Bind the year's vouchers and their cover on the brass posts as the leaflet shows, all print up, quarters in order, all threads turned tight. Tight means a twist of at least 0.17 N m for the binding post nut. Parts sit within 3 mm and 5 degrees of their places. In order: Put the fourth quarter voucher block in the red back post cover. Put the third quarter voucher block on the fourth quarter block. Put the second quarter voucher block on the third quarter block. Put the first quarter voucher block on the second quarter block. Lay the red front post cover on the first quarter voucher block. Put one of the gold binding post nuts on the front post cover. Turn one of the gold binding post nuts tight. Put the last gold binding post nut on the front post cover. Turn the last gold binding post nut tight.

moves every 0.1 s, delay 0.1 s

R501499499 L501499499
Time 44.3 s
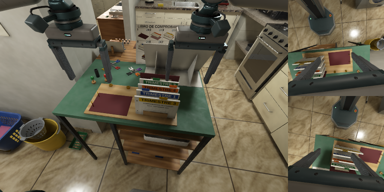C546 R538574341500600500401500513128e616513308 L452572341500600500401500513128e371519319

B500505499
B500516497
B499532494
R495499499 L495500499 B499546492
B499556490
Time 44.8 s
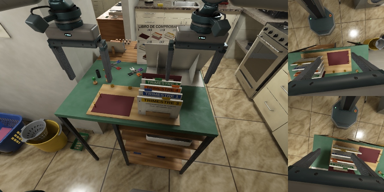C546 R537575341499600500401499513128e614513308 L451571341499600500401499513128e369519319

B499560490
B499558490
B499550491
B500537493
B500522496
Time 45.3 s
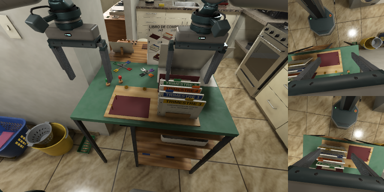C546 R539574341501600500401501513128e619513308 L452572341501600500401501513128e375519319

hold
hold
hold
hold
hold
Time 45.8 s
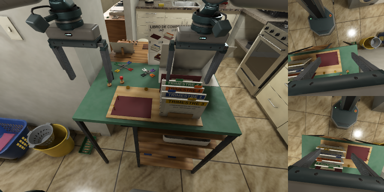C546 R538575341500600500401500513128e615513308 L452571341500600500401500513128e371519319

hold
hold
hold
hold
R501499499500523500460 L505501500499498499460
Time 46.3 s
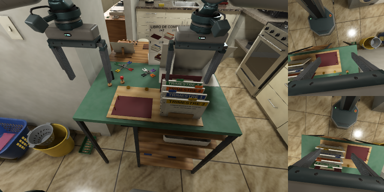C546 R538574341500600500401500513128e616513308 L452572341500600500401500513128e371519319

R500499499500546500460 L508503502498495498460
R500499499500565500460e497482493 L513506505496491497460
R500499499500570500460 L517508507494489496460
R501499499501571500461 L521509509493487495463
R501499498500571500500e495479491 L522509509493487494500
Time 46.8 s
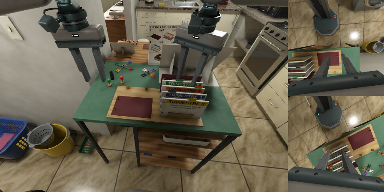C546 R538575341500600500434500576034e615508306 L456574343504600495400504502034e373521321

R501499498500571500500 L522508509493486494500
R500499498500571500500 L522508509493486494500
R500499499501571500500e492478490 L522507509494486494500
R500500499501567500500 L522507510494486494500
R499501499500549504500 L522506509494486494500
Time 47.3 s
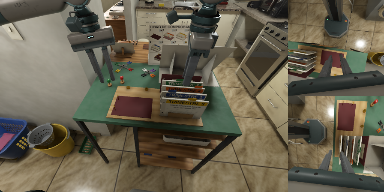C546 R538575341500600500532500595034e613499302 L465578347514598486402511481030e377524326

R496503498501528508500 L522506509493486494500
R493506499502513515500 L523506510493487494500
R491508499503508519500 L523506510493487494500e509507508
R490509500504507523500 L523506510494486494500
R490507501504508524500e539530485 L522506510494486494500
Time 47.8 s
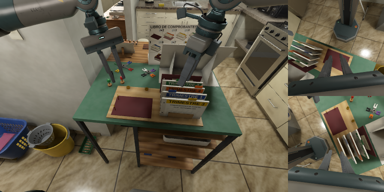C546 R535577341484599503565508576034e618499297 L475581351526594479409516461030e381527329

R489505502504508524500 L522507510494486494500
R489503503504508524500 L522508510493486494500
R489502505504508524500 L522509510493486494500
R490500507504508524500 L522509511493486494500
R490498508504508524500 L522509511494486494500
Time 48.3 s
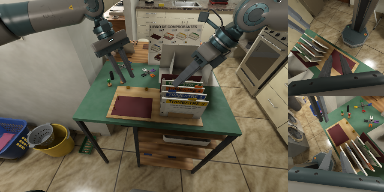C546 R530579344449585514567528568034e636515289 L485585357539589476422518440030e384532333

R490496508505508524500 L522510511493486494500
R491496508505508524500 L521511510493486494500
R491496507504508524500e522534484 L521512511493487494500
R491498506504508524500e520534485 L521513511494487494500
R491501504504508524500e516534487 L521513512494486494500
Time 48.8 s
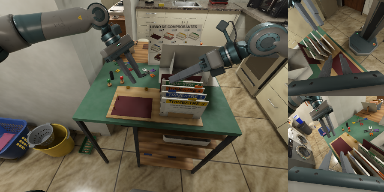C546 R526578347426562527562547563034e646529282 L494590362550583476437516424030e386538335

R492503502505508524500e515535487 L521514511494486494500
R492506500504508524500 L521513511493486494500
R493507498504507522500 L519512510494487495500
R493508496503506519500 L517510510494488495500
R492509494503506518500e498496504 L516510509495489495500
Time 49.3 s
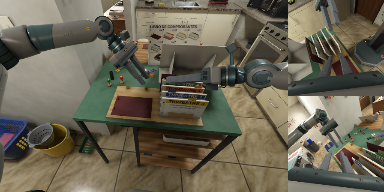C546 R524580348414536538552560561034e651540277 L502595366560577479453513413030e388542337

R492512492504507520500e494496510 L517510510495489495500
R492516490504508522500e494512514 L518511511494488495500e508510504
R492520488504508523500 L520511512493487494500
R494522487504508523500 L521511513493486494500
R494523485504508524500 L522510512494486494500
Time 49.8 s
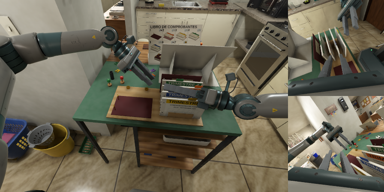C546 R521587345412507548538571560034e650545280 L511600371569571483470507405030e391547339

R494523485504508524500e488565514 L520510511494486495500
R494522485504508524500e483565515 L516507509495489495500
R495521486504509524500e478564516 L511506507496491496500
R496519487504509524500 L506503504
R497518488504509524500
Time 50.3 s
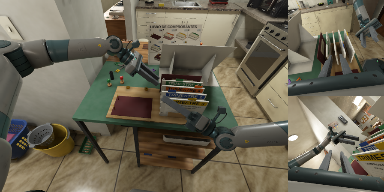C546 R518597340422474557519577561034e645571286 L518604375576565490486500401030e393551340

R497517489505508524500
R498517490505508523500
R498515492504508523500
R499513493503507521500e465551503
R499509494502505516500e472536503
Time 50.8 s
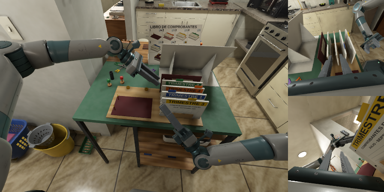C546 R518605335445445563499576565034e630603289 L518604376576564490488500401030e393552340

R499505496502504509500
R500502498501502504500
hold
hold
hold
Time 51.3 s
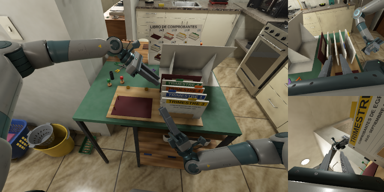C546 R518606335452439564494574567034e625608289 L518604376576564490488500401030e393552340

R499499499
hold
hold
R499498498 L499498498
hold
R499498498
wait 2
L508505497
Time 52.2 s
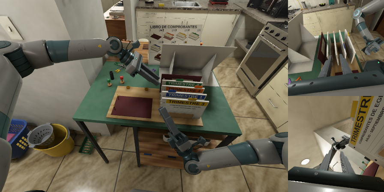C546 R517606335452440564494575566034e625609289 L518604375576564490488500401030e393552340

L516512496
L528523494
L536530493
L535530493
L529524494
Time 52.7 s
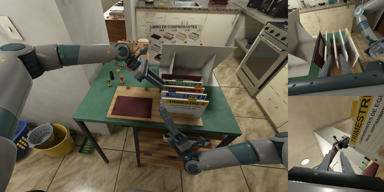C546 R517606335452440564494575566034e625609289 L529613373576564490487500401030e402556344

L517513496
hold
hold
hold
hold
L500499499500500500470
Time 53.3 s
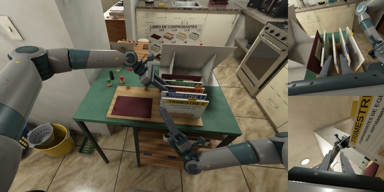C546 R517606334452440564494575566034e625609289 L533617373576564490487500401030e406558345

hold
hold
hold
hold
hold
L498488498
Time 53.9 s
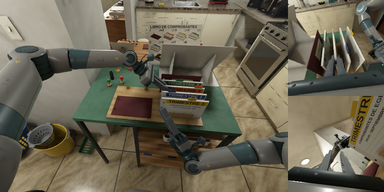C546 R517606334452440564494575566034e625609289 L533617373576564491488500401008e405558345

L496474499e498484500
L493453499
L491439499
L490429499
R499499499 L489427499
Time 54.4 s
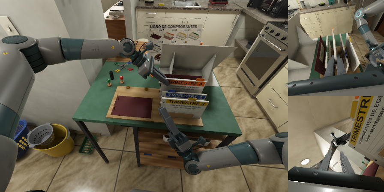C546 R517606334452440564494574566034e625608289 L531599373576565490488500401008e403546344

L484428499498500499500
R498500502 L476435498494499499500e484474490
R497499504 L463453495488497499500
R495499506 L451473492482495499500
R494499507 L443493490478495499500
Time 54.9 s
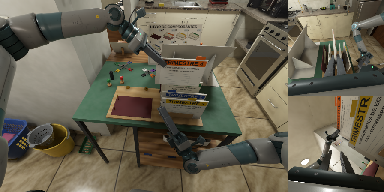C546 R516606335452440564494574566034e624609290 L521576372576564486489491401008e397536341

R494500507 L440504489477495499500
R494499507 L440510488477495499500
R495499507 L441512488476494500500e466518481
R495499507 L441512488476494500500e468515480
R495499507 L441511488476494500500
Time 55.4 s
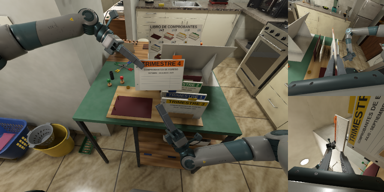C546 R514606339452440564494574566034e623609291 L497578368577557472497459409008e381543333

R495500507 L441511489476495500500
R495499507 L443511489477495500500
R496500507 L448510490478495500500
R497499506 L457508491482496500500
L472505494488497500500
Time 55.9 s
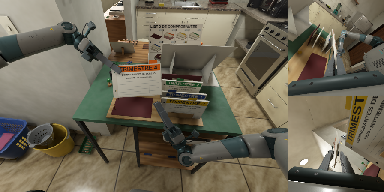C546 R512606343452440564494575566034e621609294 L471583365580545460505429430008e367550322

L486502496494499500500
L497500498
R501499499
hold
hold
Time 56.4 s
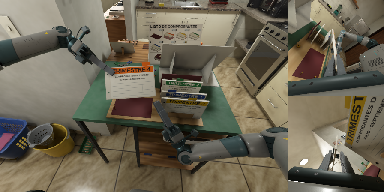C546 R512606343452440564494575566034e620609294 L467583364580543459506426433008e365551321

hold
hold
hold
R502500498
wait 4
R497493504
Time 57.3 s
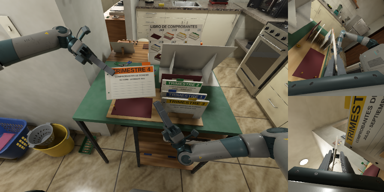C546 R512606343452440564494575566034e620609294 L467583364580543459506426433008e365551321

R492487510e493493511
R486479518e489489517
R482475522e486488520
R485478520e488489517 L501499498
R489483513
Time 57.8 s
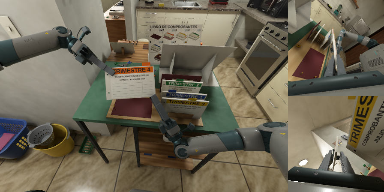C546 R508600349452439563494574567034e618606298 L467584364580543459506426433008e365551321

R495491506
hold
hold
L501498499
R501499499500500500466
hold
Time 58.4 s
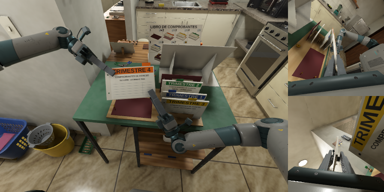C546 R505597352452440564494575566034e616605301 L467584364580543459506426433008e365551321

hold
hold
hold
hold
L501499499500500500522
hold
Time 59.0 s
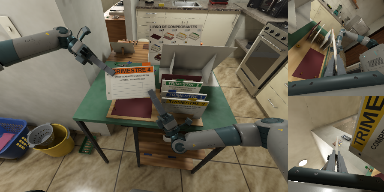C546 R505597352452440564494575566007e616604301 L467584364580543458505425434022e365551321

hold
hold
L496496501
L487491505
L474485512
L462481517501500501500e500490499
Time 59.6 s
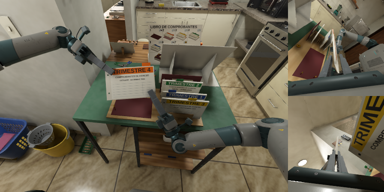C546 R506597352452440564495575566007e616604301 L466583365580543458505425434030e365551321

R501501499499501501500 L461489518505502502500
R501505500496502501500 L471507513510504505500
R501512500490503500500 L485528507514507507500
R502520501484504500500 L495542502518508509500
R502526501480506499500 L500549500519509510500
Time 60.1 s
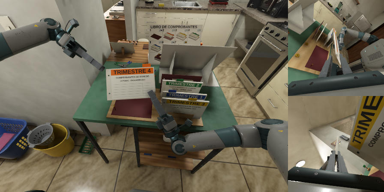C546 R506599353453443568496578563007e616606300 L453583372577550460506432427030e365548321

R502530502478507499500e498512493 L501552500520509511500
R502530501478507499500e496510495 L501552500520509511500
R502531501478506499500e495508497 L501551501521509510500
R502531501478506499500e494509497 L501551501521509510500
R503531500478507499500e493509499 L501551501521509510500
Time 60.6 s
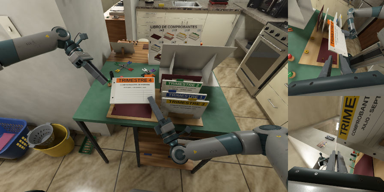C546 R506612354459469586503594535007e615611297 L452605372564570468503456410030e365551321

R502530500478507499500e491508500 L501551502521509510500e501505501
R502529499479507499500e491506502 L501550502521509510500
R502523499484505500500 L501549502520509510500
R502514499490503500500 L501547502519508510500
R501506499 L501538502516507508500
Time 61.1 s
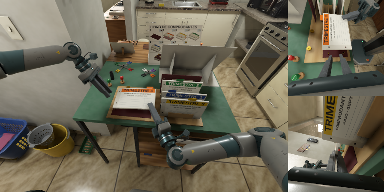C546 R507626354469501595507600501007e612614297 L453629374548587486492488401030e365555320

L501525501511504505500
R500499499500500501500 L501511500506502503500
hold
hold
hold
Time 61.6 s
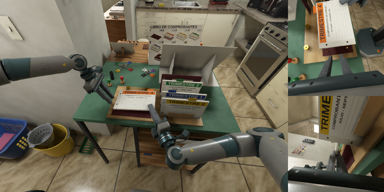C546 R507627354469504595507600498007e611614297 L453638374542591494488500401030e365556320

R496500500501500501500
R491501501502500501500
R487503502
R489504502502499502500
R493506501
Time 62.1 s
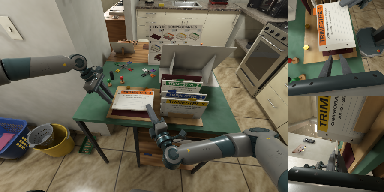C546 R504628355469502595506600500007e609616298 L453638374542591495488500401030e365556320

R497507500
R500506499
R501503499
hold
hold
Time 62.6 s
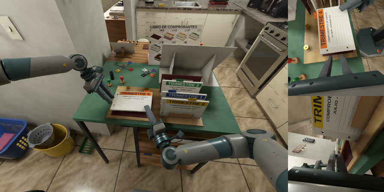C546 R502631356468501595505600500007e607618297 L453638374542591495488500401030e365556320

hold
R501500499
R500502499501501500500
R500505499e498502501
R500507498e497502501
R501510499500500500500
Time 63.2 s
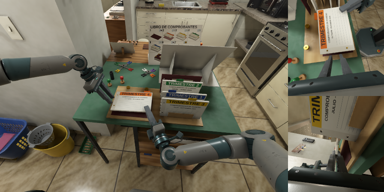C546 R502632356469501595505600500007e607618297 L453638374542591495488500401030e365556320

R501512499500500499500
R501513499500500498500
R500512499500500497500
R500508499
hold
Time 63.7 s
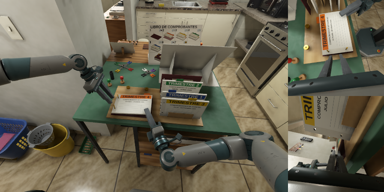C546 R502637356469503595508600500007e606619297 L453638374542591495488500401030e365556320

hold
hold
hold
R501498499501500500510 L508500496
R501498499501500500506 L517500493
L525501489
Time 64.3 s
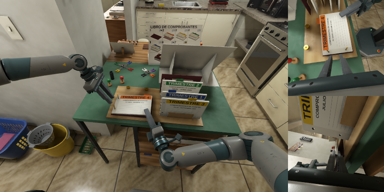C546 R502638356469503595508600500017e606620296 L454638374542591495488500401030e365556321

L527502489
L520506491
R502499498 L511509495e508502507
R506499495 L503508497
R512499491
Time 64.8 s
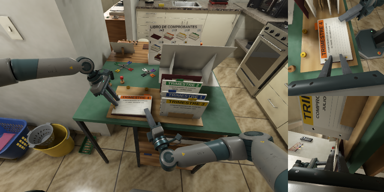C546 R502638356469502595508600500013e606620296 L461640371542591494488500401030e368557324

R519499486e518497492
R524500483e523496490 L501502499
R525499482500500500500 L501498499
R524499482 L501490499
R519498480 L503473498
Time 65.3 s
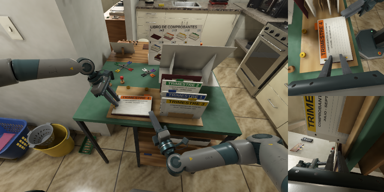C546 R509638351469502595509600500013e613618293 L461640371542591495488500401030e368557324

R514498477 L509456496500500498500
R509499480 L525451491500500494500e501483501
R506499486 L542457485499500490500e507490506
R503499493 L556465481499501487500e513495511
L563470479498501486500
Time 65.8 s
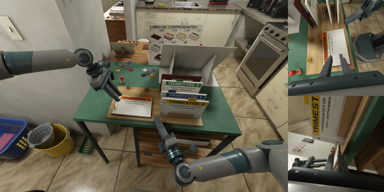C546 R515638343469503595509600500013e618619287 L468626369547588494488500401030e368552324

L566470478498500485500
L566470477498500485500
L566470477498500484500
L565471477498500484500e522506517
L562473479499500485500e522504516
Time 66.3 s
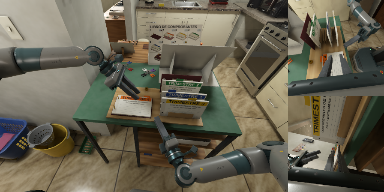C546 R515638342469503595509600500013e618619286 L495613359564577492487500401030e375552330

L555475482499500487500e522503515
L538482487499500491500
L521489492499500494500
hold
hold
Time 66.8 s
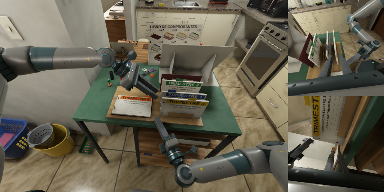C546 R515638342469502595508600500013e618619286 L515604352575565490487499401030e383552335

hold
hold
hold
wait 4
L507506499
L515514498
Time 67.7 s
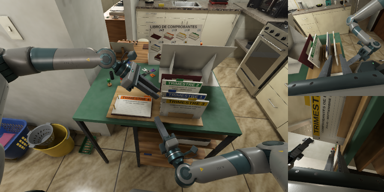C546 R515638342469502595508600500013e618619286 L516604352576564490487499401030e383553335

L527525497
L535531496501500501500
L535529495
L528523496
L516513497
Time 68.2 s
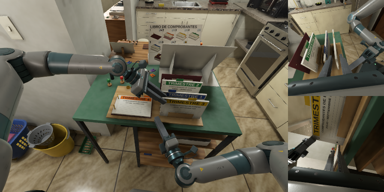C546 R515638342469503595508600500013e618619286 L526614351576565490487500401030e393557340

L507506498
hold
hold
hold
L500499499500500500470
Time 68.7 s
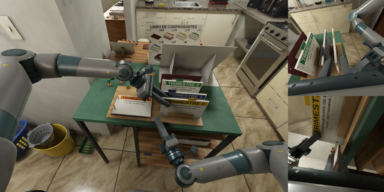C546 R515638342469502595508600500013e618619286 L530617351576565490487500401030e397559342

hold
hold
hold
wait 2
L498487499e499491500
L496473499
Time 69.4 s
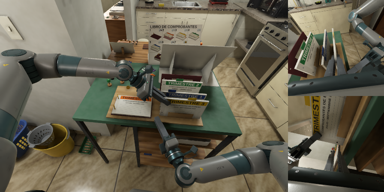C546 R515637342469503595508600500013e618619286 L530617351575565490487500401008e397558342

L494453500
L492439499
L490430500
R500499499500500500521 L489427500e487466492
R500496499502499500500 L485429501498499499500e487471491
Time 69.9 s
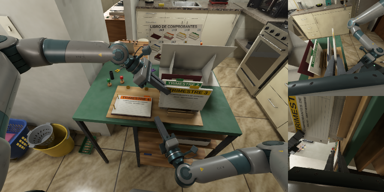C546 R515637342469502595508600500014e618619286 L527596351575565491488500401008e394548340

R499492500505498500500 L478435502495499499500e484476489
R499485501510497501500 L464454505488497499500
R497477502515496501500e504493504 L453474508482496499500
R497471502519494502500e504491505 L445493510478495499500
R496468501520493502500e504490507 L443504511477494499500
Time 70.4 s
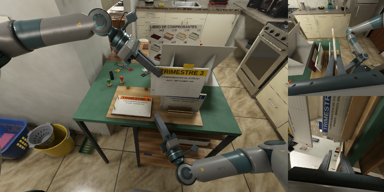C546 R515632343466491593507599513034e619618286 L514576354575564484491486401008e385540335

R497468501521493503500e504490506 L443510511476494499500
R498468500520494503500e503491507 L443512511476494500500
R498468499521494502500e502490508 L443512511476494500500
R498468499521494502500e501490509 L443512511477494500500
R498468499521493502500e500488511 L444512511476494500500
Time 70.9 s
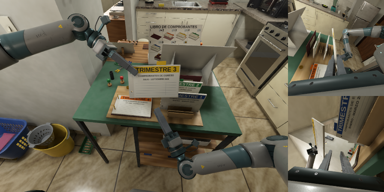C546 R513619343458463583502591542034e621614289 L490579359577555469499453412008e373549327

R498469499520493502500 L445512511477494500500
R498472499518494502500 L450510510479495500500
R499477498515495502500 L458509508482496500500
R499484498510497502500 L473505504488497500500
R500492498506498501500 L487503501
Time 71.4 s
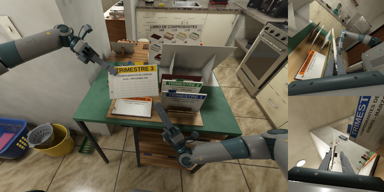C546 R513607343452442566495577564034e621610293 L469583364580545459505428430008e366555322

hold
R501499499501500500500 L500500499
R501499499
hold
hold
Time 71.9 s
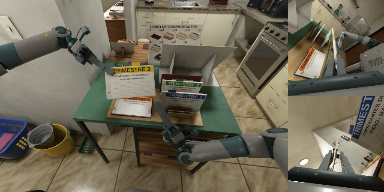C546 R512606343452440564494574567034e620609294 L466584365580544459506426433008e365556321

R497494504
R492489510 L501498498499500499500
R485481519e487492517
R481478523e484490521
R483479521501500500500
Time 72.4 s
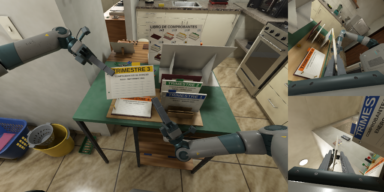C546 R509603347452439564494574567034e619608296 L466584365580543459506426433008e365556321

R487484515
R494491507
hold
hold
R501499499
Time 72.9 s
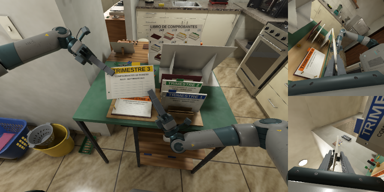C546 R505598353452439563494574567034e615605301 L466584365580543459506426433008e365556321

R501499499500500501466
hold
hold
R501499499500500500500
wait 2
L501499499500500500522
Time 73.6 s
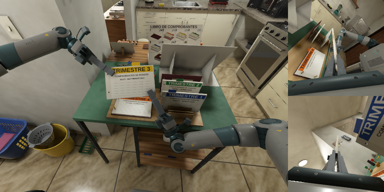C546 R505598353452439563494574567007e615606301 L466584365580543459506426433008e365556321

hold
hold
hold
L500498499
L492494503
L481489508
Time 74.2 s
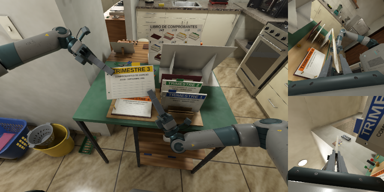C546 R505598353452439563495574567007e615605301 L466584365580543458505426433030e365556321

L467483515501500501500e500490501
L459482519502501501500e502488501
R501502499497501501500 L465496516507503504500
R501508499493502500500 L478517510512506506500
R502516500487504500500 L492537504517508509500
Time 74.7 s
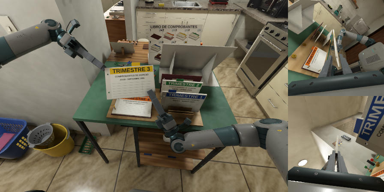C546 R505598353452440564495575566007e615606301 L454579371580545459506427431030e365552321

R503523501483506499500e501510492 L499547501519509510500
R503528501479506499500e500511492 L501551500520509510500
R503530501478507499500e499510493 L501552500520509510500
R503530500477506499500e498510494 L501552501520509510500
R503530500478507499500e496510495 L501552501521509510500
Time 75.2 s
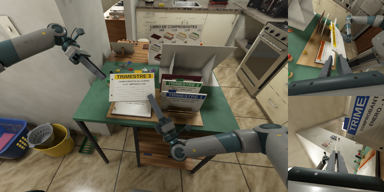C546 R506608354457459581501589545007e615610298 L451598373568564465504449414030e365554321

R503530499478507499500e495509497 L502552501521509510500
R503530499478507499500e493508498 L502551502521509510500
R503529498479506499500e493506500 L501550502520509510500
R503526499481506500500e493505502 L501550502520509510500
R503519499486504500500e495504501 L501548502520508510500
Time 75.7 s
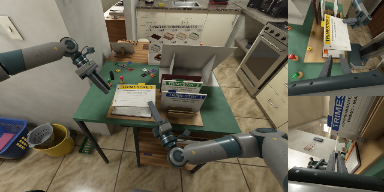C546 R507623354467493594506599509007e612614297 L452623374552583480495479402030e365559320

R502510498492502500500e497502501 L501544501519508509500
R501504498 L501531501514506507500
L501518500508504504500
L501506500504501502500
hold
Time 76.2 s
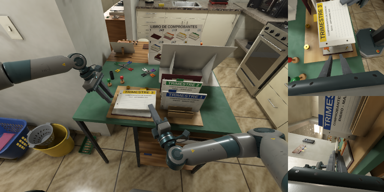C546 R507627354469503595507600499007e612614297 L452637375542590494487499401030e364561320

hold
L501499499
R501498499
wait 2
R501498499
hold
R501498499
hold
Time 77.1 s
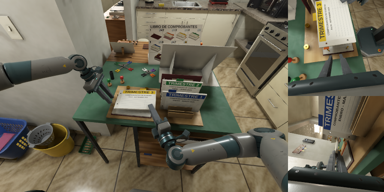C546 R507627354469503595507600499007e612614297 L452638375542591495487500401030e364561319

R501498499
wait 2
R496499499501501501500
R490500500
R485502500501501502500
R485503500 L501499499
R490506500
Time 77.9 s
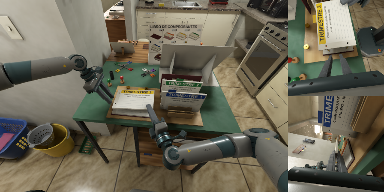C546 R503628355470503595506600499007e607617298 L452638375542591495487500401030e364561319

R496507499
R500507499
R501505498
hold
hold
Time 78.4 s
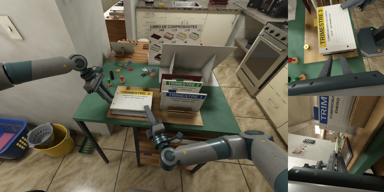C546 R502630355470501596504600500007e606619297 L452638375542591495487500401030e364561320

hold
hold
R501500498500499498500e502494504
hold
hold
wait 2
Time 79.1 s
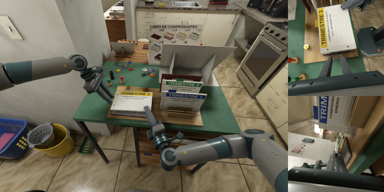C546 R502631354470503595506600499007e606618298 L452638375542591495487500401030e364561320

R500500499502500501500
R500502499
R500505499
R501507499
R501511499501500499500
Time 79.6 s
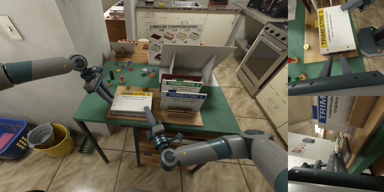C546 R502632355470501595506600500007e606619297 L452638375542591495487500401030e364561320

R501514499500500498500
R500511499
hold
hold
hold
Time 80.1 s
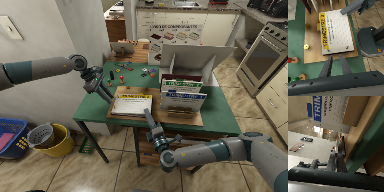C546 R502636355470502595508600500007e605620296 L452638375542591495487500401030e364561320

R501498499501500500510 L507493496
R501498499501500500506 L514489493
L524490488
L529495486
L524503488
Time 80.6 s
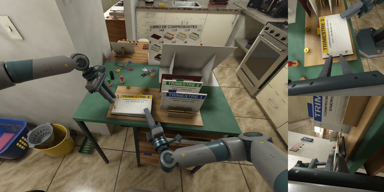C546 R502636355470502595508600501013e606620296 L457636373542591495487500401030e365561321

L514508493
R505499497 L505508497
R510499494 L501505499
R519499490e517494493
R525499487e523492490
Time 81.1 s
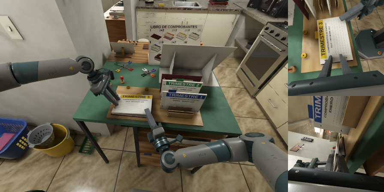C546 R504636354470502595508600501013e607620295 L462638371542591495487500401030e367562323

R528499486e525492488 L500499499
R526499485e524494486 L501493499
R520499482e519498486 L505477500500500499500
R514498479e513501487 L513460502500500498500
R509499481e508502490 L529455507500500494500
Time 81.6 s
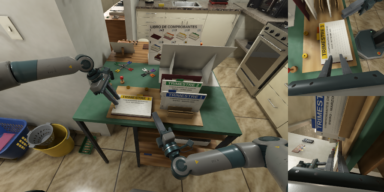C546 R513636347470502595508600500013e616618290 L462635371542590495487500401030e367561322

R506499485e505502494 L547461512499500490500
L560468517498500487500e532499526
L566471518498500486500
R501499499 L567472518499500486500
L567472517499500485500
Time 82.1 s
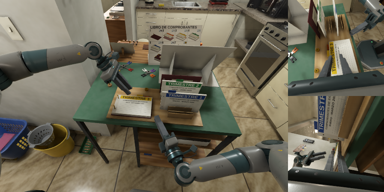C546 R515637343470502595508600501013e618619287 L483620377555583493487500401030e376559330

L567472518499500485500
L566472518499500485500
L563473518499499486500
L557475515499499487500e538508518
L540482510500499491500
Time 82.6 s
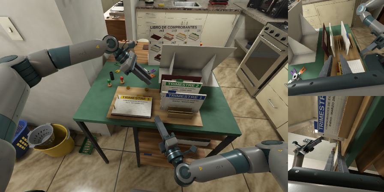C546 R515637343470502595508600501013e618619287 L511609384571570490487500401030e393563339

L523489505500500494500
hold
hold
L500499499
hold
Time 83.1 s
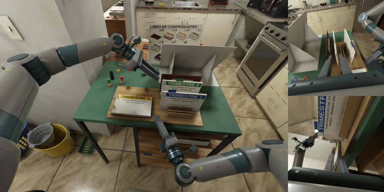C546 R515636343470502595508600501013e618619287 L519604386576565490487500401030e400563342

hold
hold
hold
R499500499 L499499499
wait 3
L507505498
L516513497
L528524495
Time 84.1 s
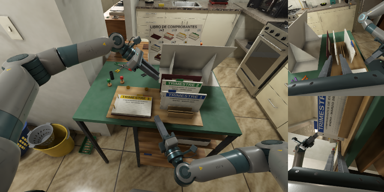C546 R515636343470502595508600501013e618619287 L520605386576564490487500401030e401564343

L536529495
L535528495
L529523496
L517514497501499500500
hold
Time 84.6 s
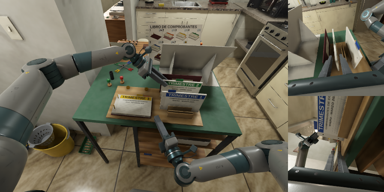C546 R515637343470502595508600501013e617619287 L532616385576565490487500401030e409569345

hold
hold
hold
L500499499500500500470
hold
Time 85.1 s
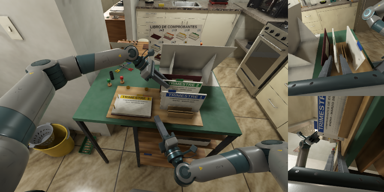C546 R515636343470502595508600501013e617619287 L534618384576565491488500401030e411570345

hold
hold
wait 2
L498487499
L496473499
L494452500
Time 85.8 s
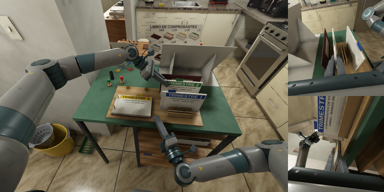C546 R515637343470502595508600501013e617619287 L534616384576565491488500401008e411570345

L492438500
L491430500e494463501
R499499499500500500521 L489427499e494460501
R499496499502499500500 L484429497498500499500
R499492499505498501500 L476435494494499499500
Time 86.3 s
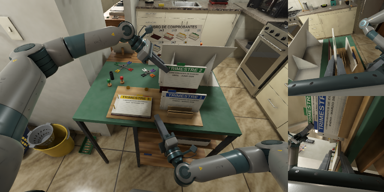C546 R515637343470502595508600501034e617619287 L530590385575565491488500401008e408556346

R498483500511497501500 L462453489488497499500
R497477501515495501500 L450473483482496499500
R496472501519494502500 L442493479478495499500
R496470501520493502500e505490505 L439504478477495499500
R496470500521493502500e503490507 L439510478476494500500
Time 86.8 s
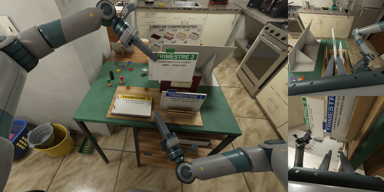C546 R514627344464481591505597522034e620617287 L510576379576561480493476403008e393550340

R497469500521493502500e502489509 L439511477476494500500
R497470499520494502500e501490509 L440512476476495500500
R497470499520494502500 L440512477476495500500
R497470498520494502500 L440512478476495500500
R497471498520493502500 L441511478476495500500e467511474
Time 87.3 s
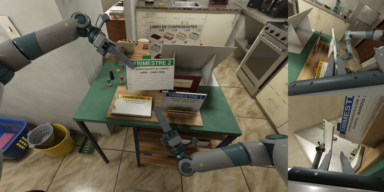C546 R512615344456455578500587550034e620613290 L484581370578552466501444417008e375556329

R498473498519494502500 L446510480478495500500
R498478498516495502500 L455508483482496500500
R500485498510497501500 L471505488488497500500
L486503493
R501497499502499500500
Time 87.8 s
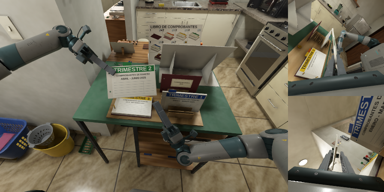C546 R512607344452440564495575566034e620610294 L467584365580544459506427432008e366559322

hold
R501499499
hold
L500498499500500499500
hold
hold
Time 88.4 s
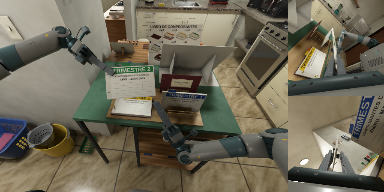C546 R512606344452439563494574567034e620610294 L466584365580544459506426433008e366559321

hold
R501499498
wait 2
R497495504
R492489510e492494511
R485481519e487491518
R481476524e484489521 L501499498499500499500
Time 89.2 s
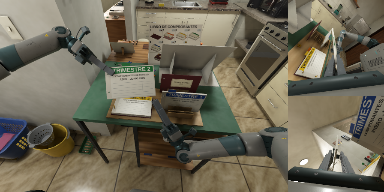C546 R510605346452439563494574567034e619609295 L466584365580544459506426433008e365559321

R482479522e485492518
R487484515e489494513
R494492507500500500500
hold
hold
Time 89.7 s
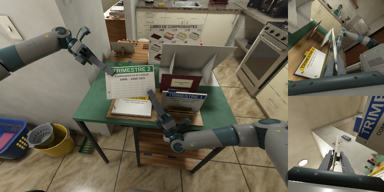C546 R504598353452439563494574567034e614606301 L466584364580543459506426433008e366559321

R501498499 L501498499
R501499499500500500466
hold
hold
hold
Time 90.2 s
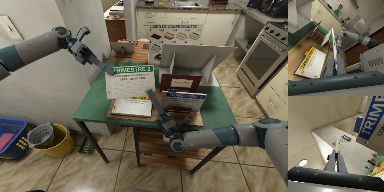C546 R504598353452439563494574567007e614606302 L466584365580543459506426433008e365559321

hold
hold
L501498498500500500522
hold
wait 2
L495497502
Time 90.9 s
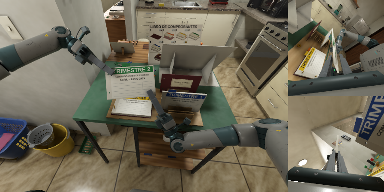C546 R504598353452439563495574567007e615606301 L466584364580544459506426433030e365559321

L486492506
L474486512
L462480518501501500500
R501500499499501501500 L462488518504502502500
R501504499496502501500 L471507513509505505500
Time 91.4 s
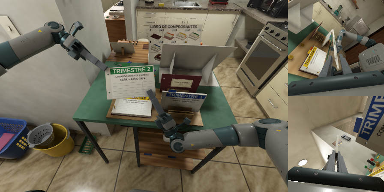C546 R504598353452439563494574567007e615606301 L457580369580543459506426433030e365558321

R501512500491503500500 L485529506514507508500e505498505
R502520500485505500500 L496543502518508509500e503500503
R503526501480506499500 L500549501520509510500e501503500
R503529500478507499500 L501551500521509510500
R503529500477506499500e499510493 L501552500521509510500
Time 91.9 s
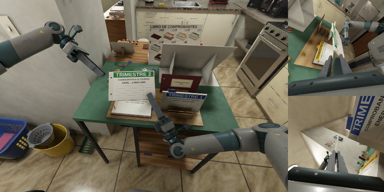C546 R505605354456453577499586552007e615609299 L451593372571560463505443418030e366557321

R503530500478506499500e497508495 L501552501521509510500
R503529500478506499500e495506497 L501552501520509511500
R503531499478507499500e493508497 L501551501520509511500
R503530499478507499500e492508499 L501550501521509511500
R503528498479507499500e492507500 L501551502521509510500
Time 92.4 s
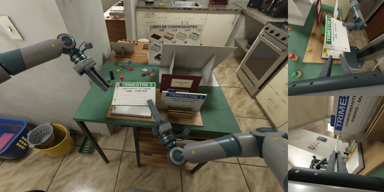C546 R506619354464484592505598519007e613613296 L452616373556579475499471404030e365560320

R502523498483505499500e493505501 L501549502520509510500
R502515498489503500500e496503501 L501547502519509509500
L501538501516507508500
L501525501511504505500
L501511500506502503500
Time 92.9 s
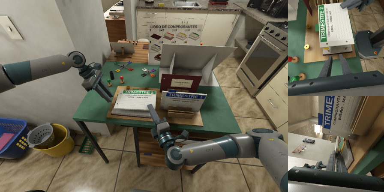C546 R507627354469503595507600499007e611615297 L452636375543590492488497401030e364564319

hold
hold
L501499499
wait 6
R495500499
R490501500
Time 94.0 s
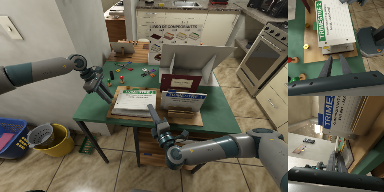C546 R507627354469503595506600499007e611615297 L452638375542591495487500401030e364565319

R486503500501500502500
R486503500 L501499499
R490505499
R495507499
R499507499
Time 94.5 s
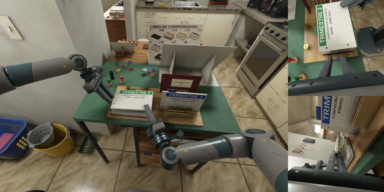C546 R501629355470502595505600500007e606619297 L452638375542591495487500401030e364565319

R500505499
hold
R501500499
hold
hold
R501499499
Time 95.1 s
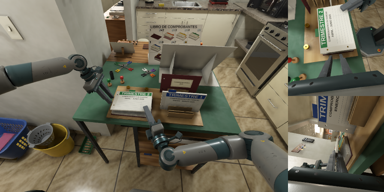C546 R501631355469502595505600499007e606619297 L452638375542591495487500401030e364565319

R501500499501500500500
R501503499e499499501
R501506499e499500500
R501507499501500499500e498500501
R501507499500500498500
hold
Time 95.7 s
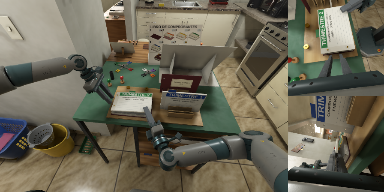C546 R501633355469502595506600500007e605619297 L452638375542591495487500401030e364565319

R500502499500500499500
hold
hold
R501499499
R501498499501500500510 L501496499
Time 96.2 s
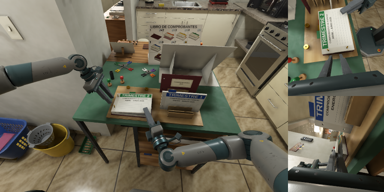C546 R501635355469503595508600499007e605620297 L452638375542591495487500401030e364565319

R501498499501500500506 L502485499
L505472498500500499500
R502500498 L519463496500500496500
R505499497 L535460494500500493500
R512499494 L553465491499500490500
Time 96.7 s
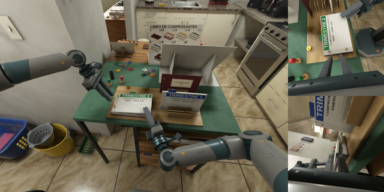C546 R501634355469502595508600500013e605620297 L454631375543590495488500401030e364563319

R519499491 L563469490499500489500
R525499487 L569473488498500487500e521502519
R528498485 L570473488499500487500
R525499483e522494487 L570473488499500486500
R519499482 L570473488499500486500
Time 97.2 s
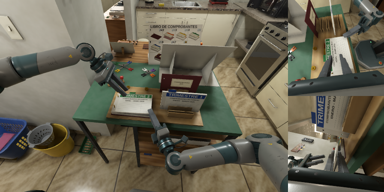C546 R509634351469503595508600500013e614618291 L481617370558581493488500401030e373562327

R513499481 L570474488498500486500
R510499481 L568474488498500486500
R506498486 L562476489499500487500
R503499491 L553480490499500489500
L536486493500500492500
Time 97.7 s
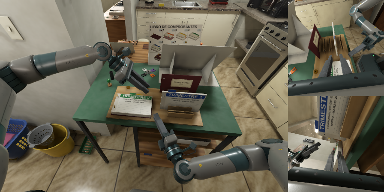C546 R514634344469502595508600500013e618618288 L507608366571570491487500401030e383565334

L519492496
hold
L501498499
hold
hold
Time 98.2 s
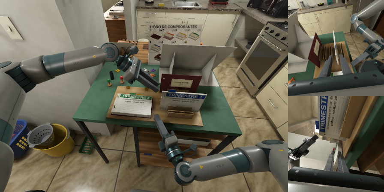C546 R514634343469502595508600500013e618619287 L516604364576565491488501401030e388567336

hold
hold
R499499500 L499500499
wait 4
L508505498
L516512497e514504507
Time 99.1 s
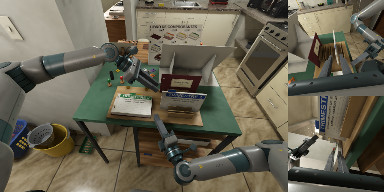C546 R514634344469502595508600500013e617619287 L516605364576565491488501401030e387567336

L529523496e524509511
R501499499 L536529495
L536529495
L529524495
L517513497
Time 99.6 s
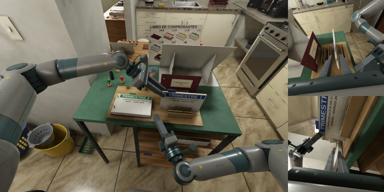C546 R514635343470502595508600500013e617619287 L527614363576565490487500401030e396571340

hold
hold
hold
L500499499
L500499499500500500470
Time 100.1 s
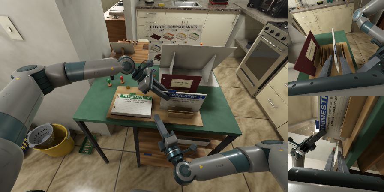C546 R514635343469502595508600500013e618619287 L531618362576565491488501401030e400573341

hold
L500499499
hold
hold
hold
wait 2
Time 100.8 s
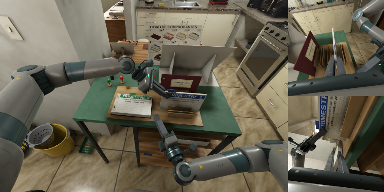C546 R514635343469502595508600500013e618619287 L531618362576565490487500401008e400573341

L498488499
L496474500
L494453500
L492438500
L491429500e492463501
R500499499500500500521 L489427500e492460500
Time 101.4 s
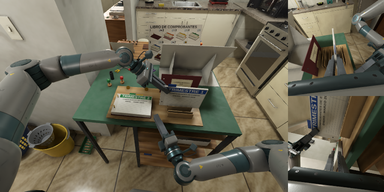C546 R514635343469502595508600500013e617619287 L530606362575565491487500401008e398566341

R499496499502500500500 L485429500497499499500
R499492500505499500500 L477435499494499499500
R498485500510497501500e503495502 L464453500488497499500
R498479501515495502500e506492502 L452474500483496499500
R497474500519494502500e506491503 L444493500478495499500
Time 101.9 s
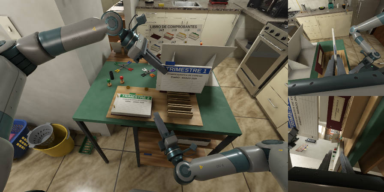C546 R514632344468498595508600505034e618619287 L522578363575565488489495401008e393551340

R497472500521493502500 L441504500476494499500
R497471499521493502500 L441509500476494500500
R498471499521493502500 L442512499476494500500
R498472499520493502500 L443512499477495500500
R498472499521494502500e500490510 L443512499476494500500
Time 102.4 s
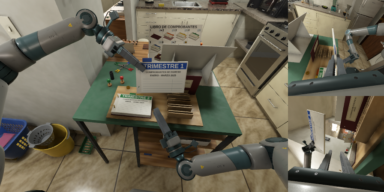C546 R513621344460470587503594534034e620615288 L498578364577558474497462407008e379557332

R498472498521494502500e498490512 L443512500476494500500
R498473498520494502500e497490513 L443511500476494500500
R498475497518494502500e497490512 L448510500479495500500
R498479497515495502500 L457508500482496500500
R499486497511496501500 L473505499
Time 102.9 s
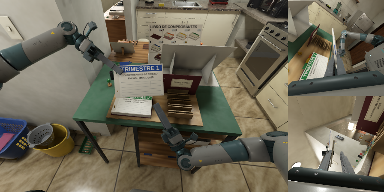C546 R512609344453444569496579561034e620611293 L472583364580546461504431427008e367563322

L487502499494499500500
hold
hold
hold
R501499499
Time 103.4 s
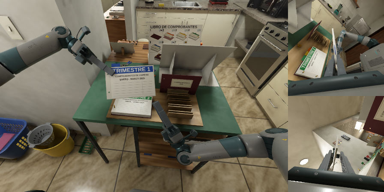C546 R512607343452439563494574567034e620610294 L466584365580544459506426433008e366563321

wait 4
L502498498
hold
hold
hold
R497494504
R492488510
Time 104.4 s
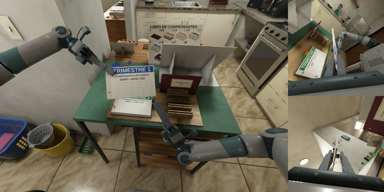C546 R512607343452439563494574567034e620610294 L467584365580544459506426433008e366563321

R485480519500500501500
R481476523
R483479521
R488485515
R495492507501501500500
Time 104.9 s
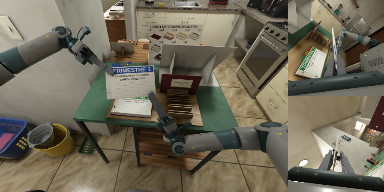C546 R505599352452439563494574567034e616608299 L467584365580544459506426433008e366563321

hold
hold
R501499499500500500500
R501499499500500500466
hold
hold
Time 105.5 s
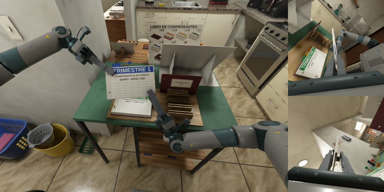C546 R504598353453439563494574567007e614607300 L467584365580544459506426433008e366563321

L501499498499500499500
hold
hold
hold
hold
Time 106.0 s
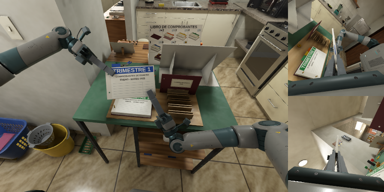C546 R504598353453439563494574567007e614607300 L467584365580544459506426433008e366563321

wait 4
L501498499500500500522
R502499499
hold
hold
L496496501
L487492505
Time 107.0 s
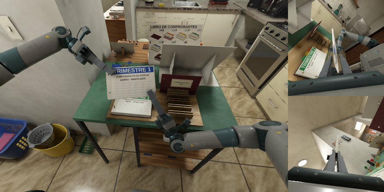C546 R505598353453439563495574567007e615607300 L467584365580544459506426433030e366563321

L474485511
L462481518501500500500
R500500499498500501500 L461488518504502502500e503488504
R501504499495501501500e499500501 L471507514509504505500
R501511500490503500500 L485528506514507508500
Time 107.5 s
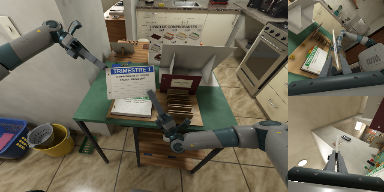C546 R505598353453439564495574567007e615607300 L456579370580544459506427432030e366561321

R502519501485505499500 L496543502518509509500
R502526501480506499500 L500550500520509510500
R503529501478506499500 L501552500521509510500
R503530500478506499500e498511493 L501552500521509511500
R503530500478506499500e496508496 L501552500521509511500
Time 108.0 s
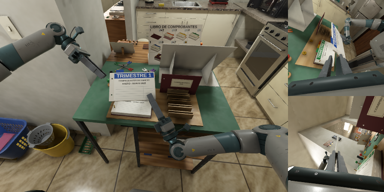C546 R505607354457457579500588548007e615611297 L452596373569562464505446416030e366562321

R502531500478507499500e494508498 L501551501520509511500
R502531500478507499500e493508498 L501551502520509510500
R503530499478507499500e492508499 L501551502520509510500
R503528498479506499500e493506500 L501551502521509510500
R503523498483505499500e494505501 L501549502520509510500
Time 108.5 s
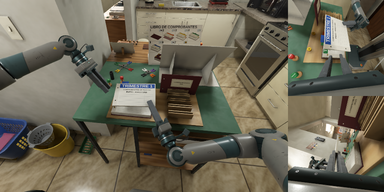C546 R506622355466490594506599513007e612615296 L452621374553582478497477403030e365566320

R502514498490503500500e495503501 L501546502520508510500
R501506499495501501500 L501538502516507508500
L501524501511505505500
L500512499
L500503499503501501500
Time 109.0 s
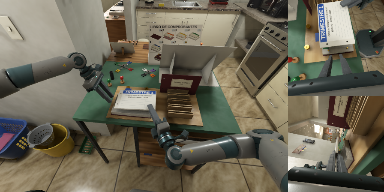C546 R507627354469503595506600499007e611615296 L452637375542590493488498401030e364570318

hold
L501499499
hold
hold
R495499499
R490500499501501501500
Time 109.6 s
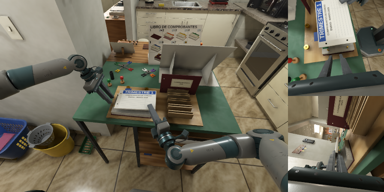C546 R507627355469503595506600499007e611615296 L452638375542591495487501401030e364570318

R485502500502501501500
R486503500
R490505499
R496507499
R499507499
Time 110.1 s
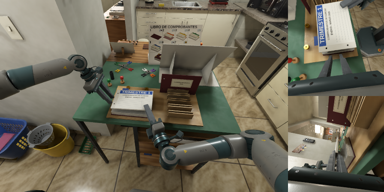C546 R502628355470502595506600500007e606619297 L452638375542591495487501401030e364570318

R500505499
hold
hold
hold
R501500499
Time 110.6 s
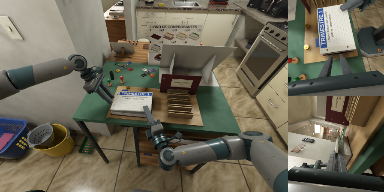C546 R501631355470502595506600500007e605620297 L452638375542591495487501401030e364570318

R502502499
R502505499
R501506499e501500500
R501503499500500500500
R500500499500500498500
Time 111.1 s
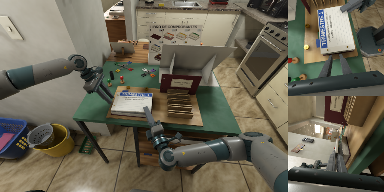C546 R501633355470502595506600500007e605620296 L452638375542591495487501401030e364570318

hold
hold
R501498499
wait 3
R501498499501500500510 L502486499
R501498498501500500506 L505473500500500499500
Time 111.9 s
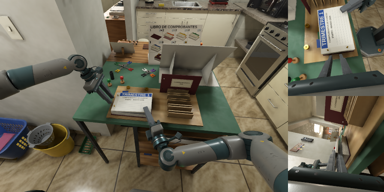C546 R501633355470503595508600499009e605620297 L452638375542591495487501401030e364570318

R502499498 L518461505500500497500
R504500497 L533460510499500494500e517487519
R511499494 L550464516499500491500e527494526
R519499491 L559469520498500490500e534498530
R526499487 L565473522499500489500
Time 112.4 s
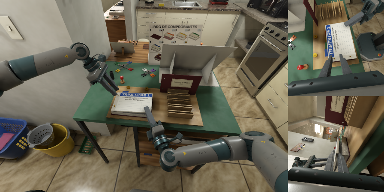C546 R504633354470502595508600500013e608619295 L466623380550587494487500401030e371566325

R528499485 L566474522499500488500
R525499483e524494486 L567474522499499487500
R520499481e519495488 L566474521499499487500
R514499480 L566474521499499487500
R510499481 L565474522499500488500
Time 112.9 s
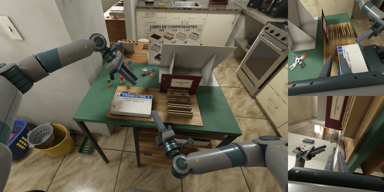C546 R512633348470502595508600500013e615618290 L491613388563578492487500401030e385567335

R505499485 L565474522499500488500
L562475521500500488500
R501499497 L550480516500499490500
L534486511500499493500
L517492506
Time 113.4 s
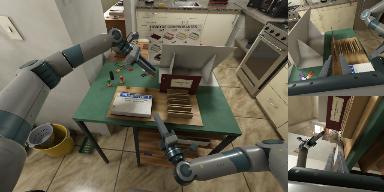C546 R514633343470502595508600500013e617619287 L517604396574566490487500401030e405569343

L507495502
hold
R500499499
hold
hold
hold
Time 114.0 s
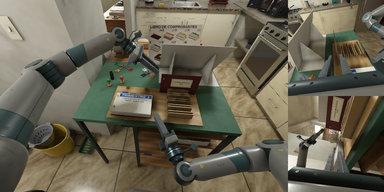C546 R514633343470502595508600500013e618619287 L520602398576565491488500401030e408570344

L499500498
R499499499
L498500499
L499499499
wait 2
L507505498
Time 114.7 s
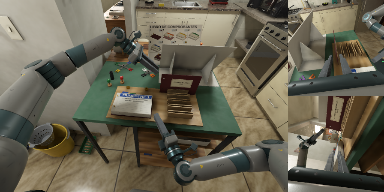C546 R514633343470502595508600500013e617619287 L519603398576565491488500401030e408570344

L516512497
L529523495
L537529495
L536529495
L529523496
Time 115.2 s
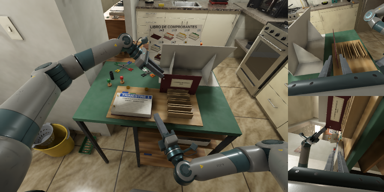C546 R514633343470502595508600500013e617619287 L529611396576565490487500401030e414573345

L517513497
hold
hold
hold
L500499499500500500470
hold
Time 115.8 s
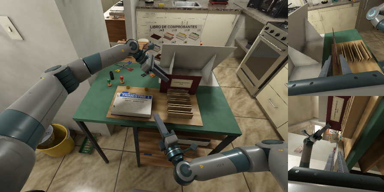C546 R514633343470502595508600500013e617619287 L535615396576565491488500401030e419577346

hold
hold
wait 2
L498487499
L496473499
L493453499
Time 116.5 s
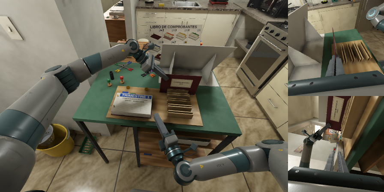C546 R514633343470502595508600500013e617619287 L535615396576565490488500401003e420576346

L491440499e493465504
L490430500e495462504
R500498499500500500521 L489428499e497460504
R500496499502499500500 L484430497498500499500e495464502
R499493500505498501500 L476435492495499499500
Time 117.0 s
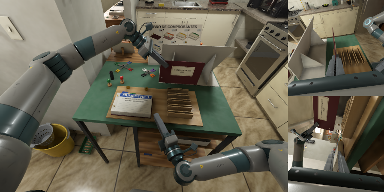C546 R514632343470502595508600500031e617619287 L531591396575565491488500401003e417562347

R499487500510496501500 L461453484488497499500
R498480500515495502500 L449474475482496500500
R498476500519494502500e507493501 L440494470478495500500
R497474500521494502500e505492503 L438506467476495500500
R498474499521494502500e504491505 L437512466476495500500
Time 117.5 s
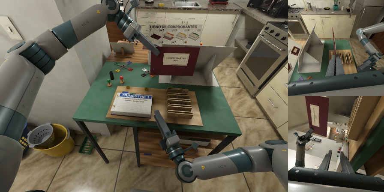C546 R514627344465487593506599516034e620617286 L515574390576563483493483402003e404555345

R498474499521494502500 L437514466476495500500
R499475498521493502500 L438513466476495500500
R499475498521493502500 L438513466476495500500
R499474497521493501500 L438512467475495500500
R499475497520494502500 L440512468476495500500
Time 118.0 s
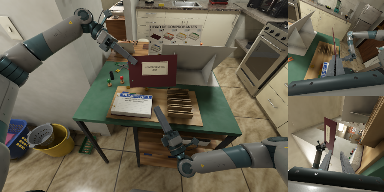C546 R513616344457459581500589545034e621614288 L488579377578555469501450413003e383562334

R499478497518494502500e497491512 L445511471478496500500
R499481497515495502500e496492512 L454509474482497500500
R500487498510497501500 L470506483488498500500
L485504491493499500500
R501497499502500500500
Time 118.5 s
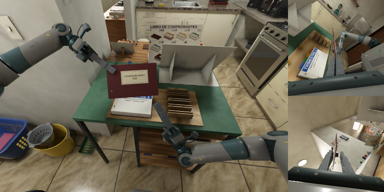C546 R513607343452440564494575566034e621611292 L466583366580544459506427432003e367566321

L500500498
hold
hold
hold
hold
hold
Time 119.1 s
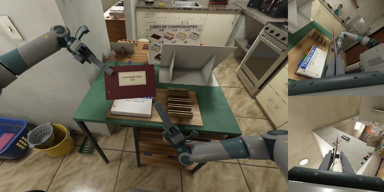C546 R513607343452439564495574567034e621610292 L465584365580544459506426433003e367566321

L502499499
R502500498
hold
hold
R501499499
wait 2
R496494504
R491489510
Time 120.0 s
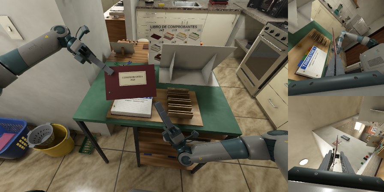C546 R513607343452440564495574567034e621610292 L465584365580544459506426433003e367567322

R484481519 L501498499
R481477523501500501500
R483479521
R488484515e489493514
R494492507
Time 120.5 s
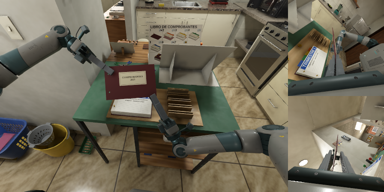C546 R507600350453438563494574567034e616609298 L465584365580544459506426433003e367566322

hold
hold
L501499498
R501499499500500500466
hold
hold
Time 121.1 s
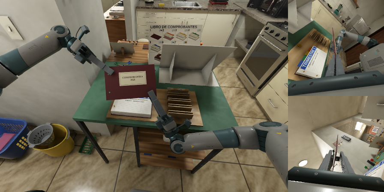C546 R505599352453439563494574567020e615608300 L466584365580544459506426433003e367567321

hold
hold
hold
L501499499500500500527
hold
hold
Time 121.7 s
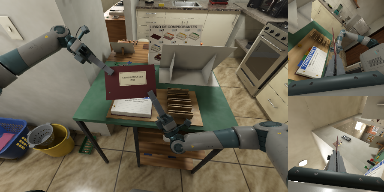C546 R505599353453439563494574567002e615608300 L466584365580544459506426433020e367566321

hold
L496496501
L487491505
L474485512
L462480517501500500500e500486502
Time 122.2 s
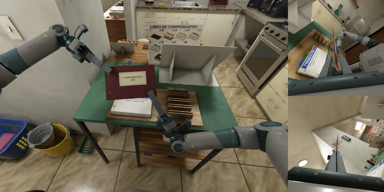C546 R505599353453439563494574567002e615608299 L463582367580544459506426433030e367566321

R501501499498500500500 L461489518504502502500
R501505499495501500500 L471507513509504504500
R501512500490503500500 L486529506514507507500
R502520500485505499500 L497543502518508509500
R503526501480506499500e500510491 L502550499520509510500
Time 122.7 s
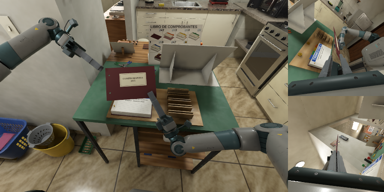C546 R506601353454444569496579562002e616608299 L451584373576551460506434425030e367562322

R503529500478507498500e500509492 L502552499521509511500
R503530500477507498500e498509494 L502553499521509511500
R502531499477507498500e497510494 L502553500521509511500
R503531499477506499500e496509496 L502553501520509510500
R503531499477506499500e494508497 L502551501520509510500
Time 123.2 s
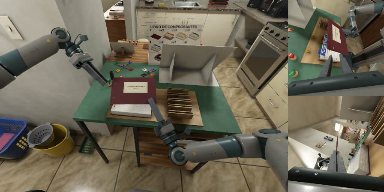C546 R506614354461471587503594533002e615613295 L451607373562572470502460408030e366566321

R503530499478507499500e493508499 L502551501520509510500
R503528499479507498500e491506501 L502551501521509510500
R502523498483505499500 L502549502520509510500
R502515498489503499500 L502548502519509510500
L502538501516507508500
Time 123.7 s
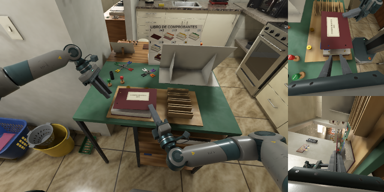C546 R507626353469500595506600502002e612616295 L452629374548587486493488401030e365570319

R501502499498501500500 L502525500511505505500
L501512500506502503500
hold
hold
hold
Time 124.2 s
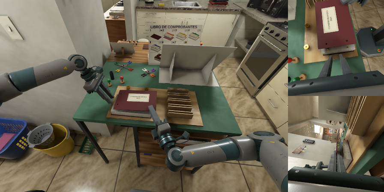C546 R507628353470503595506600499002e612617295 L452638375542591495487500401030e365573318

hold
R496499499
R490500499
R486501499
R485503499501500501500
R490505499
R495507499
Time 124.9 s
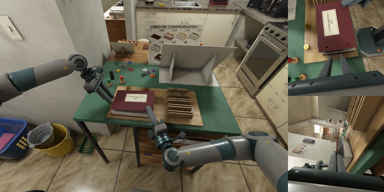C546 R504628354470503595506600499002e608619296 L452638375542591495488500401030e365573318

R500506499
R501504498
hold
R501501499
hold
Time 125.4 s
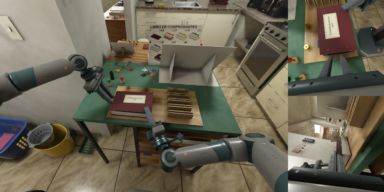C546 R502631353470502595506600500002e606621295 L452638375542591495488500401030e365573318

R501499499
Re500496504
hold
hold
hold
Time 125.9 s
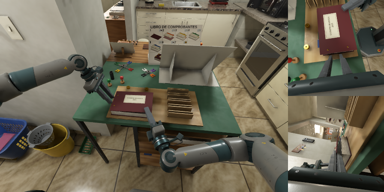C546 R502631354470502595506600500002e606620296 L452638375542591495488500401030e365573318

R500497499500500497500 L501491499
R500496500500500495500 L501484498
L504479497
R500497499500500498511 L509481495
L520487490
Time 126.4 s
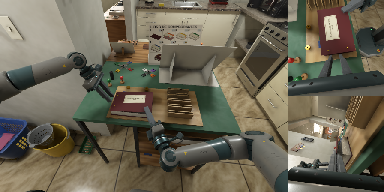C546 R502630354470504595510599499004e606619297 L453634375542591495488500401030e364571318

L529494487
L527502487
L518507491
L508508495
L502505498
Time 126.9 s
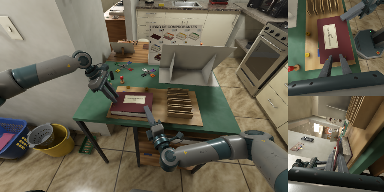C546 R502630354470504595510599499013e606619297 L461633371541591495488500401030e367573320

L501503499
hold
hold
R505499497
R511499495
R519499491
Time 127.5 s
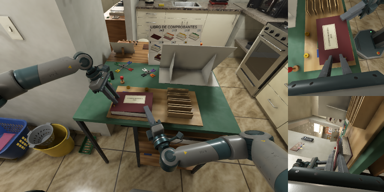C546 R502630353470504595510599499013e607619297 L462634371542591495487500401030e367573321

R525500488 L501502499
R527499486e526494486 L501499499e500497501
R526499485e524493486 L501493499500500500510
R520498482e519496487 L503483504500498502500
R514498479e513500488 L504474510500494504500
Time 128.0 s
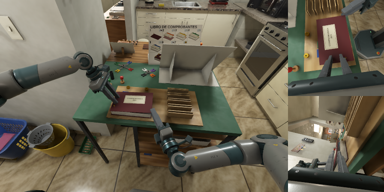C546 R511630349470504595510599499013e615617292 L462633371542591495488500401034e367572321

R506496483501500501500 L507479520499489507500
R499496492501500502500 L510490529498484510500
R488496505501500504500 L512500536497481512500
R480498515500500506500 L513502539497480513500
R474498520500500507500e476505516 L512503538497480513500
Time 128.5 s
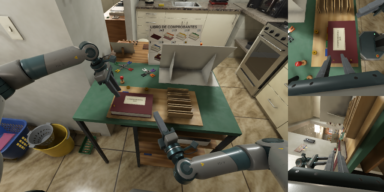C546 R513629344470503595509600500013e617618289 L465627380533595499504497400040e375567329

R474499520500500506500 L512502537498480513500
R480500515501500505500 L512502537498479513500
R488502509 L512502537498479513500
R496505503 L512502536498479513500
R499505500 L512502534498481513500
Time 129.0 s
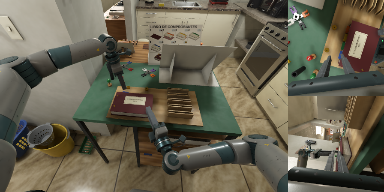C546 R504630352470500595500600501013e608621293 L470629398512599501537496407040e400563342

L509501528499485511500
L507500520499489508500
L503500511
hold
hold
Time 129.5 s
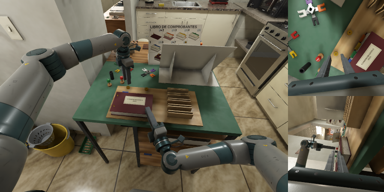C546 R503630352470499595500600501012e607621293 L473630407500600499554500416040e413561347

hold
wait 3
L499499499
hold
hold
hold
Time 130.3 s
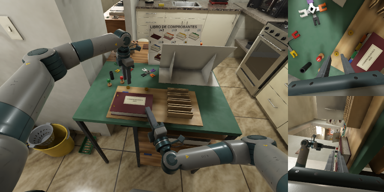C546 R503630352470499595500600501012e607621293 L473630408500600500554500416040e414561347

L500507497
L501515496
L501525496
L501530497
L501529498
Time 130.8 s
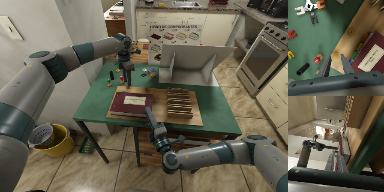C546 R503630352470499595500600501012e607621293 L474637407500600500554500416040e414564347

L500525498
L500515499
L500507499
L500502499
hold
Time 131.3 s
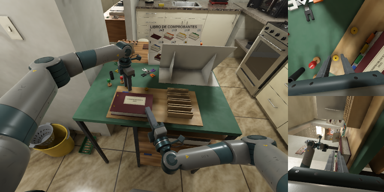C546 R503630352470499595500600501012e607621293 L474644407500600500554500416040e414568346

L500499499500499500460
hold
hold
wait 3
L500487499
L500475499
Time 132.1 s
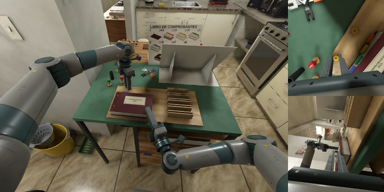C546 R503630352470499595500600501012e607621293 L474644407500600500554500416022e414568346

L499461496
L497457489500497500500
L492465473500491500500
L486479456500485500500
L481490442499480500500
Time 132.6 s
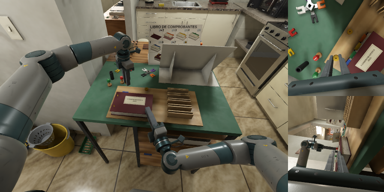C546 R503630352470499595500600501012e607621293 L472630402500600501559501419022e406561345

L479494435499477500500e451498480
L478495432498476500500
L478495431498476500500
L479495431498476500500
L480496434499477500500
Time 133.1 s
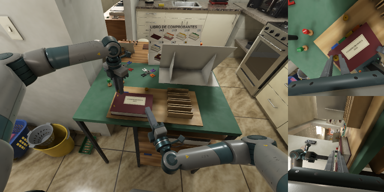C546 R503631352470499595500600501012e608621293 L464627378500600501580501440022e389560338

L484496448499481500500
L489498464499487500500
L495498481
hold
hold
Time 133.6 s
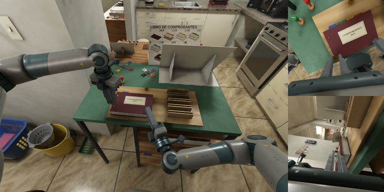C546 R503631352470499595500600501012e608621294 L457626359500600500592500462022e377561331

hold
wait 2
L502504502
L503509504
L504514507
L504515507
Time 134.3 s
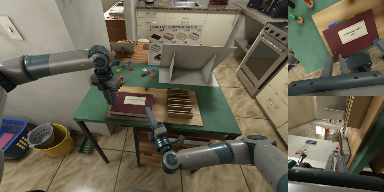C546 R503631352470499595500600501012e608621293 L458628359500600500592500462022e378562331

L503513505
L502510503
L501506501
L501504499
hold
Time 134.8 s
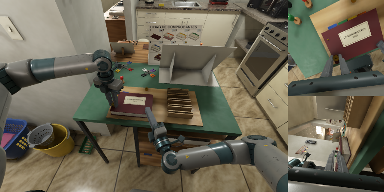C546 R503631352470499595500600501012e608621293 L458633361499600500592500462022e379565332

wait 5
L501499500
hold
hold
L501500499
L501501499500504500500
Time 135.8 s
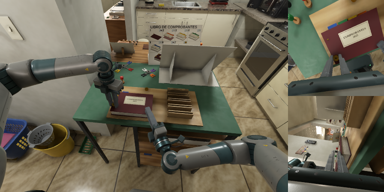C546 R503631352470499595500600501012e608621293 L459634361499600500592500462022e379565332

L501501499500523500500e503498502
L501500500500545500500
L502500500500563500500
L502500500500570500500
L502500500500571500500e502494502
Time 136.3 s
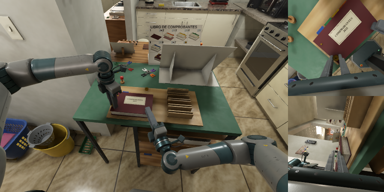C546 R503630353470499595500600501012e608621294 L459634361499600500562500422022e380564332

L502500500500571500500
L502500500500572500500
L502500499500572499500
L502500499500572499500
L502500499500572500500e501496501
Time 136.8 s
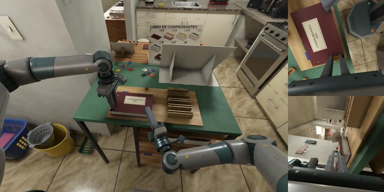C546 R503630352470499595500600501012e608621294 L459634361500600501454500411022e379562332

L502500499500572500500
L502500499500572500500
L502500499500572500500
L502500499500572500500
L502499499500571500500e501496501
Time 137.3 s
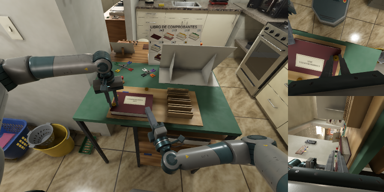C546 R503630352470499595500600501012e608621293 L459634361500600501401500485022e379561332

L502499499500571500500
L502499499500572500500
L502499499500569500500
L502499499500552500500
L501499499500531500500
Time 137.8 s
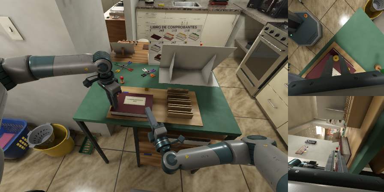C546 R503631352470499595500600501012e608622293 L459634361500600500442500581022e379560332

L501499499500514500500
hold
hold
hold
L501499499500477500518e501498501
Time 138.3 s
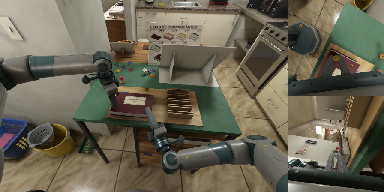C546 R503631352470499595500600501012e608622293 L459634361500600500452500588022e379560332

L501499499500454500500
L501499499500435500500
L501499499500430500500
L501500499500429500500e500504500
L500500499500429500500
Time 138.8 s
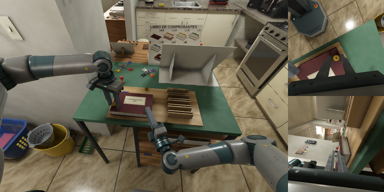C546 R503631352470499595500600501012e608622293 L459634361500600500403500524040e379560332

L500500499500429500500
L500499499500429500500
L500499499500429500500e502504501
L500499499500429500500
L500499499500429500500
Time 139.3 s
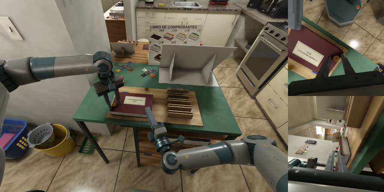C546 R503631352470499595500600501012e608622293 L459634361500600500431500428040e379562332

L501499499500431500500e502504501
L501499499500440500500
L501499499500458500460
L500499499501495500500
L500499499501533500500
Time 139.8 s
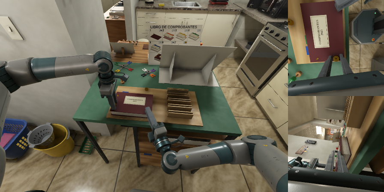C546 R503631352470499595500600501012e608622293 L459634361500600500498500400024e380563332

L500499500501559500500e501495501
L500499500500569500500
L500499500500571500500
L501499500500571500500
L501499500500571500500
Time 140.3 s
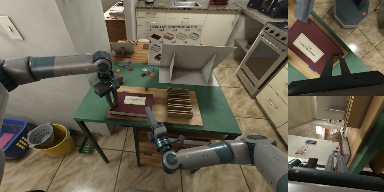C546 R503630353470499595500600501012e608621294 L459634361500600500418500443023e379561332

L501499500501571500500e501495501
L501499501501571500500
L501499501501571500500
L502499500500571500500
L502499500500569500500
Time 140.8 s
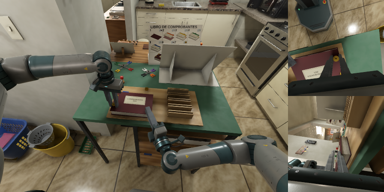C546 R503630352470499595500600501012e608621294 L459634361500600500409500542023e379559332

L502499499500559500500e503497502
L502499499500545500500
L502499499500526500500
L502499499500512500500
hold
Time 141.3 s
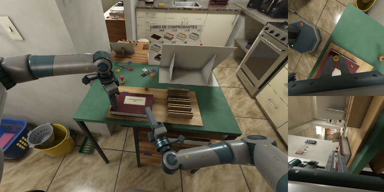C546 R503631352470499595500600501012e608622293 L459634361500600500449500586022e379559332

hold
hold
L502499499500477500518
L502499499500453500500
L501499499500435500500e500503500
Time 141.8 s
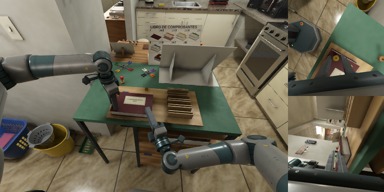C546 R503631352470499595500600501012e608622293 L459634361500600500441500580040e379559332

L500499499500430500500
L500499499500429500500
L500499499500429500500e502502501
L501499499500429500500
L501499499500429500500
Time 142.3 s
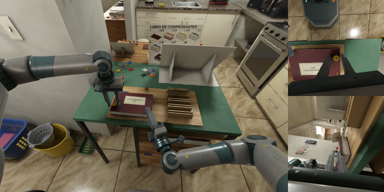C546 R503630352470499595500600501012e608621293 L459634361500600500400500491040e379560332

L501499499500429500500
L500500499500429500500
L500499499500429500500e500503500
L500499499500428500500
L500499499500428500500
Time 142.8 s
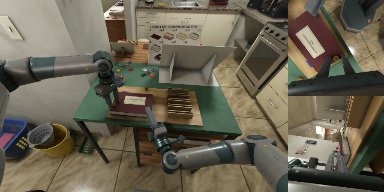C546 R503630352470499595500600501012e608621293 L459634361500600500468500405040e379562332

L500499499500429500500
L500499499500429500500
L501499499500429500500e502502501
L501499499500429501500
L501499500500429501500
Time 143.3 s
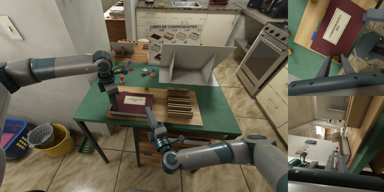C546 R503630352470499595500600501012e608621293 L459634361500600500566500425040e380563332

L501499499500429501500
L500500499501429500500
L500499499501429500500
L500500499500429500500e499504499
L501499499500429500500
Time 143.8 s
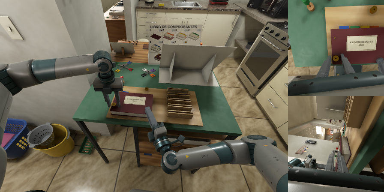C546 R503630352470499595500600501012e608621293 L459634361500600500600500509040e380565332

L501499499500429500500
L501499499500429500500
L501499499500429500500
L500499499500429500500e502506500
L500499499500437500460
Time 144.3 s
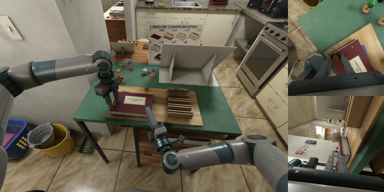C546 R503630352470499595500600501012e608621293 L459634361501600499542500591040e379568331

L500499499500475500500
L500499499500520500500
L500499499500555500500e502495502
L501499499500568500500
L501499499500571500500
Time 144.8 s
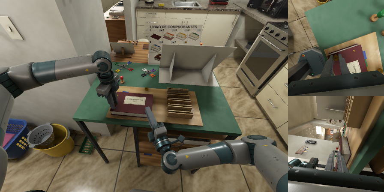C546 R503630352470499595500600501012e608621293 L459634361501600499541500591022e379568331

L501499499500571500500
L501499500500571500500e503493503
L501499500500571500500
L501499500500571500500
L501499500501571500500
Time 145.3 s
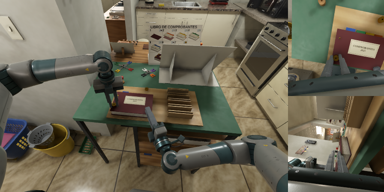C546 R503630353470499595500600501012e608621294 L459634361500600499599500510022e380566332

L501499500501571500500
L501499500501571500500e502493502
L502499500501571500500
L502499500500572500500
L502499500500572500500
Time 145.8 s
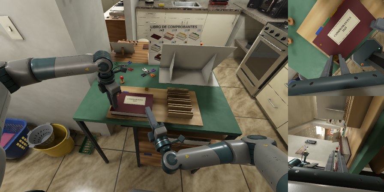C546 R503630352470499595500600501012e608621294 L459634361499600500550500413022e380563332

L502499500500572500500
L502499499500571499500
L502499499500571499500e501494501
L502499499500571499500
L503499499500571500500
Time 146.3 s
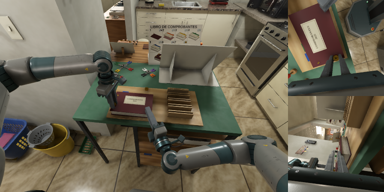C546 R503630352470499595500600501012e608621293 L459634361499600500459500409022e379562332

L503499499500571500500
L502499499500571500500
L502499498500572500500
L502499498500572500500e501495501
L502499498500571500500
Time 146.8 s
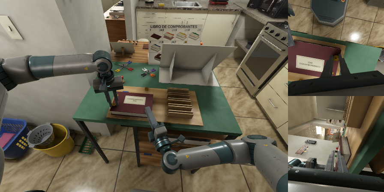C546 R503630352470499595500600501012e608621293 L459634361500600501400500500022e379560332

L502499498500571500500
L501499498500570500500
L501499498500566500500
L501499498500546500500
L501499498500524500500
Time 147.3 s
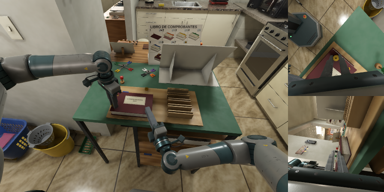C546 R503630352470499595500600501012e608621293 L459634361501600500438500579022e379559332

hold
hold
hold
L501499499500477500518e501498501
L501499499500454500500
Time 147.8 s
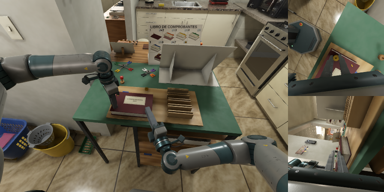C546 R503630352470499595500600501012e608621293 L459634361501600500445500584027e379559332

L501498499500435500500
L500499499500430500500
L500499499500429500500
L500499499500429500500e500503500
L500499499500429500500
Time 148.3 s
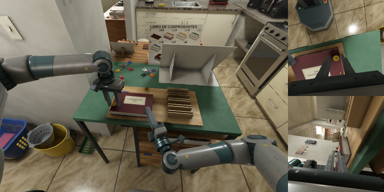C546 R503630352470499595500600501012e608621294 L459634361500600501401500510040e379560332

L500499499500429500500
L500500499500429500500
L501499499500429499500e502502501
L501499500500429500500
L501499500500429500500
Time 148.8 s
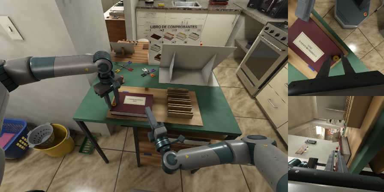C546 R503630352470499595500600501012e608621293 L459634361500600500441500419040e379561332

L500499499500429500500
L500499499500428500500
L500499499500428500500
L501499499501429500500
L501500499501429500500e501504500
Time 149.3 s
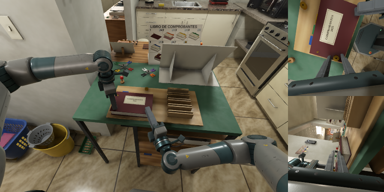C546 R503630352470499595500600501012e608621294 L459633361500600500541500409040e380563332

L500499499500429500500
L500499499500429500500
L500499499500429500500
L501500499500429500500e503505501
L501499499500429500500
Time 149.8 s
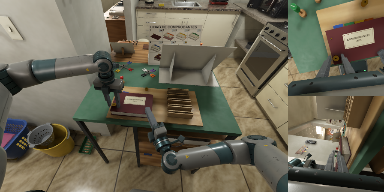C546 R503631352470499595500600501012e608621293 L459634361500600500599500490040e380565332

L501499499500429500500
L500499499500429500500
L500499499500429500500e501504500
L500499499500429500500
L501499499500432500500
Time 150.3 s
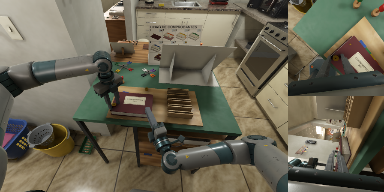C546 R503630352470499595500600501012e608621293 L459634361500600500559500581040e379568331

L501499499500443500460
L501499499500482500500
L500499499500524500500e502495502
L500499499500556500500
L500499499500568500500
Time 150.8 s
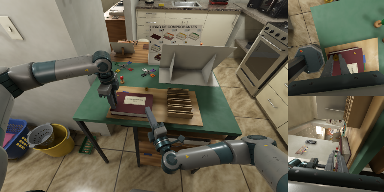C546 R503630352470499595500600501012e608621293 L459634361501600500526500596022e379568331

L500499499500571501500
L500499499500571501500
L501499500500571500500
L501499500500571500500e502495502
L501499500500571500500
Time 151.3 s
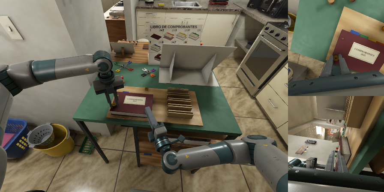C546 R503630352470499595500600501012e608621294 L459634361500600499596500526022e379566332

L501499500500571500500
L501499500500571500500e502495502
L501499500500572500500
L501499500500572500500
L502499500500572500500e500495501
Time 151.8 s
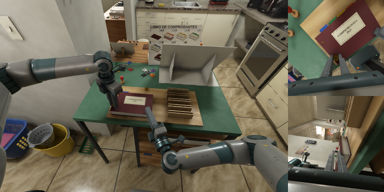C546 R503630352470499595500600501012e608621294 L459634361499600500571500430022e380564332

L502499500500571500500
L502499500500571500500
L502499499500571500500
L502499499500571500500e500494501
L502499499500571500500
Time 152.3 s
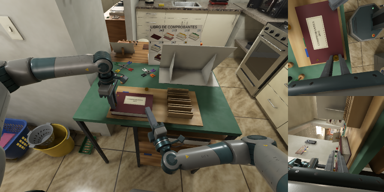C546 R503631352470499595500600501012e608621293 L459634361499600500475500403022e380563332

L502499499500571500500
L502499499500572499500
L502499498500572500500
L502499498500572500500
L502499498500571500500e501495501
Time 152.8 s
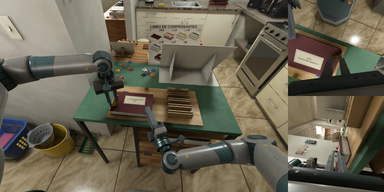C546 R503630352470499595500600501012e608621293 L459634361500600501404500474022e379560332

L502499498500571500500
L502498498500570500500
L501498498500567500500
L501498498500559500500
L501498498500540500500
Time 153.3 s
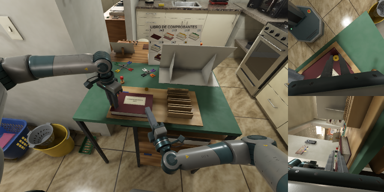C546 R503631352470499595500600501012e608621293 L459634361501600500427500568022e379559332

L501498498500521500500
hold
hold
hold
L501498499500476500518e501498501
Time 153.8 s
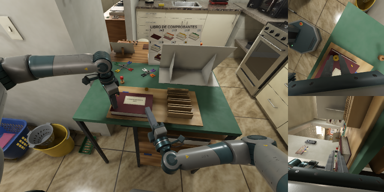C546 R503631352470499595500600501012e608621293 L459634361501600500448500585022e379559332

L501498499500453500500
L501498499500434500500
L500500499500430500500
L500500499500429500500
L500499499500429500500e500504500
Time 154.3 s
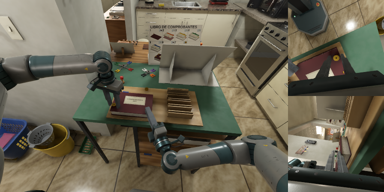C546 R503630352470499595500600501012e608621293 L459634361500600501404500529040e379559332

L500499499500429500500
L500499499500429500500
L500500499500429500500e502504501
L501499499500429499500
L501499499500429500500
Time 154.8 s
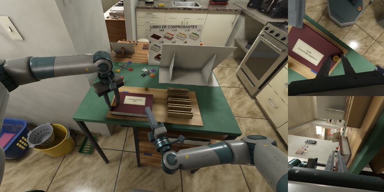C546 R503630352470499595500600501012e608621293 L459634361500600500435500424040e379561332

L500499499500429500500e500503500
L500499499500429500500
L500499499500429500500
L500499499500429500500
L501499499500429500500e502503501
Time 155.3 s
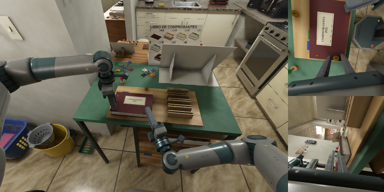C546 R503630352470499595500600501012e608621293 L459634361500600500533500405040e380563332

L501500499500429500500
L501499499501429500500
L500499499500429500500
L500499499500429500500
L500499499500429500500e503504501
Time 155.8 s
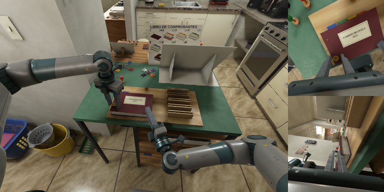C546 R503630352470499595500600501012e608621293 L459634361500600500596500471040e379564332

L501500499500429501500
L501499500500429501500
L501499499500429500500
L500499499500429500500e499504499
L500499499500429500500
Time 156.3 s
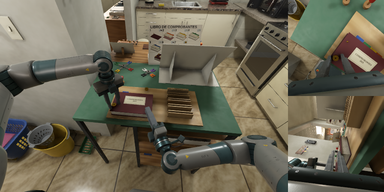C546 R503630352470499595500600501012e608621293 L459634361500600499573500568040e380567332

L501499499500432500500
L501499499500443500460
L501499499500481500500
L500499499500524500500
L500499499500556500500e502494502
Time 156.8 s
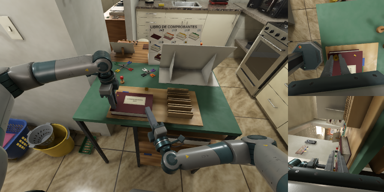C546 R503630352470499595500600501012e608621293 L459634361501600500510500600022e379568331

L500499499500568500500
L500499499500571500500
L500499500500571500500
L500499500500571500500
L500499500500571500500e501493502
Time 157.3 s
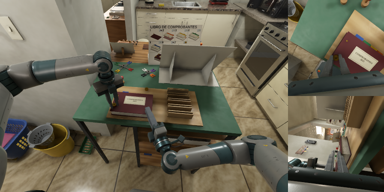C546 R503631352470499595500600501012e608621293 L459634361500600499588500547022e379567332

L501499500501571500500
L501499500501571500500
L501499500501571500500
L501499500500572500500
L501499500500572500500
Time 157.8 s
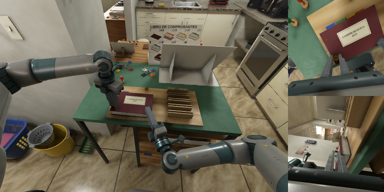C546 R503630352470499595500600501012e608621294 L459634361499600500585500448022e380564332

L502499500500571500500e502494502
L502499500500571500500
L502499500500571500500
L502499500500571499500
L502499499500571499500
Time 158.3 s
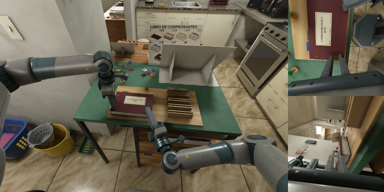C546 R503630352470499595500600501012e608621293 L459634361499600500497500400022e380562332

L502499499500571499500e501494501
L502499499500572500500
L502499499500572500500
L502499499500572500500
L502499498500571500500
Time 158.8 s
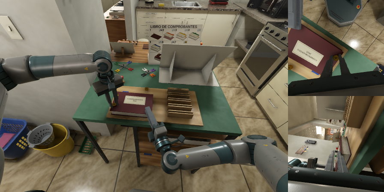C546 R503630352470499595500600501012e608621294 L459634361500600501412500453022e379560332

L502499498500571500500
L502499498500571500500e501495501
L501499498500571500500
L501499498500571500500
L501499498500567500500
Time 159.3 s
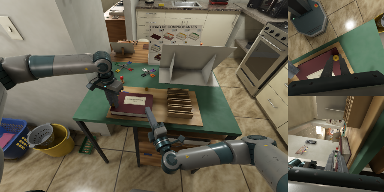C546 R503631352470499595500600501012e608622293 L459634361501600500415500552022e379559332

L501498498500548500500
L501498498500526500500
hold
hold
hold
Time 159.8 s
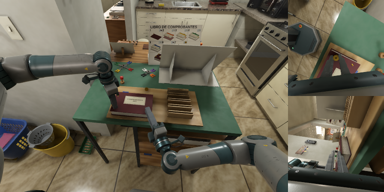C546 R503631352470499595500600501012e608621293 L459634361501600500453500588022e379559332

L500498499500476500518
L500498499500453500500e502501501
L500498499500434500500
L501499499500430500500
L501500499500429500500
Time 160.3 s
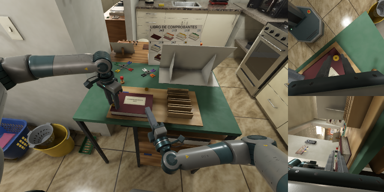C546 R503631352470499595500600501012e608622293 L459634361500600500415500553040e379559332

L501500499500429500500e501502501
L500500499500429500500
L500499499500429500500
L500498499500429500500
L500499499500429500500
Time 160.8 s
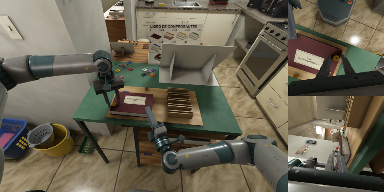C546 R503630352470499595500600501012e608621294 L459633361500600501411500454040e379560332

L500499499500429500500
L501499499500429500500e500503500
L500499499500429500500
L501499500501429500500
L500500499501429500500
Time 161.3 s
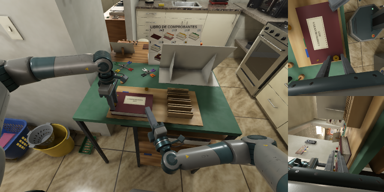C546 R503630352470499595500600501012e608621293 L459634361499600500496500400040e380562332

L501499499500429500500e502503501
L500499499500429500500
L500499499500429500500
L501499499500429500500
L501499499500429500500
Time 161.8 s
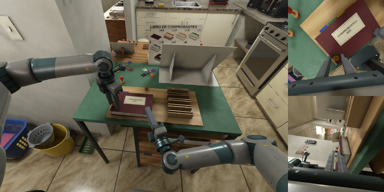C546 R503630352470499595500600501012e608621293 L459634361500600499589500455040e380564332

L501499499500429500500e501505500
L500500499500429500500
L500500499500429500500
L500499499500428500500
L501499499500429501500e502503501
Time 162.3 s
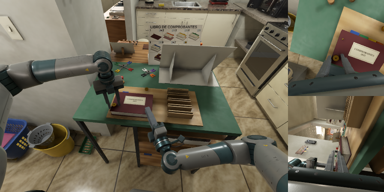C546 R503630352470499595500600501012e608621293 L459634361500600499583500555040e379567331

L501499499500429501500
L501499499500429501500
L501499499500436500460
L500499499500475500500
L500499499500520500500
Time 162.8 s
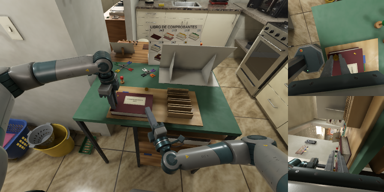C546 R503631352470499595500600501012e608621293 L459634361500600499509501600023e380568331

L500499499500555500500e501494502
L500499499500568500500
L500499500500571500500
L500499500500571500500
L500499500500571500500
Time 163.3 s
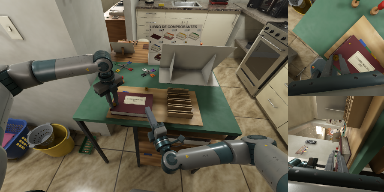C546 R503630352470499595500600501012e608621294 L459634361500600499576501565022e380566332

L500499500500571500500e502494502
L500499500500571500500
L501499500500571500500
L501499500500571500500
L501499500500572500500e502494502
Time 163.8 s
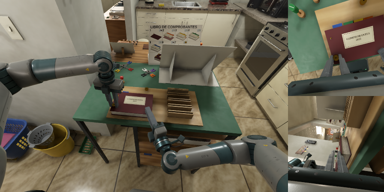C546 R503630352470499595500600501012e608621294 L459634361499600499594501467022e380565332

L501499500500572500500
L502499500500572499500
L502499500500571499500
L502499500500571499500
L502499500500571499500e501495501
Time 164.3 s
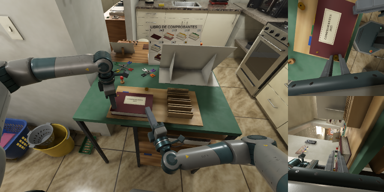C546 R503630352470499595500600501012e608621293 L459634361499600500518500402022e380563332

L502499499500572499500
L502499499500572499500
L502499499500572500500
L502499499500571500500
L502499499500571500500e501496501
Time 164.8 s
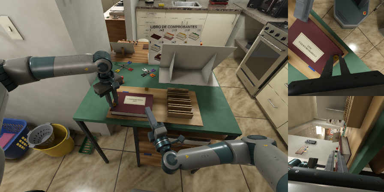C546 R503630352470499595500600501012e608621293 L459634361500600500424500435022e379561332

L502499498500571500500
L502499498500572500500
L502499498500572500500
L501499498500572500500e501496501
L501498498500571500500
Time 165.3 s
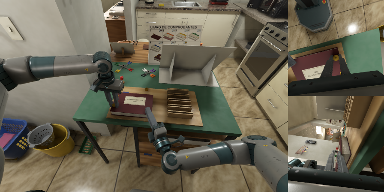C546 R503631352470499595500600501012e608622293 L459635361500600500406500533022e379560332

L501498498500566500500
L501498498500546500500
L501498498500525500500
hold
hold
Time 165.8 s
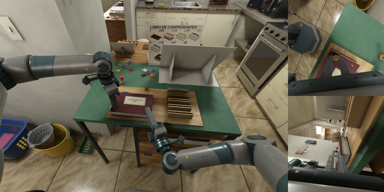C546 R503631352470499595500600501012e608622293 L459635361500600500451500587022e379559332

hold
L500498499500477500518
L500498499500453500500e502502501
L500499499500434500500
L501500499500430500500
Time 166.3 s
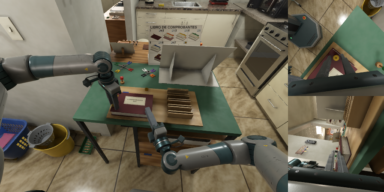C546 R503631352470499595500600501012e608622293 L459634361500600500420500560040e379559332

L501500499500429500500e501501501
L500499499500429500500
L500499499500429500500
L500498500500429499500
L500499499500429500500
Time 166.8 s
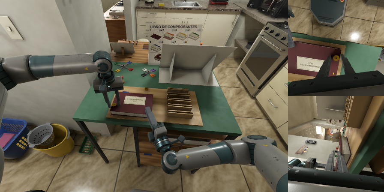C546 R503630352470499595500600501012e608621293 L459634361500600501408500462040e379560332

L500500499500429500500
L501500499500429500500e502504501
L501499499500429500500
L500499499500429500500
L500499499500429500500
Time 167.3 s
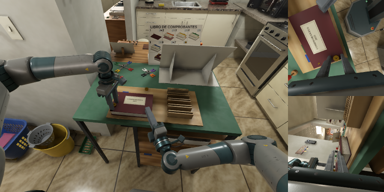C546 R503630352470499595500600501012e608621293 L459634361500600500477500403040e379562332

L500499499500429500500e502502501
L500499499500429500500
L501499499500429500500
L501499499500429500500
L501499499500429500500
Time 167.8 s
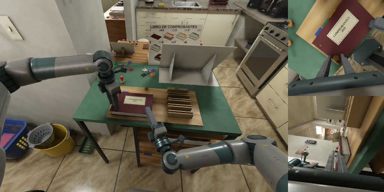C546 R503630352470499595500600501012e608621293 L459634361500600500572500431040e379563332

L500499499500429501500
L500499499500429501500e503505501
L500500499500429501500
L501499499500429500500
L501499499500429500500e501504500
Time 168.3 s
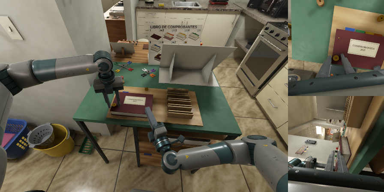C546 R503631352470499595500600501012e608621293 L459634361500600499593501538040e380566332

L501499499500429500500
L500500499500429500500
L500499499500429500500
L500499499500436500460
L501499499500475501500e503501502
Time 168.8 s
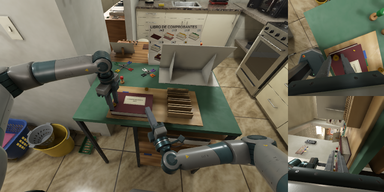C546 R503630352470499595500600501012e608621293 L459634361501600499524500597035e379568331

L501499499500520501500
L501499499500555501500
L500499499500568500500e502495502
L500499499500571500500
L500499500500571500500
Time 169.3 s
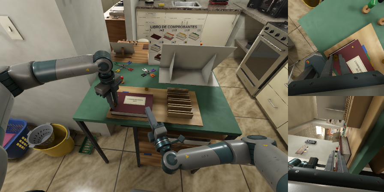C546 R503630352470499595500600501012e608621293 L459634361500600499560501580022e380567332

L500499500500571500500e502495502
L500499500500572500500
L500499500500572500500
L501499500500569500500e500495501
L501499500500554500500
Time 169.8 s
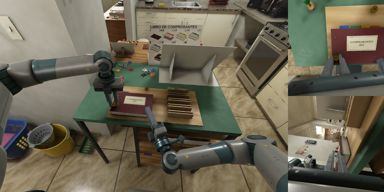C546 R503630352470499595500600501012e608621294 L459634361499600499599501489022e380565332

L501499499500537500500
L501499499500519500500
hold
hold
hold
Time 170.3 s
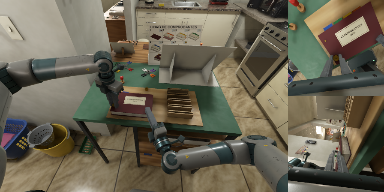C546 R503631352470499595500600501012e608622293 L459634361499600500586501449024e380564332

L501499499500524500500
L501499499500547500500
L501499499500566500500e500494501
L501499499500568500500
L500499499500560500500
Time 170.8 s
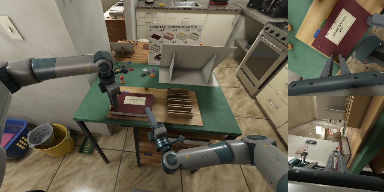C546 R503630352470499595500600501012e608621293 L459634361499600500550501414024e380563332

L500499499500548500500
L500499499500529500500
L500499499500514500500
hold
L500499499500501500500
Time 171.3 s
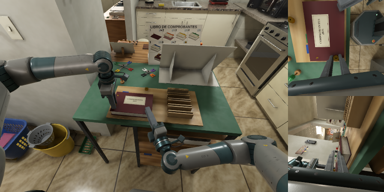C546 R503630352470499595500600501012e608621293 L459634361499600500499500400023e380562332

hold
hold
L501499499500523500500
L501499499500546500500
L501499499500565500500e501496501
L501499499500569500500
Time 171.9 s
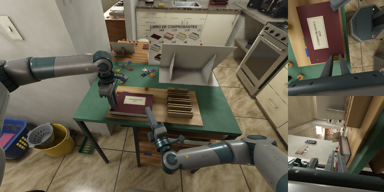C546 R503630352470499595500600501012e608621293 L459634361500600500469500405024e379562332

L500499500500561500500
L501499500500547500500
L501499500500528500500
L501499499500514500500
hold
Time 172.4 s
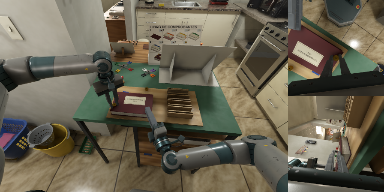C546 R503630352470499595500600501012e608621293 L459634361500600500415500447023e379561332

hold
hold
L501499499501501500517
hold
hold
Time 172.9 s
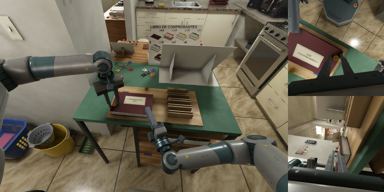C546 R503630352470499595500600501012e608621293 L459634361500600501413500450040e379561332

L500499499500501500500
L501497500
L503486502500499500500
L508476507500497500500
L521477518500491500500
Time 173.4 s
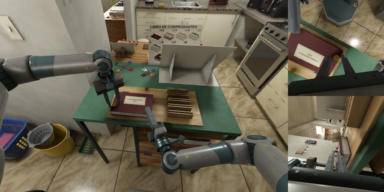C546 R503630352470499595500600501012e608621293 L459632362500600501413501451040e379560332

L534487530500486500500e537492523
L545497541500481500500
L550502546500479500500
L551503547500478500500
L551503547501478500500
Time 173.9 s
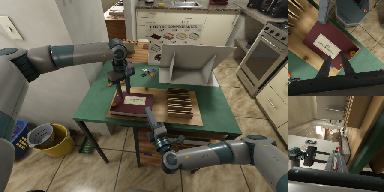C546 R503630352470499595500600501012e607621293 L475628376500600500427500432040e395557341

L551502547501478500500
L551502548502478500500
L550502547502478500500
L547503544502480500500
L535502532501485500500
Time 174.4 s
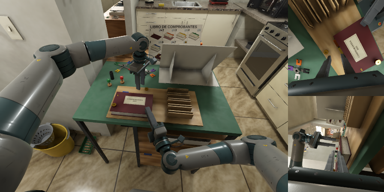C546 R503630352470499595500600501012e607622293 L497629396500600499452499412040e423558349

L522501520501491500500
L509500509
hold
hold
hold
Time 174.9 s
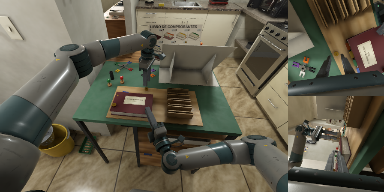C546 R503630352470499595500600501012e607621293 L504630403499600500462499408040e438559350

hold
L500499499501499500500
L500503499
L499511498
L498520497
L498528497
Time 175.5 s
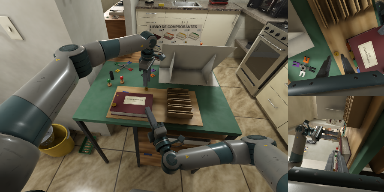C546 R503630352470499595500600501012e607621293 L504632403499600501462500407040e437561350

L499529498
L500528499
L500520499
L500511499
hold
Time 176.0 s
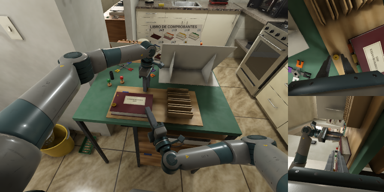C546 R503630352470499595500600501012e607621293 L504642403499600501462500407040e438566349

hold
hold
L500499499500500500460
hold
hold
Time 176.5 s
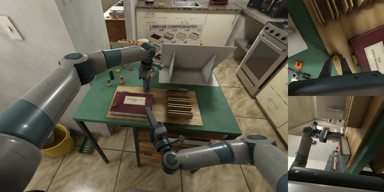C546 R503630352470499595500600501012e607621293 L504644402499600501462500407024e438567349

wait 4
L499499499
hold
L498499499
hold
hold
hold
L500488499
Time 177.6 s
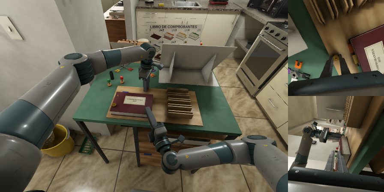C546 R503630352470499595500600501012e607621293 L504644402499600501462500407023e438567349

L499475499
L497461498500499500500
L491457494500497500500
L476465486500491500500
L460478478500485500500
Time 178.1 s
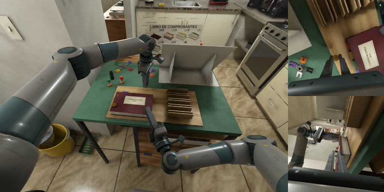C546 R503630352470499595500600501012e607621293 L501630401499600501466501406023e432559350

L446489472499480499500
L439494468499477499500
L437495467499476500500
L437496466499476500500
R501501499499500500500 L438495467498476500500
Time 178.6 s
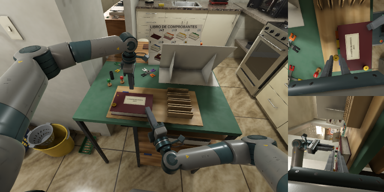C546 R503630352470499595500600501012e608621293 L479627391500600502493502400023e410558346

L440496468498477500500
L453496474499482500500e455495478
L468498482499487501500e470497484
L484498490
L494499496
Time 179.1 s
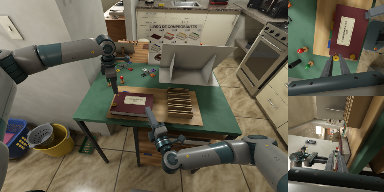C546 R504630352469499595500600501012e608621294 L459626380500600501521501402023e387557337

hold
L501499499500500500500
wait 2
L500499499
L502501500
L504506501
L508510502
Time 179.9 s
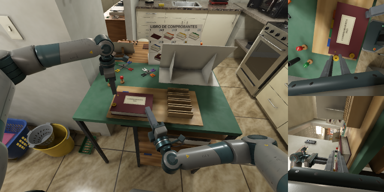C546 R503630352469499595500600500012e608621293 L458626380499600500522500402023e386557336

L510514502
L509514502
L506512501
L503508500
L501505499
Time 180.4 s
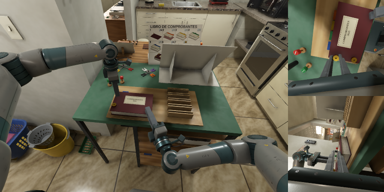C546 R503630352469499595499600500012e608621293 L461631381499600500522500402023e388560338

hold
hold
hold
L500501499
L500502499500504500500
L500502499500523500500
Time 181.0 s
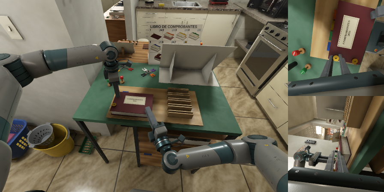C546 R503630352469499595499600500012e608621293 L461633381499600500522500402023e389560337

L501501499500546500500
L501501499500563500500
L501501499500569500500e500497500
L501501499500571500500
L501501499500572500500
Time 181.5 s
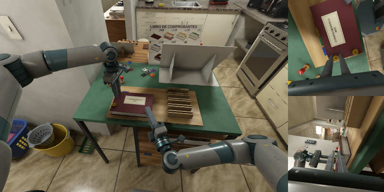C546 R503630352469499595499600500012e608621294 L461633381500600500461500408023e388560338

L501500499500572500500
L501500499500572500500
L501500499500571500500
L500500499500571500500
L500500499500571500500e500497500
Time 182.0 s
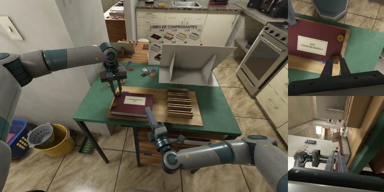C546 R503631352469499595499600500012e608621293 L461634381500600500401500487023e388560337

L500500499500570500500
L500500499500563500500
L500500499500552500500
L500500499500534500500
hold
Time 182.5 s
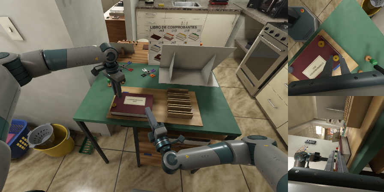C546 R503631352469499595499600500012e608621293 L461634381501600500437500578023e388559338

hold
hold
hold
L500500499500477500517
L500500499500453500500
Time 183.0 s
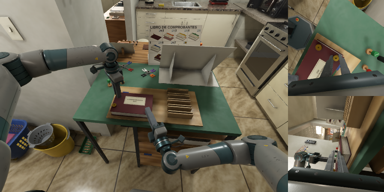C546 R503631352469499595499600500012e608621293 L461634381501600500445500583023e388559338

L501500499500435500500e500501500
L501499499500430500500
L501499499500429500500
L501498499500429500500
L500499499500429500500
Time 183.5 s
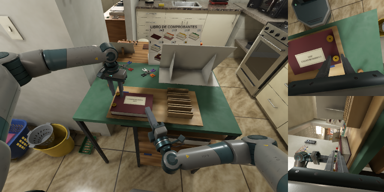C546 R503630352469499595499600500012e608621293 L461634381500600500401500515040e388559337

L500499499500429500500
L500499499500429500500e502501501
L500499499500429500500
L500499499500429500500
L500499499500429500500
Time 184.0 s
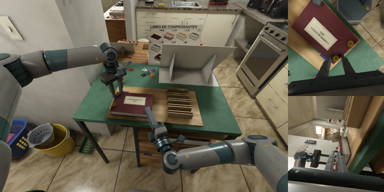C546 R503631352469499595499600500012e608621293 L461634381500600500446500416040e388560337

L501499499500428500500
L501499499500429500500
L501500499500429500500e502502501
L500499499501429500500
L500499499501429500500
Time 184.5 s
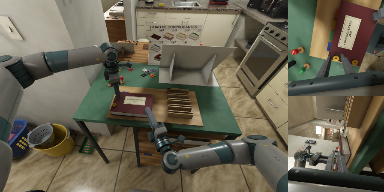C546 R503631352469499595499600500012e608621293 L461634381499600500536500407040e389562337

L500498499500429500500
L500499499500429500500
L500499499500429500500
L501500499500429500500e502502501
L501499499500429500500
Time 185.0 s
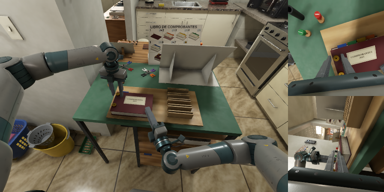C546 R503630352469499595499600500012e608621293 L461634381500600500600500495040e389563337

L501499499500429500500
L500499499500432500500
L500499499500449500500
L500499499500473500460
L501499499500510500500
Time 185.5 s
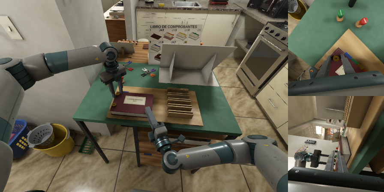C546 R503630352469499595499600500012e608621293 L461634381500600499567500574040e388564337

L501499499500541500500
L500499499500562500500
L500499499500570500500
L500499499500571500500e503495502
L500499499500571500500
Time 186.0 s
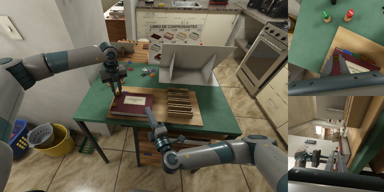C546 R503630352469499595499600500012e608621293 L461634381500600499598500522022e389563337

L500499499501571500500
L500499499501571500500
L500499499500571500500
L500499499500571500500
L500499499500571500500e501496501
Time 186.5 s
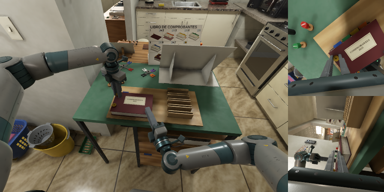C546 R503631352469499595499600500012e608621293 L461634381500600500575500434022e389563337

L500499499500571500500
L500499499500571500500
L500499499501572500500
L500499500501572500500
L500499500500571500500e501495501
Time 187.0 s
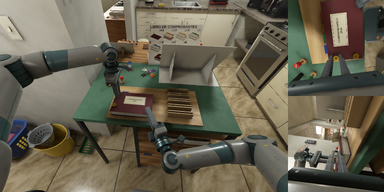C546 R503630352469499595499600500012e608621293 L461634381500600500481500402022e388561337

L500499500500571500500
L500499500500571500500
L500499500500571500500
L500499500500571500500
L500499500500571500500
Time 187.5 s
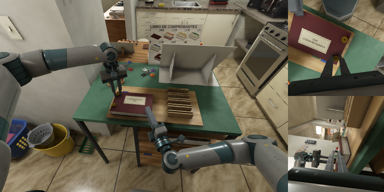C546 R503630352469499595499600501012e608621294 L461634381500600500403500478022e388559338

L500499500500571500500
L501499500500571500500e500496500
L501499500500568500500
L501499500500550500500
L501499499500529499500
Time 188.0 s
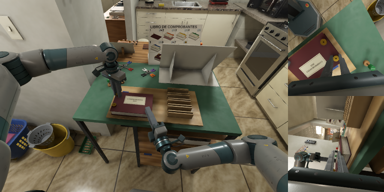C546 R503630352469499595499600500012e608621293 L461634381500600500424500565022e388559338

hold
hold
L501499499500501500500
hold
hold
L501499499500477500518
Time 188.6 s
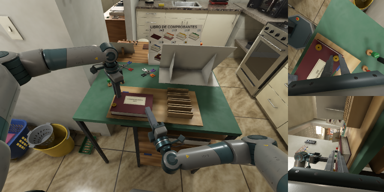C546 R503630352469499595500600500012e608621293 L461634381500600500443500582022e388558338

L501499500500453500500
L501499499500435500500
L500499499500430500500
L500499499500429500500e500500500
L500499499500429500500
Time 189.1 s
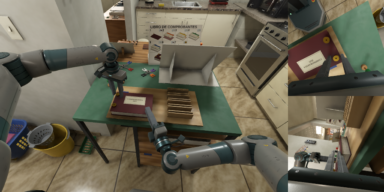C546 R503630352469499595499600500012e608621293 L461634381500600500406500534040e388559337

L500498500500429500500
L501498499500429500500
L500499499500429500500
L500499499500429500500
L500499499500429500500
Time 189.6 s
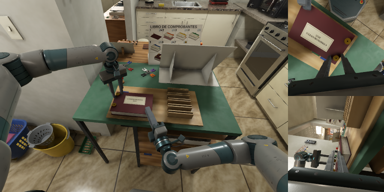C546 R503630352469499595499600500012e608621293 L461634381500600500424500435040e388560337

L500499499500429500500e502501501
L501500499500429500500
L501499499501429500500
L501499499501429500500
L500499499500429500500
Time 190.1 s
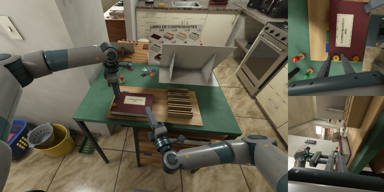C546 R503630352469499595499600500012e608621293 L461634381499600500528500404040e389561337

L500500499500429500500
L500499499500429500500
L501499499500429500500e502502501
L500499499500429500500
L500499499500429500500
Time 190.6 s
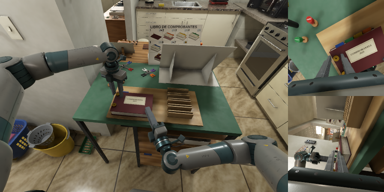C546 R503630352469499595499600500012e608621293 L461634381500600500594500466040e389563337

L500499499500429500500
L501499499500429500500
L501499499500429500500
L501499499500429500500e502502501
L500499499500429500500
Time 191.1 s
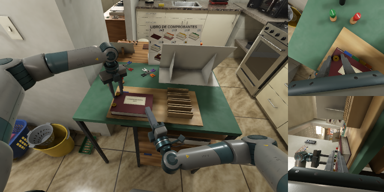C546 R503630352469499595499600500012e608621293 L461634381500600499577500564040e388564337

L500499499500429500500
L500499499500436500460
L501499499500475500500
L501499499500520501500
L501499499500555501500
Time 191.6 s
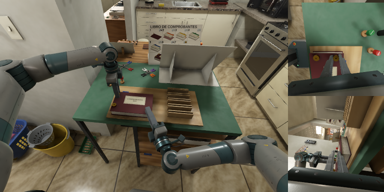C546 R503630352469499595499600500012e608621293 L461634381501600500496500600023e388565337

L500499499500568500500
L500499499500571500500
L500499499500571500500e501494501
L500499499500571500500
L500499499500571500500
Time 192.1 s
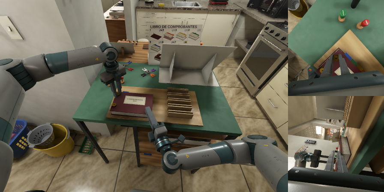C546 R503630352469499595499600500012e608621293 L461634381500600499576500565022e388564337

L500499499500571500500
L500499499500571500500
L500499499500571500500
L500499499500571500500
L500499499500571500500e501496501
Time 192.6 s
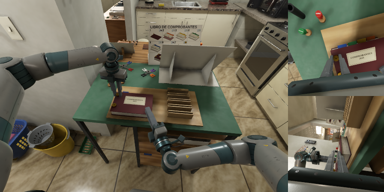C546 R503631352469499595499600500012e608621293 L461634381500600500595500467022e389563337

L500499499500571500500
L500499499500571500500
L500499499500572500500
L500499499500572500500
L500499499500571500500e501495501
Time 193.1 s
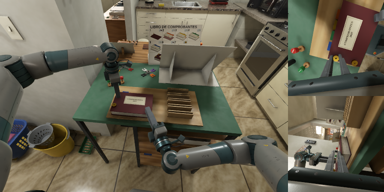C546 R503630352469499595499600500012e608621293 L461634381499600500519500402022e389561337

L500499499500571500500
L500499499500571500500
L500499499500571500500
L500499499500571500500
L500498499500571500500
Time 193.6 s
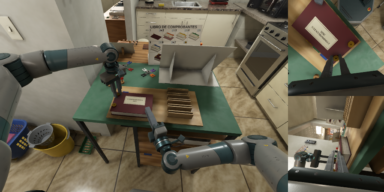C546 R503631352469499595499600500012e608621293 L461634381500600500424500434022e388560337

L500498499500571500500
L500498499500571500500e501497501
L500498499500571500500
L501498499500571500500
L501498499500566500500
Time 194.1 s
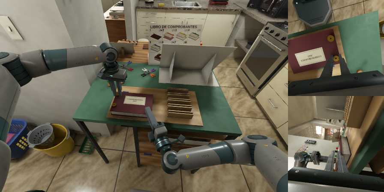C546 R503630352469499595499600500012e608621293 L461634381500600500405500532022e388559337

L501498499500546500500
L501498499500524500500
hold
hold
hold
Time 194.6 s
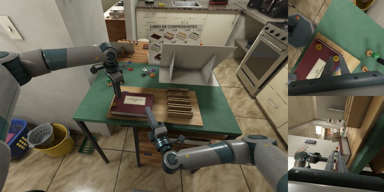C546 R503630352469499595500600500012e608621293 L461634381500600500441500581022e388559337

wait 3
L502497499
hold
hold
L502497499500477500518
L502497499500454500500e502499501
L501498499500435500500
L500500499500430500500
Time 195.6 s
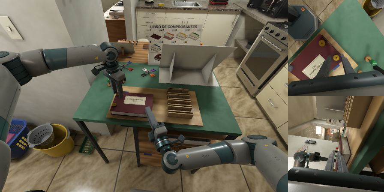C546 R503631352470499595499600500012e608621293 L462634381500600500414500551040e388559338

L500500499500429499500
L500500499500429499500e502503501
L500499499500429500500
L500499499500429500500
L500499499500429500500
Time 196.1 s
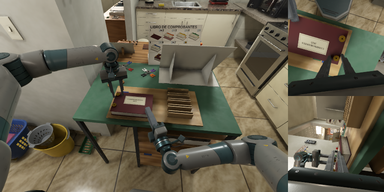C546 R503631352470499595500600500012e608621293 L462634381500600501408500461040e388560337

L500499499500429500500
L500499499500429500500e502501501
L500499499500429500500
L500499499500429500500
L500499499500429500500
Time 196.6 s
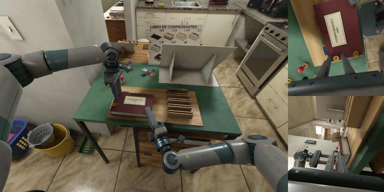C546 R503631352470499595499600500012e608621293 L461634381499600500488500401040e389560338

L501499499500429500500
L500499499500429500500
L500499499500429500500e502502501
L500499499501429500500
L500499499500429500500
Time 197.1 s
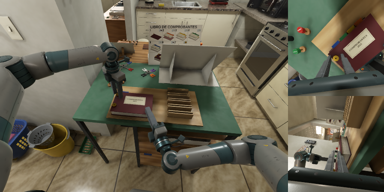C546 R503630352470499595499600500012e608621293 L461634381499600499586500448040e389562338

L501499499500429500500
L501499499500428500500
L501499499500428500500
L501499499500429500500e502502501
L500499499500429500500
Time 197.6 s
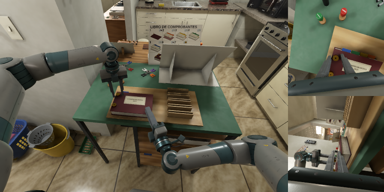C546 R503630352470499595499600500012e608621293 L462634381500600499592500540040e389564337

L500499499500429501500
L500499499500429500500
L501499499500429500500
L500499499500437500460
L501499499500476500500
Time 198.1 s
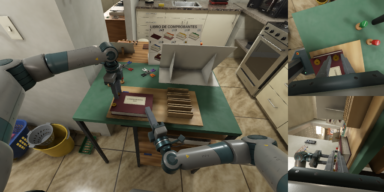C546 R503630352470499595500600500012e608621293 L462634381501600500512500599040e388565337

L500500499500520500500
L501500499500555500500e503496502
L501500499500568500500
L500500499500571501500
L500500499500571500500
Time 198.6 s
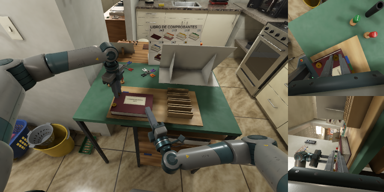C546 R503631352470499595500600500012e608621293 L462634381500600499551500586023e389565337

L500499499500571500500
L500499500500571500500
L500499500500571500500e502493502
L501499500500571500500
L501499500500571500500
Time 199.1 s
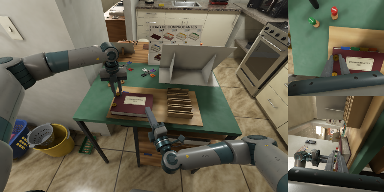C546 R503630353470499595500600501012e608621294 L461634381499600499599501489022e389562338

L501499500500571500500
L501499500500571500500
L502499500500571499500
L502499500500571499500
L502499500500572499500e501495501
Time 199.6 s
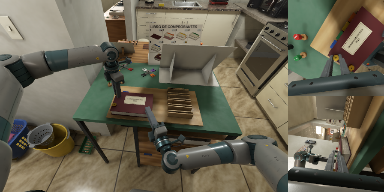C546 R504630352470499595500600501012e608621294 L461633381499600500541500409022e389561338

L502499499500572499500
L502499499500572499500
L502499499500571500500
L502499499500571500500
L502499498500571500500
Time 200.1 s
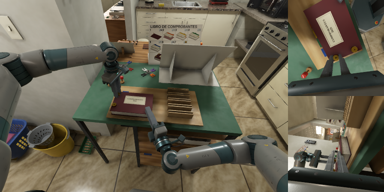C546 R504630352470499595500600500012e608621293 L461633381500600501441500419022e389559338

L502499498500571500500
L502499498500571500500
L502499498500571500500e502497501
L502499498500572500500
L502499498500572500500
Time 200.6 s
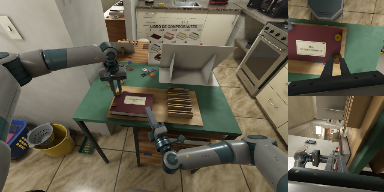C546 R503631352470499595500600500012e608622293 L461634381500600501400500500022e388560337

L501499498500570500500
L501499498500565500500
L501499498500546500500
L501499498500525500500
hold
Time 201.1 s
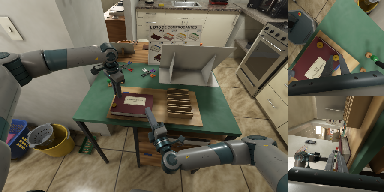C546 R503631352470499595499600500012e608622293 L462635381501600500437500578022e388559337

hold
hold
L500499498500476500518
L500499498500453500500e503499502
L500499499500434500500
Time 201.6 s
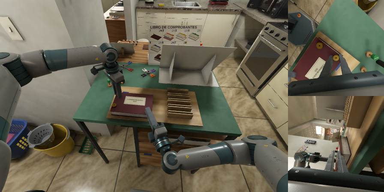C546 R503631352470499595500600500012e608621293 L462635381501600500431500573040e388559337

L501498500500430500500
L501498499500429500500
L501499499500429500500
L500500499500429500500
L500499499500429500500e502501501
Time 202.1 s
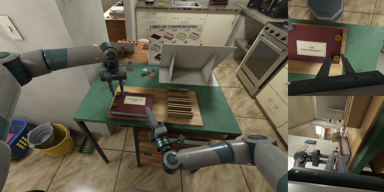C546 R503630352470499595500600500012e608621293 L462634381500600501402500479040e388559338

L500499499500429500500
L500498499500429500500
L500499499500429500500
L500499499500429500500
L500499499501429500500
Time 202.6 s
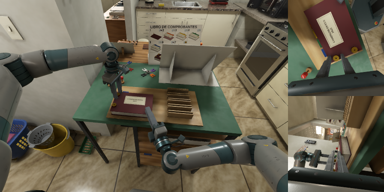C546 R503630352470499595500600500012e608621293 L461634381499600500469500405040e389560338

L500499499501429500500
L500500499500429500500e502502501
L501500499500429500500
L501499499500429500500
L501499499500429500500
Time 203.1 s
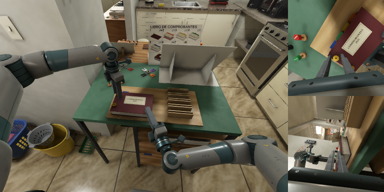C546 R503630352470499595500600500012e608621293 L462634381499600500567500426040e389561338

L500499499500429500500
L500499499500428500500
L500499499500428500500e502502501
L500499499500429500500
L500499499500429500500
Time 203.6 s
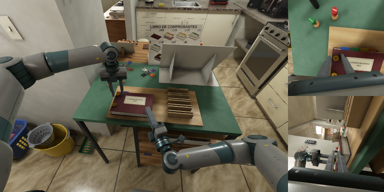C546 R503630352470499595500600500012e608621293 L462634381500600499598500521040e389563337

L501499499500429501500
L501499499500429501500
L501499499500429501500
L500499499500429500500
L500499499500437500460e499502499
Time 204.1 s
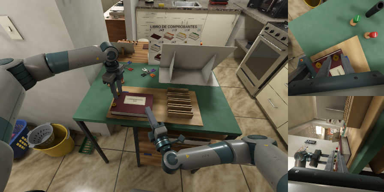C546 R503630352470499595499600500012e608621293 L462633381500600499521501598040e389565337

L500499499500476500500
L500499499500520500500
L500499499500555500500
L501499499500568500500
L501499499500571500500
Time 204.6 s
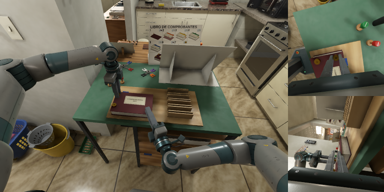C546 R503630352470499595499600500012e608621293 L461634381500600499530501595022e388565337

L501499499500571500500
L501499499500571500500e501495501
L501499499500571500500
L501499499500571500500
L501499499500571500500
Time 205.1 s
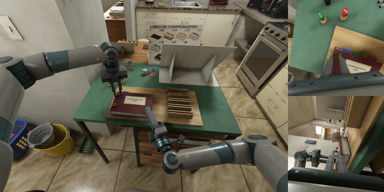C546 R504630352470499595500600500012e608621293 L461634381499600499598501522022e389563338

L501499499500571500500
L501499499500571500500
L501499499500571500500e501495501
L501499499500571500500
L501499499500572500500
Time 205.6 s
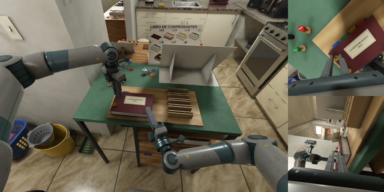C546 R504630352470499595500600500012e608621293 L461634381499600500568501427022e389562338

L501499499500572500500
L501499499500571500500
L501499499500571500500
L502499499500571500500
L502499499500571500500e501495501
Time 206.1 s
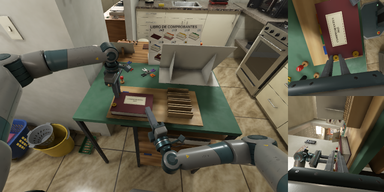C546 R504630352470499595500600500012e608621293 L461634381499600501461501408022e389560337

L502499499500571500500
L502499499500571500500
L501499499500572500500
L501499499500572500500
L501499499500571500500
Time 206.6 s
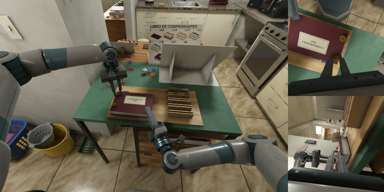C546 R504630352470499595500600500012e608621293 L461633381500600501401500488022e388559337

L501499498500571500500
L501499498500570500500e502497501
L501499498500566500500
L501499498500546500500
L501499499500524500500
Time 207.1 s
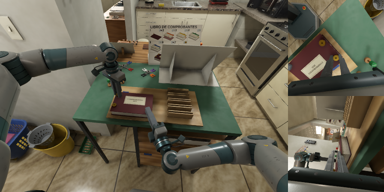C546 R503631352470499595500600500012e608621293 L462634381501600500429501571022e388559337

hold
hold
hold
L501499499500477500518
L501499499500454500500
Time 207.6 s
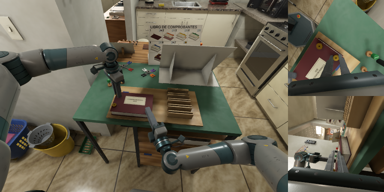C546 R504631352470499595500600500012e608621293 L462634381501600500435501576024e388559338

L501499499500435500500
L500499499500430500500
L500499499500429500500e502501501
L500499499500429500500
L500499499500429500500
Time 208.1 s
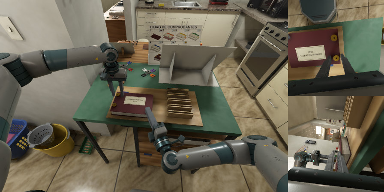C546 R503631352470499595500600500012e608621293 L462634381500600501400500498040e388560337

L500499499500429500500
L500499499500429500500
L500499499500429500500e502502501
L500499499500429500500
L500499499500429500500
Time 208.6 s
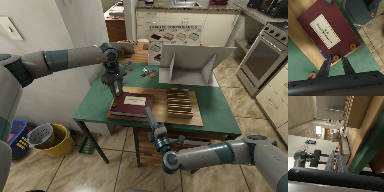C546 R503631352470499595500600500012e608621293 L462634381500600501452500412040e389561338

L500499499500429500500
L500499499500429500500
L500499499500429500500e502502501
L501499499500429500500
L501499499501429500500
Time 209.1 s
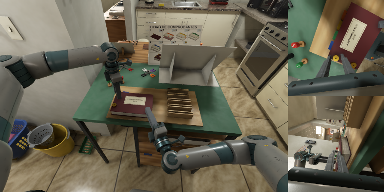C546 R503631352470499595500600500012e608621293 L461634381499600500551500414040e389562338

L501499499501429500500
L500499499500429500500
L500499499500428500500e502502501
L500499499500428500500
L500499499500429500500
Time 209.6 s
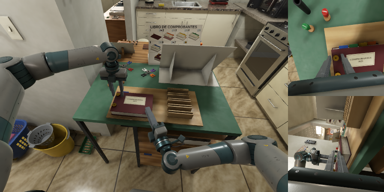C546 R503630352470499595500600500012e608621293 L462634381500600499600500502040e389563337

L500499499500429500500
L500499499500429500500
L501499499500429500500
L501499499500429500500e501503500
L501499499500429500500
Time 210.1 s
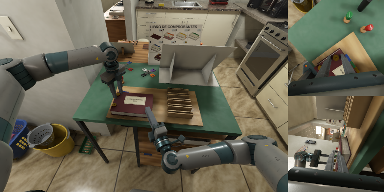C546 R503630352470499595500600500012e608621293 L462634381500600499548500588040e389564337

L500499499500437500460
L500499499500476500500
L500499499500520500500
L500499499500554501500
L500499499500568501500
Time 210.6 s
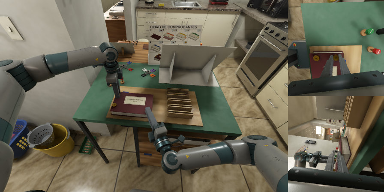C546 R503631352470499595500600500012e608621293 L462634381501600500518500598022e388565337

L500499499500571500500e504495503
L500499499500571500500
L500499499500571500500
L500499499500571500500
L500499499500571500500
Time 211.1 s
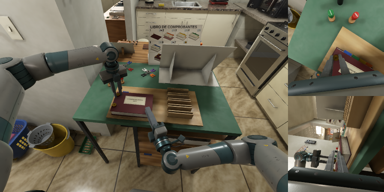C546 R503630352470499595499600500012e608621293 L461634381500600499590500544022e389563337

L501499500500571500500e501495501
L501499500500571500500
L501499500500572500500
L501499500500572500500
L501499500500572500500
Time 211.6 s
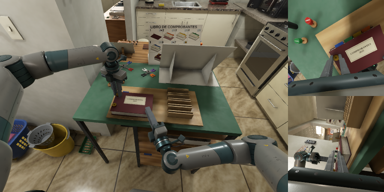C546 R504630352470499595500600501012e608621293 L461634381499600500576500435022e389562338

L501499500500571500500
L501499499500571500500e501495501
L501499499500571500500
L501499499500571500500
L502499499500571500500
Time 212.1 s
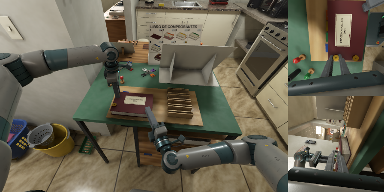C546 R504630352470499595500600500012e608621293 L461633381499600500483500401022e389560338

L502499499500572500500
L502499499500572500500
L502499499500572500500
L502499499500571500500e500497500
L501499498500571500500
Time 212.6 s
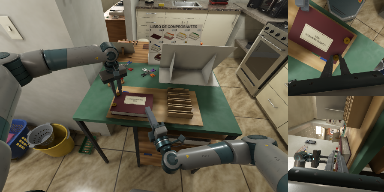C546 R504630352470499595500600500012e608621293 L461633381500600501410500456022e389560338

L501499498500572500500
L501499498500572500500
L501499498500571500500
L501499498500566500500
L501499498500546500500
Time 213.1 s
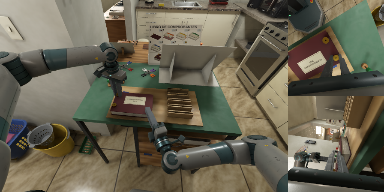C546 R503630352470499595500600500012e608621293 L462634381501600500417500555022e388559337

L501499498500525500500
hold
hold
hold
L501499499500477500518e502499501
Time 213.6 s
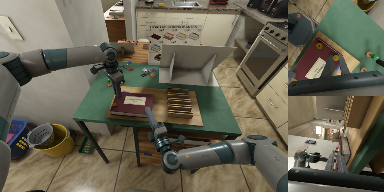C546 R503630352470499595500600500012e608621293 L462634381501600500438500578022e388559337

L501499499500453500500
L500499499500434500500
R500502498 L500499499500430500500
L500499499500429500500e500501500
L500499499500429500500
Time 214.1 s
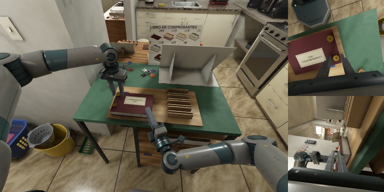C546 R503631352470499595500600501012e608621293 L462634381500600500401500517040e388560337

L500499499500429500500
L500498499500429500500
L500499499500429500500
L500499499500429500500e502502501
L500499499500429500500
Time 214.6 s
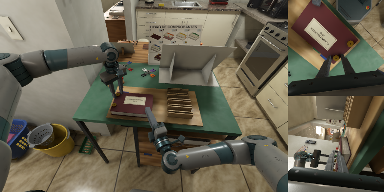C546 R503631352470499595500600501012e608621293 L461634381500600500436500423040e389560338

L500499500500429500500
L500499499500429500500
L500499499501429500500
L500499499501429500500
L500499499500429500500e502501501
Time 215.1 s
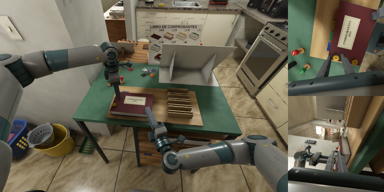C546 R503630352470499595500600501012e608621293 L461634381499600500534500406040e389561338

L501499499500429500500
L501499499500429500500
L501499499500429500500
L500499499500429500500
L500499499500429500500
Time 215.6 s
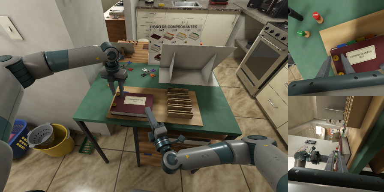C546 R503630352470499595500600501012e608621293 L462634381500600499598500483040e389562338

L500500499500429500500
L500500499500428500500e502502501
L500499499500428500500
L500499499500429501500
L501499499500429500500
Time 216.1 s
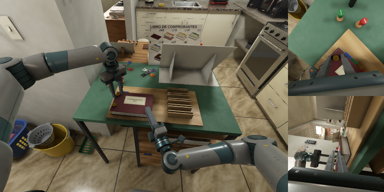C546 R503630352470499595500600501012e608621293 L461634381500600499564500577040e389563337

L501499499500429500500
L501499499500437500460
L500499499500476500500
L500499499500520500500
L500499499500555500500e503496502
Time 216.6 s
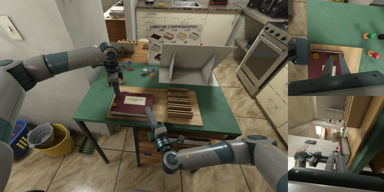C546 R503630352470499595500600501012e608621293 L462634381501600500492500600023e388565337

L500499499500568501500
L500499499500571500500
L500499499500571500500
L500499499500571500500
L500499499500571500500e501495501
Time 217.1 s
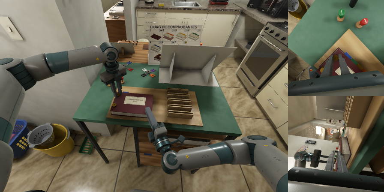C546 R503631352470499595500600501012e608622293 L461634381500600499578501563022e389564337

L500499499500570500500
L501499500500565500500
L501499500500546500500
hold
hold
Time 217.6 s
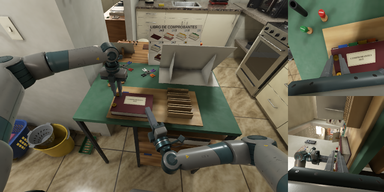C546 R503631352470499595500600501012e608622293 L461634381499600499598501481022e389563338

L501499499
hold
L501499499501506500500
L501499499501525500500
L501499499500548500500
L501499499500565500500
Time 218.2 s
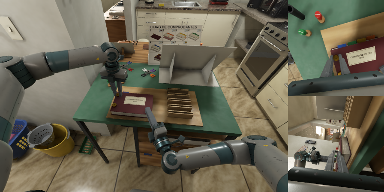C546 R503631352470499595500600501012e608622293 L462634381499600500596501472023e389562338

L501499499500569500500
L501499499500560500500e501497501
L500499499500547500500
L500499499500529500500
hold
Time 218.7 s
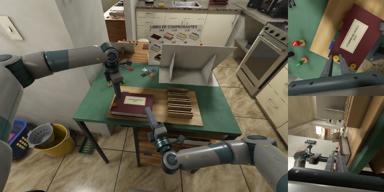C546 R503630352470499595499600501012e608622293 L462634381499600501541501409024e389561338

hold
L500499499500502500500
hold
hold
R501493499 L500499499500501500526
R501486496 L500497499
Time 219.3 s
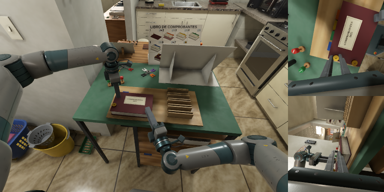C546 R503630352470499595499600501012e608621293 L461634381500600500529501404024e389561338

R505482486e506494502 L500487499
R509483473500500500527e508498495 L501474499
R514489459e512505486 L501455498
R516495453e513510479 L501442498
R513498463 L501437498
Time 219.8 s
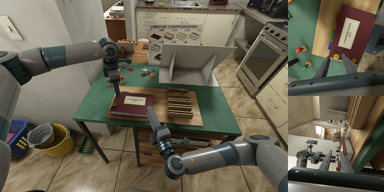C546 R506625345469500595500600500040e610621292 L461627381500600500528500404050e388557337

R508499478 L501443499
R503499492 L500461499
L500479500
hold
hold
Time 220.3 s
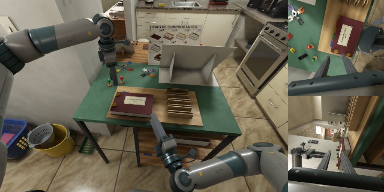C546 R509625336470500595500600500040e612624287 L461607381500600500528501404050e389547338

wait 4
L500500499
hold
hold
L500500499
hold
hold
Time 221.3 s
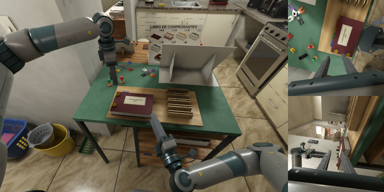C546 R509625336470500595500600500040e612624287 L461607381500600500528500404050e389547338

hold
hold
hold
hold
hold
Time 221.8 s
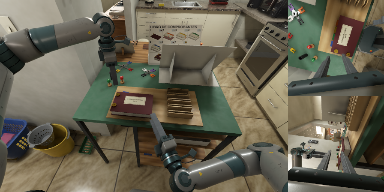C546 R509625336470500595500600500040e612624287 L461607381500600500528500404050e389547338

hold
hold
hold
hold
hold
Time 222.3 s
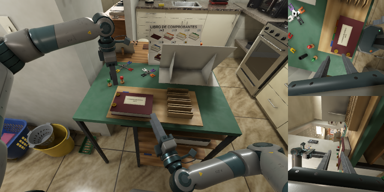C546 R509625336470500595500600500040e612624287 L461607381500600500528500404050e389547338

done
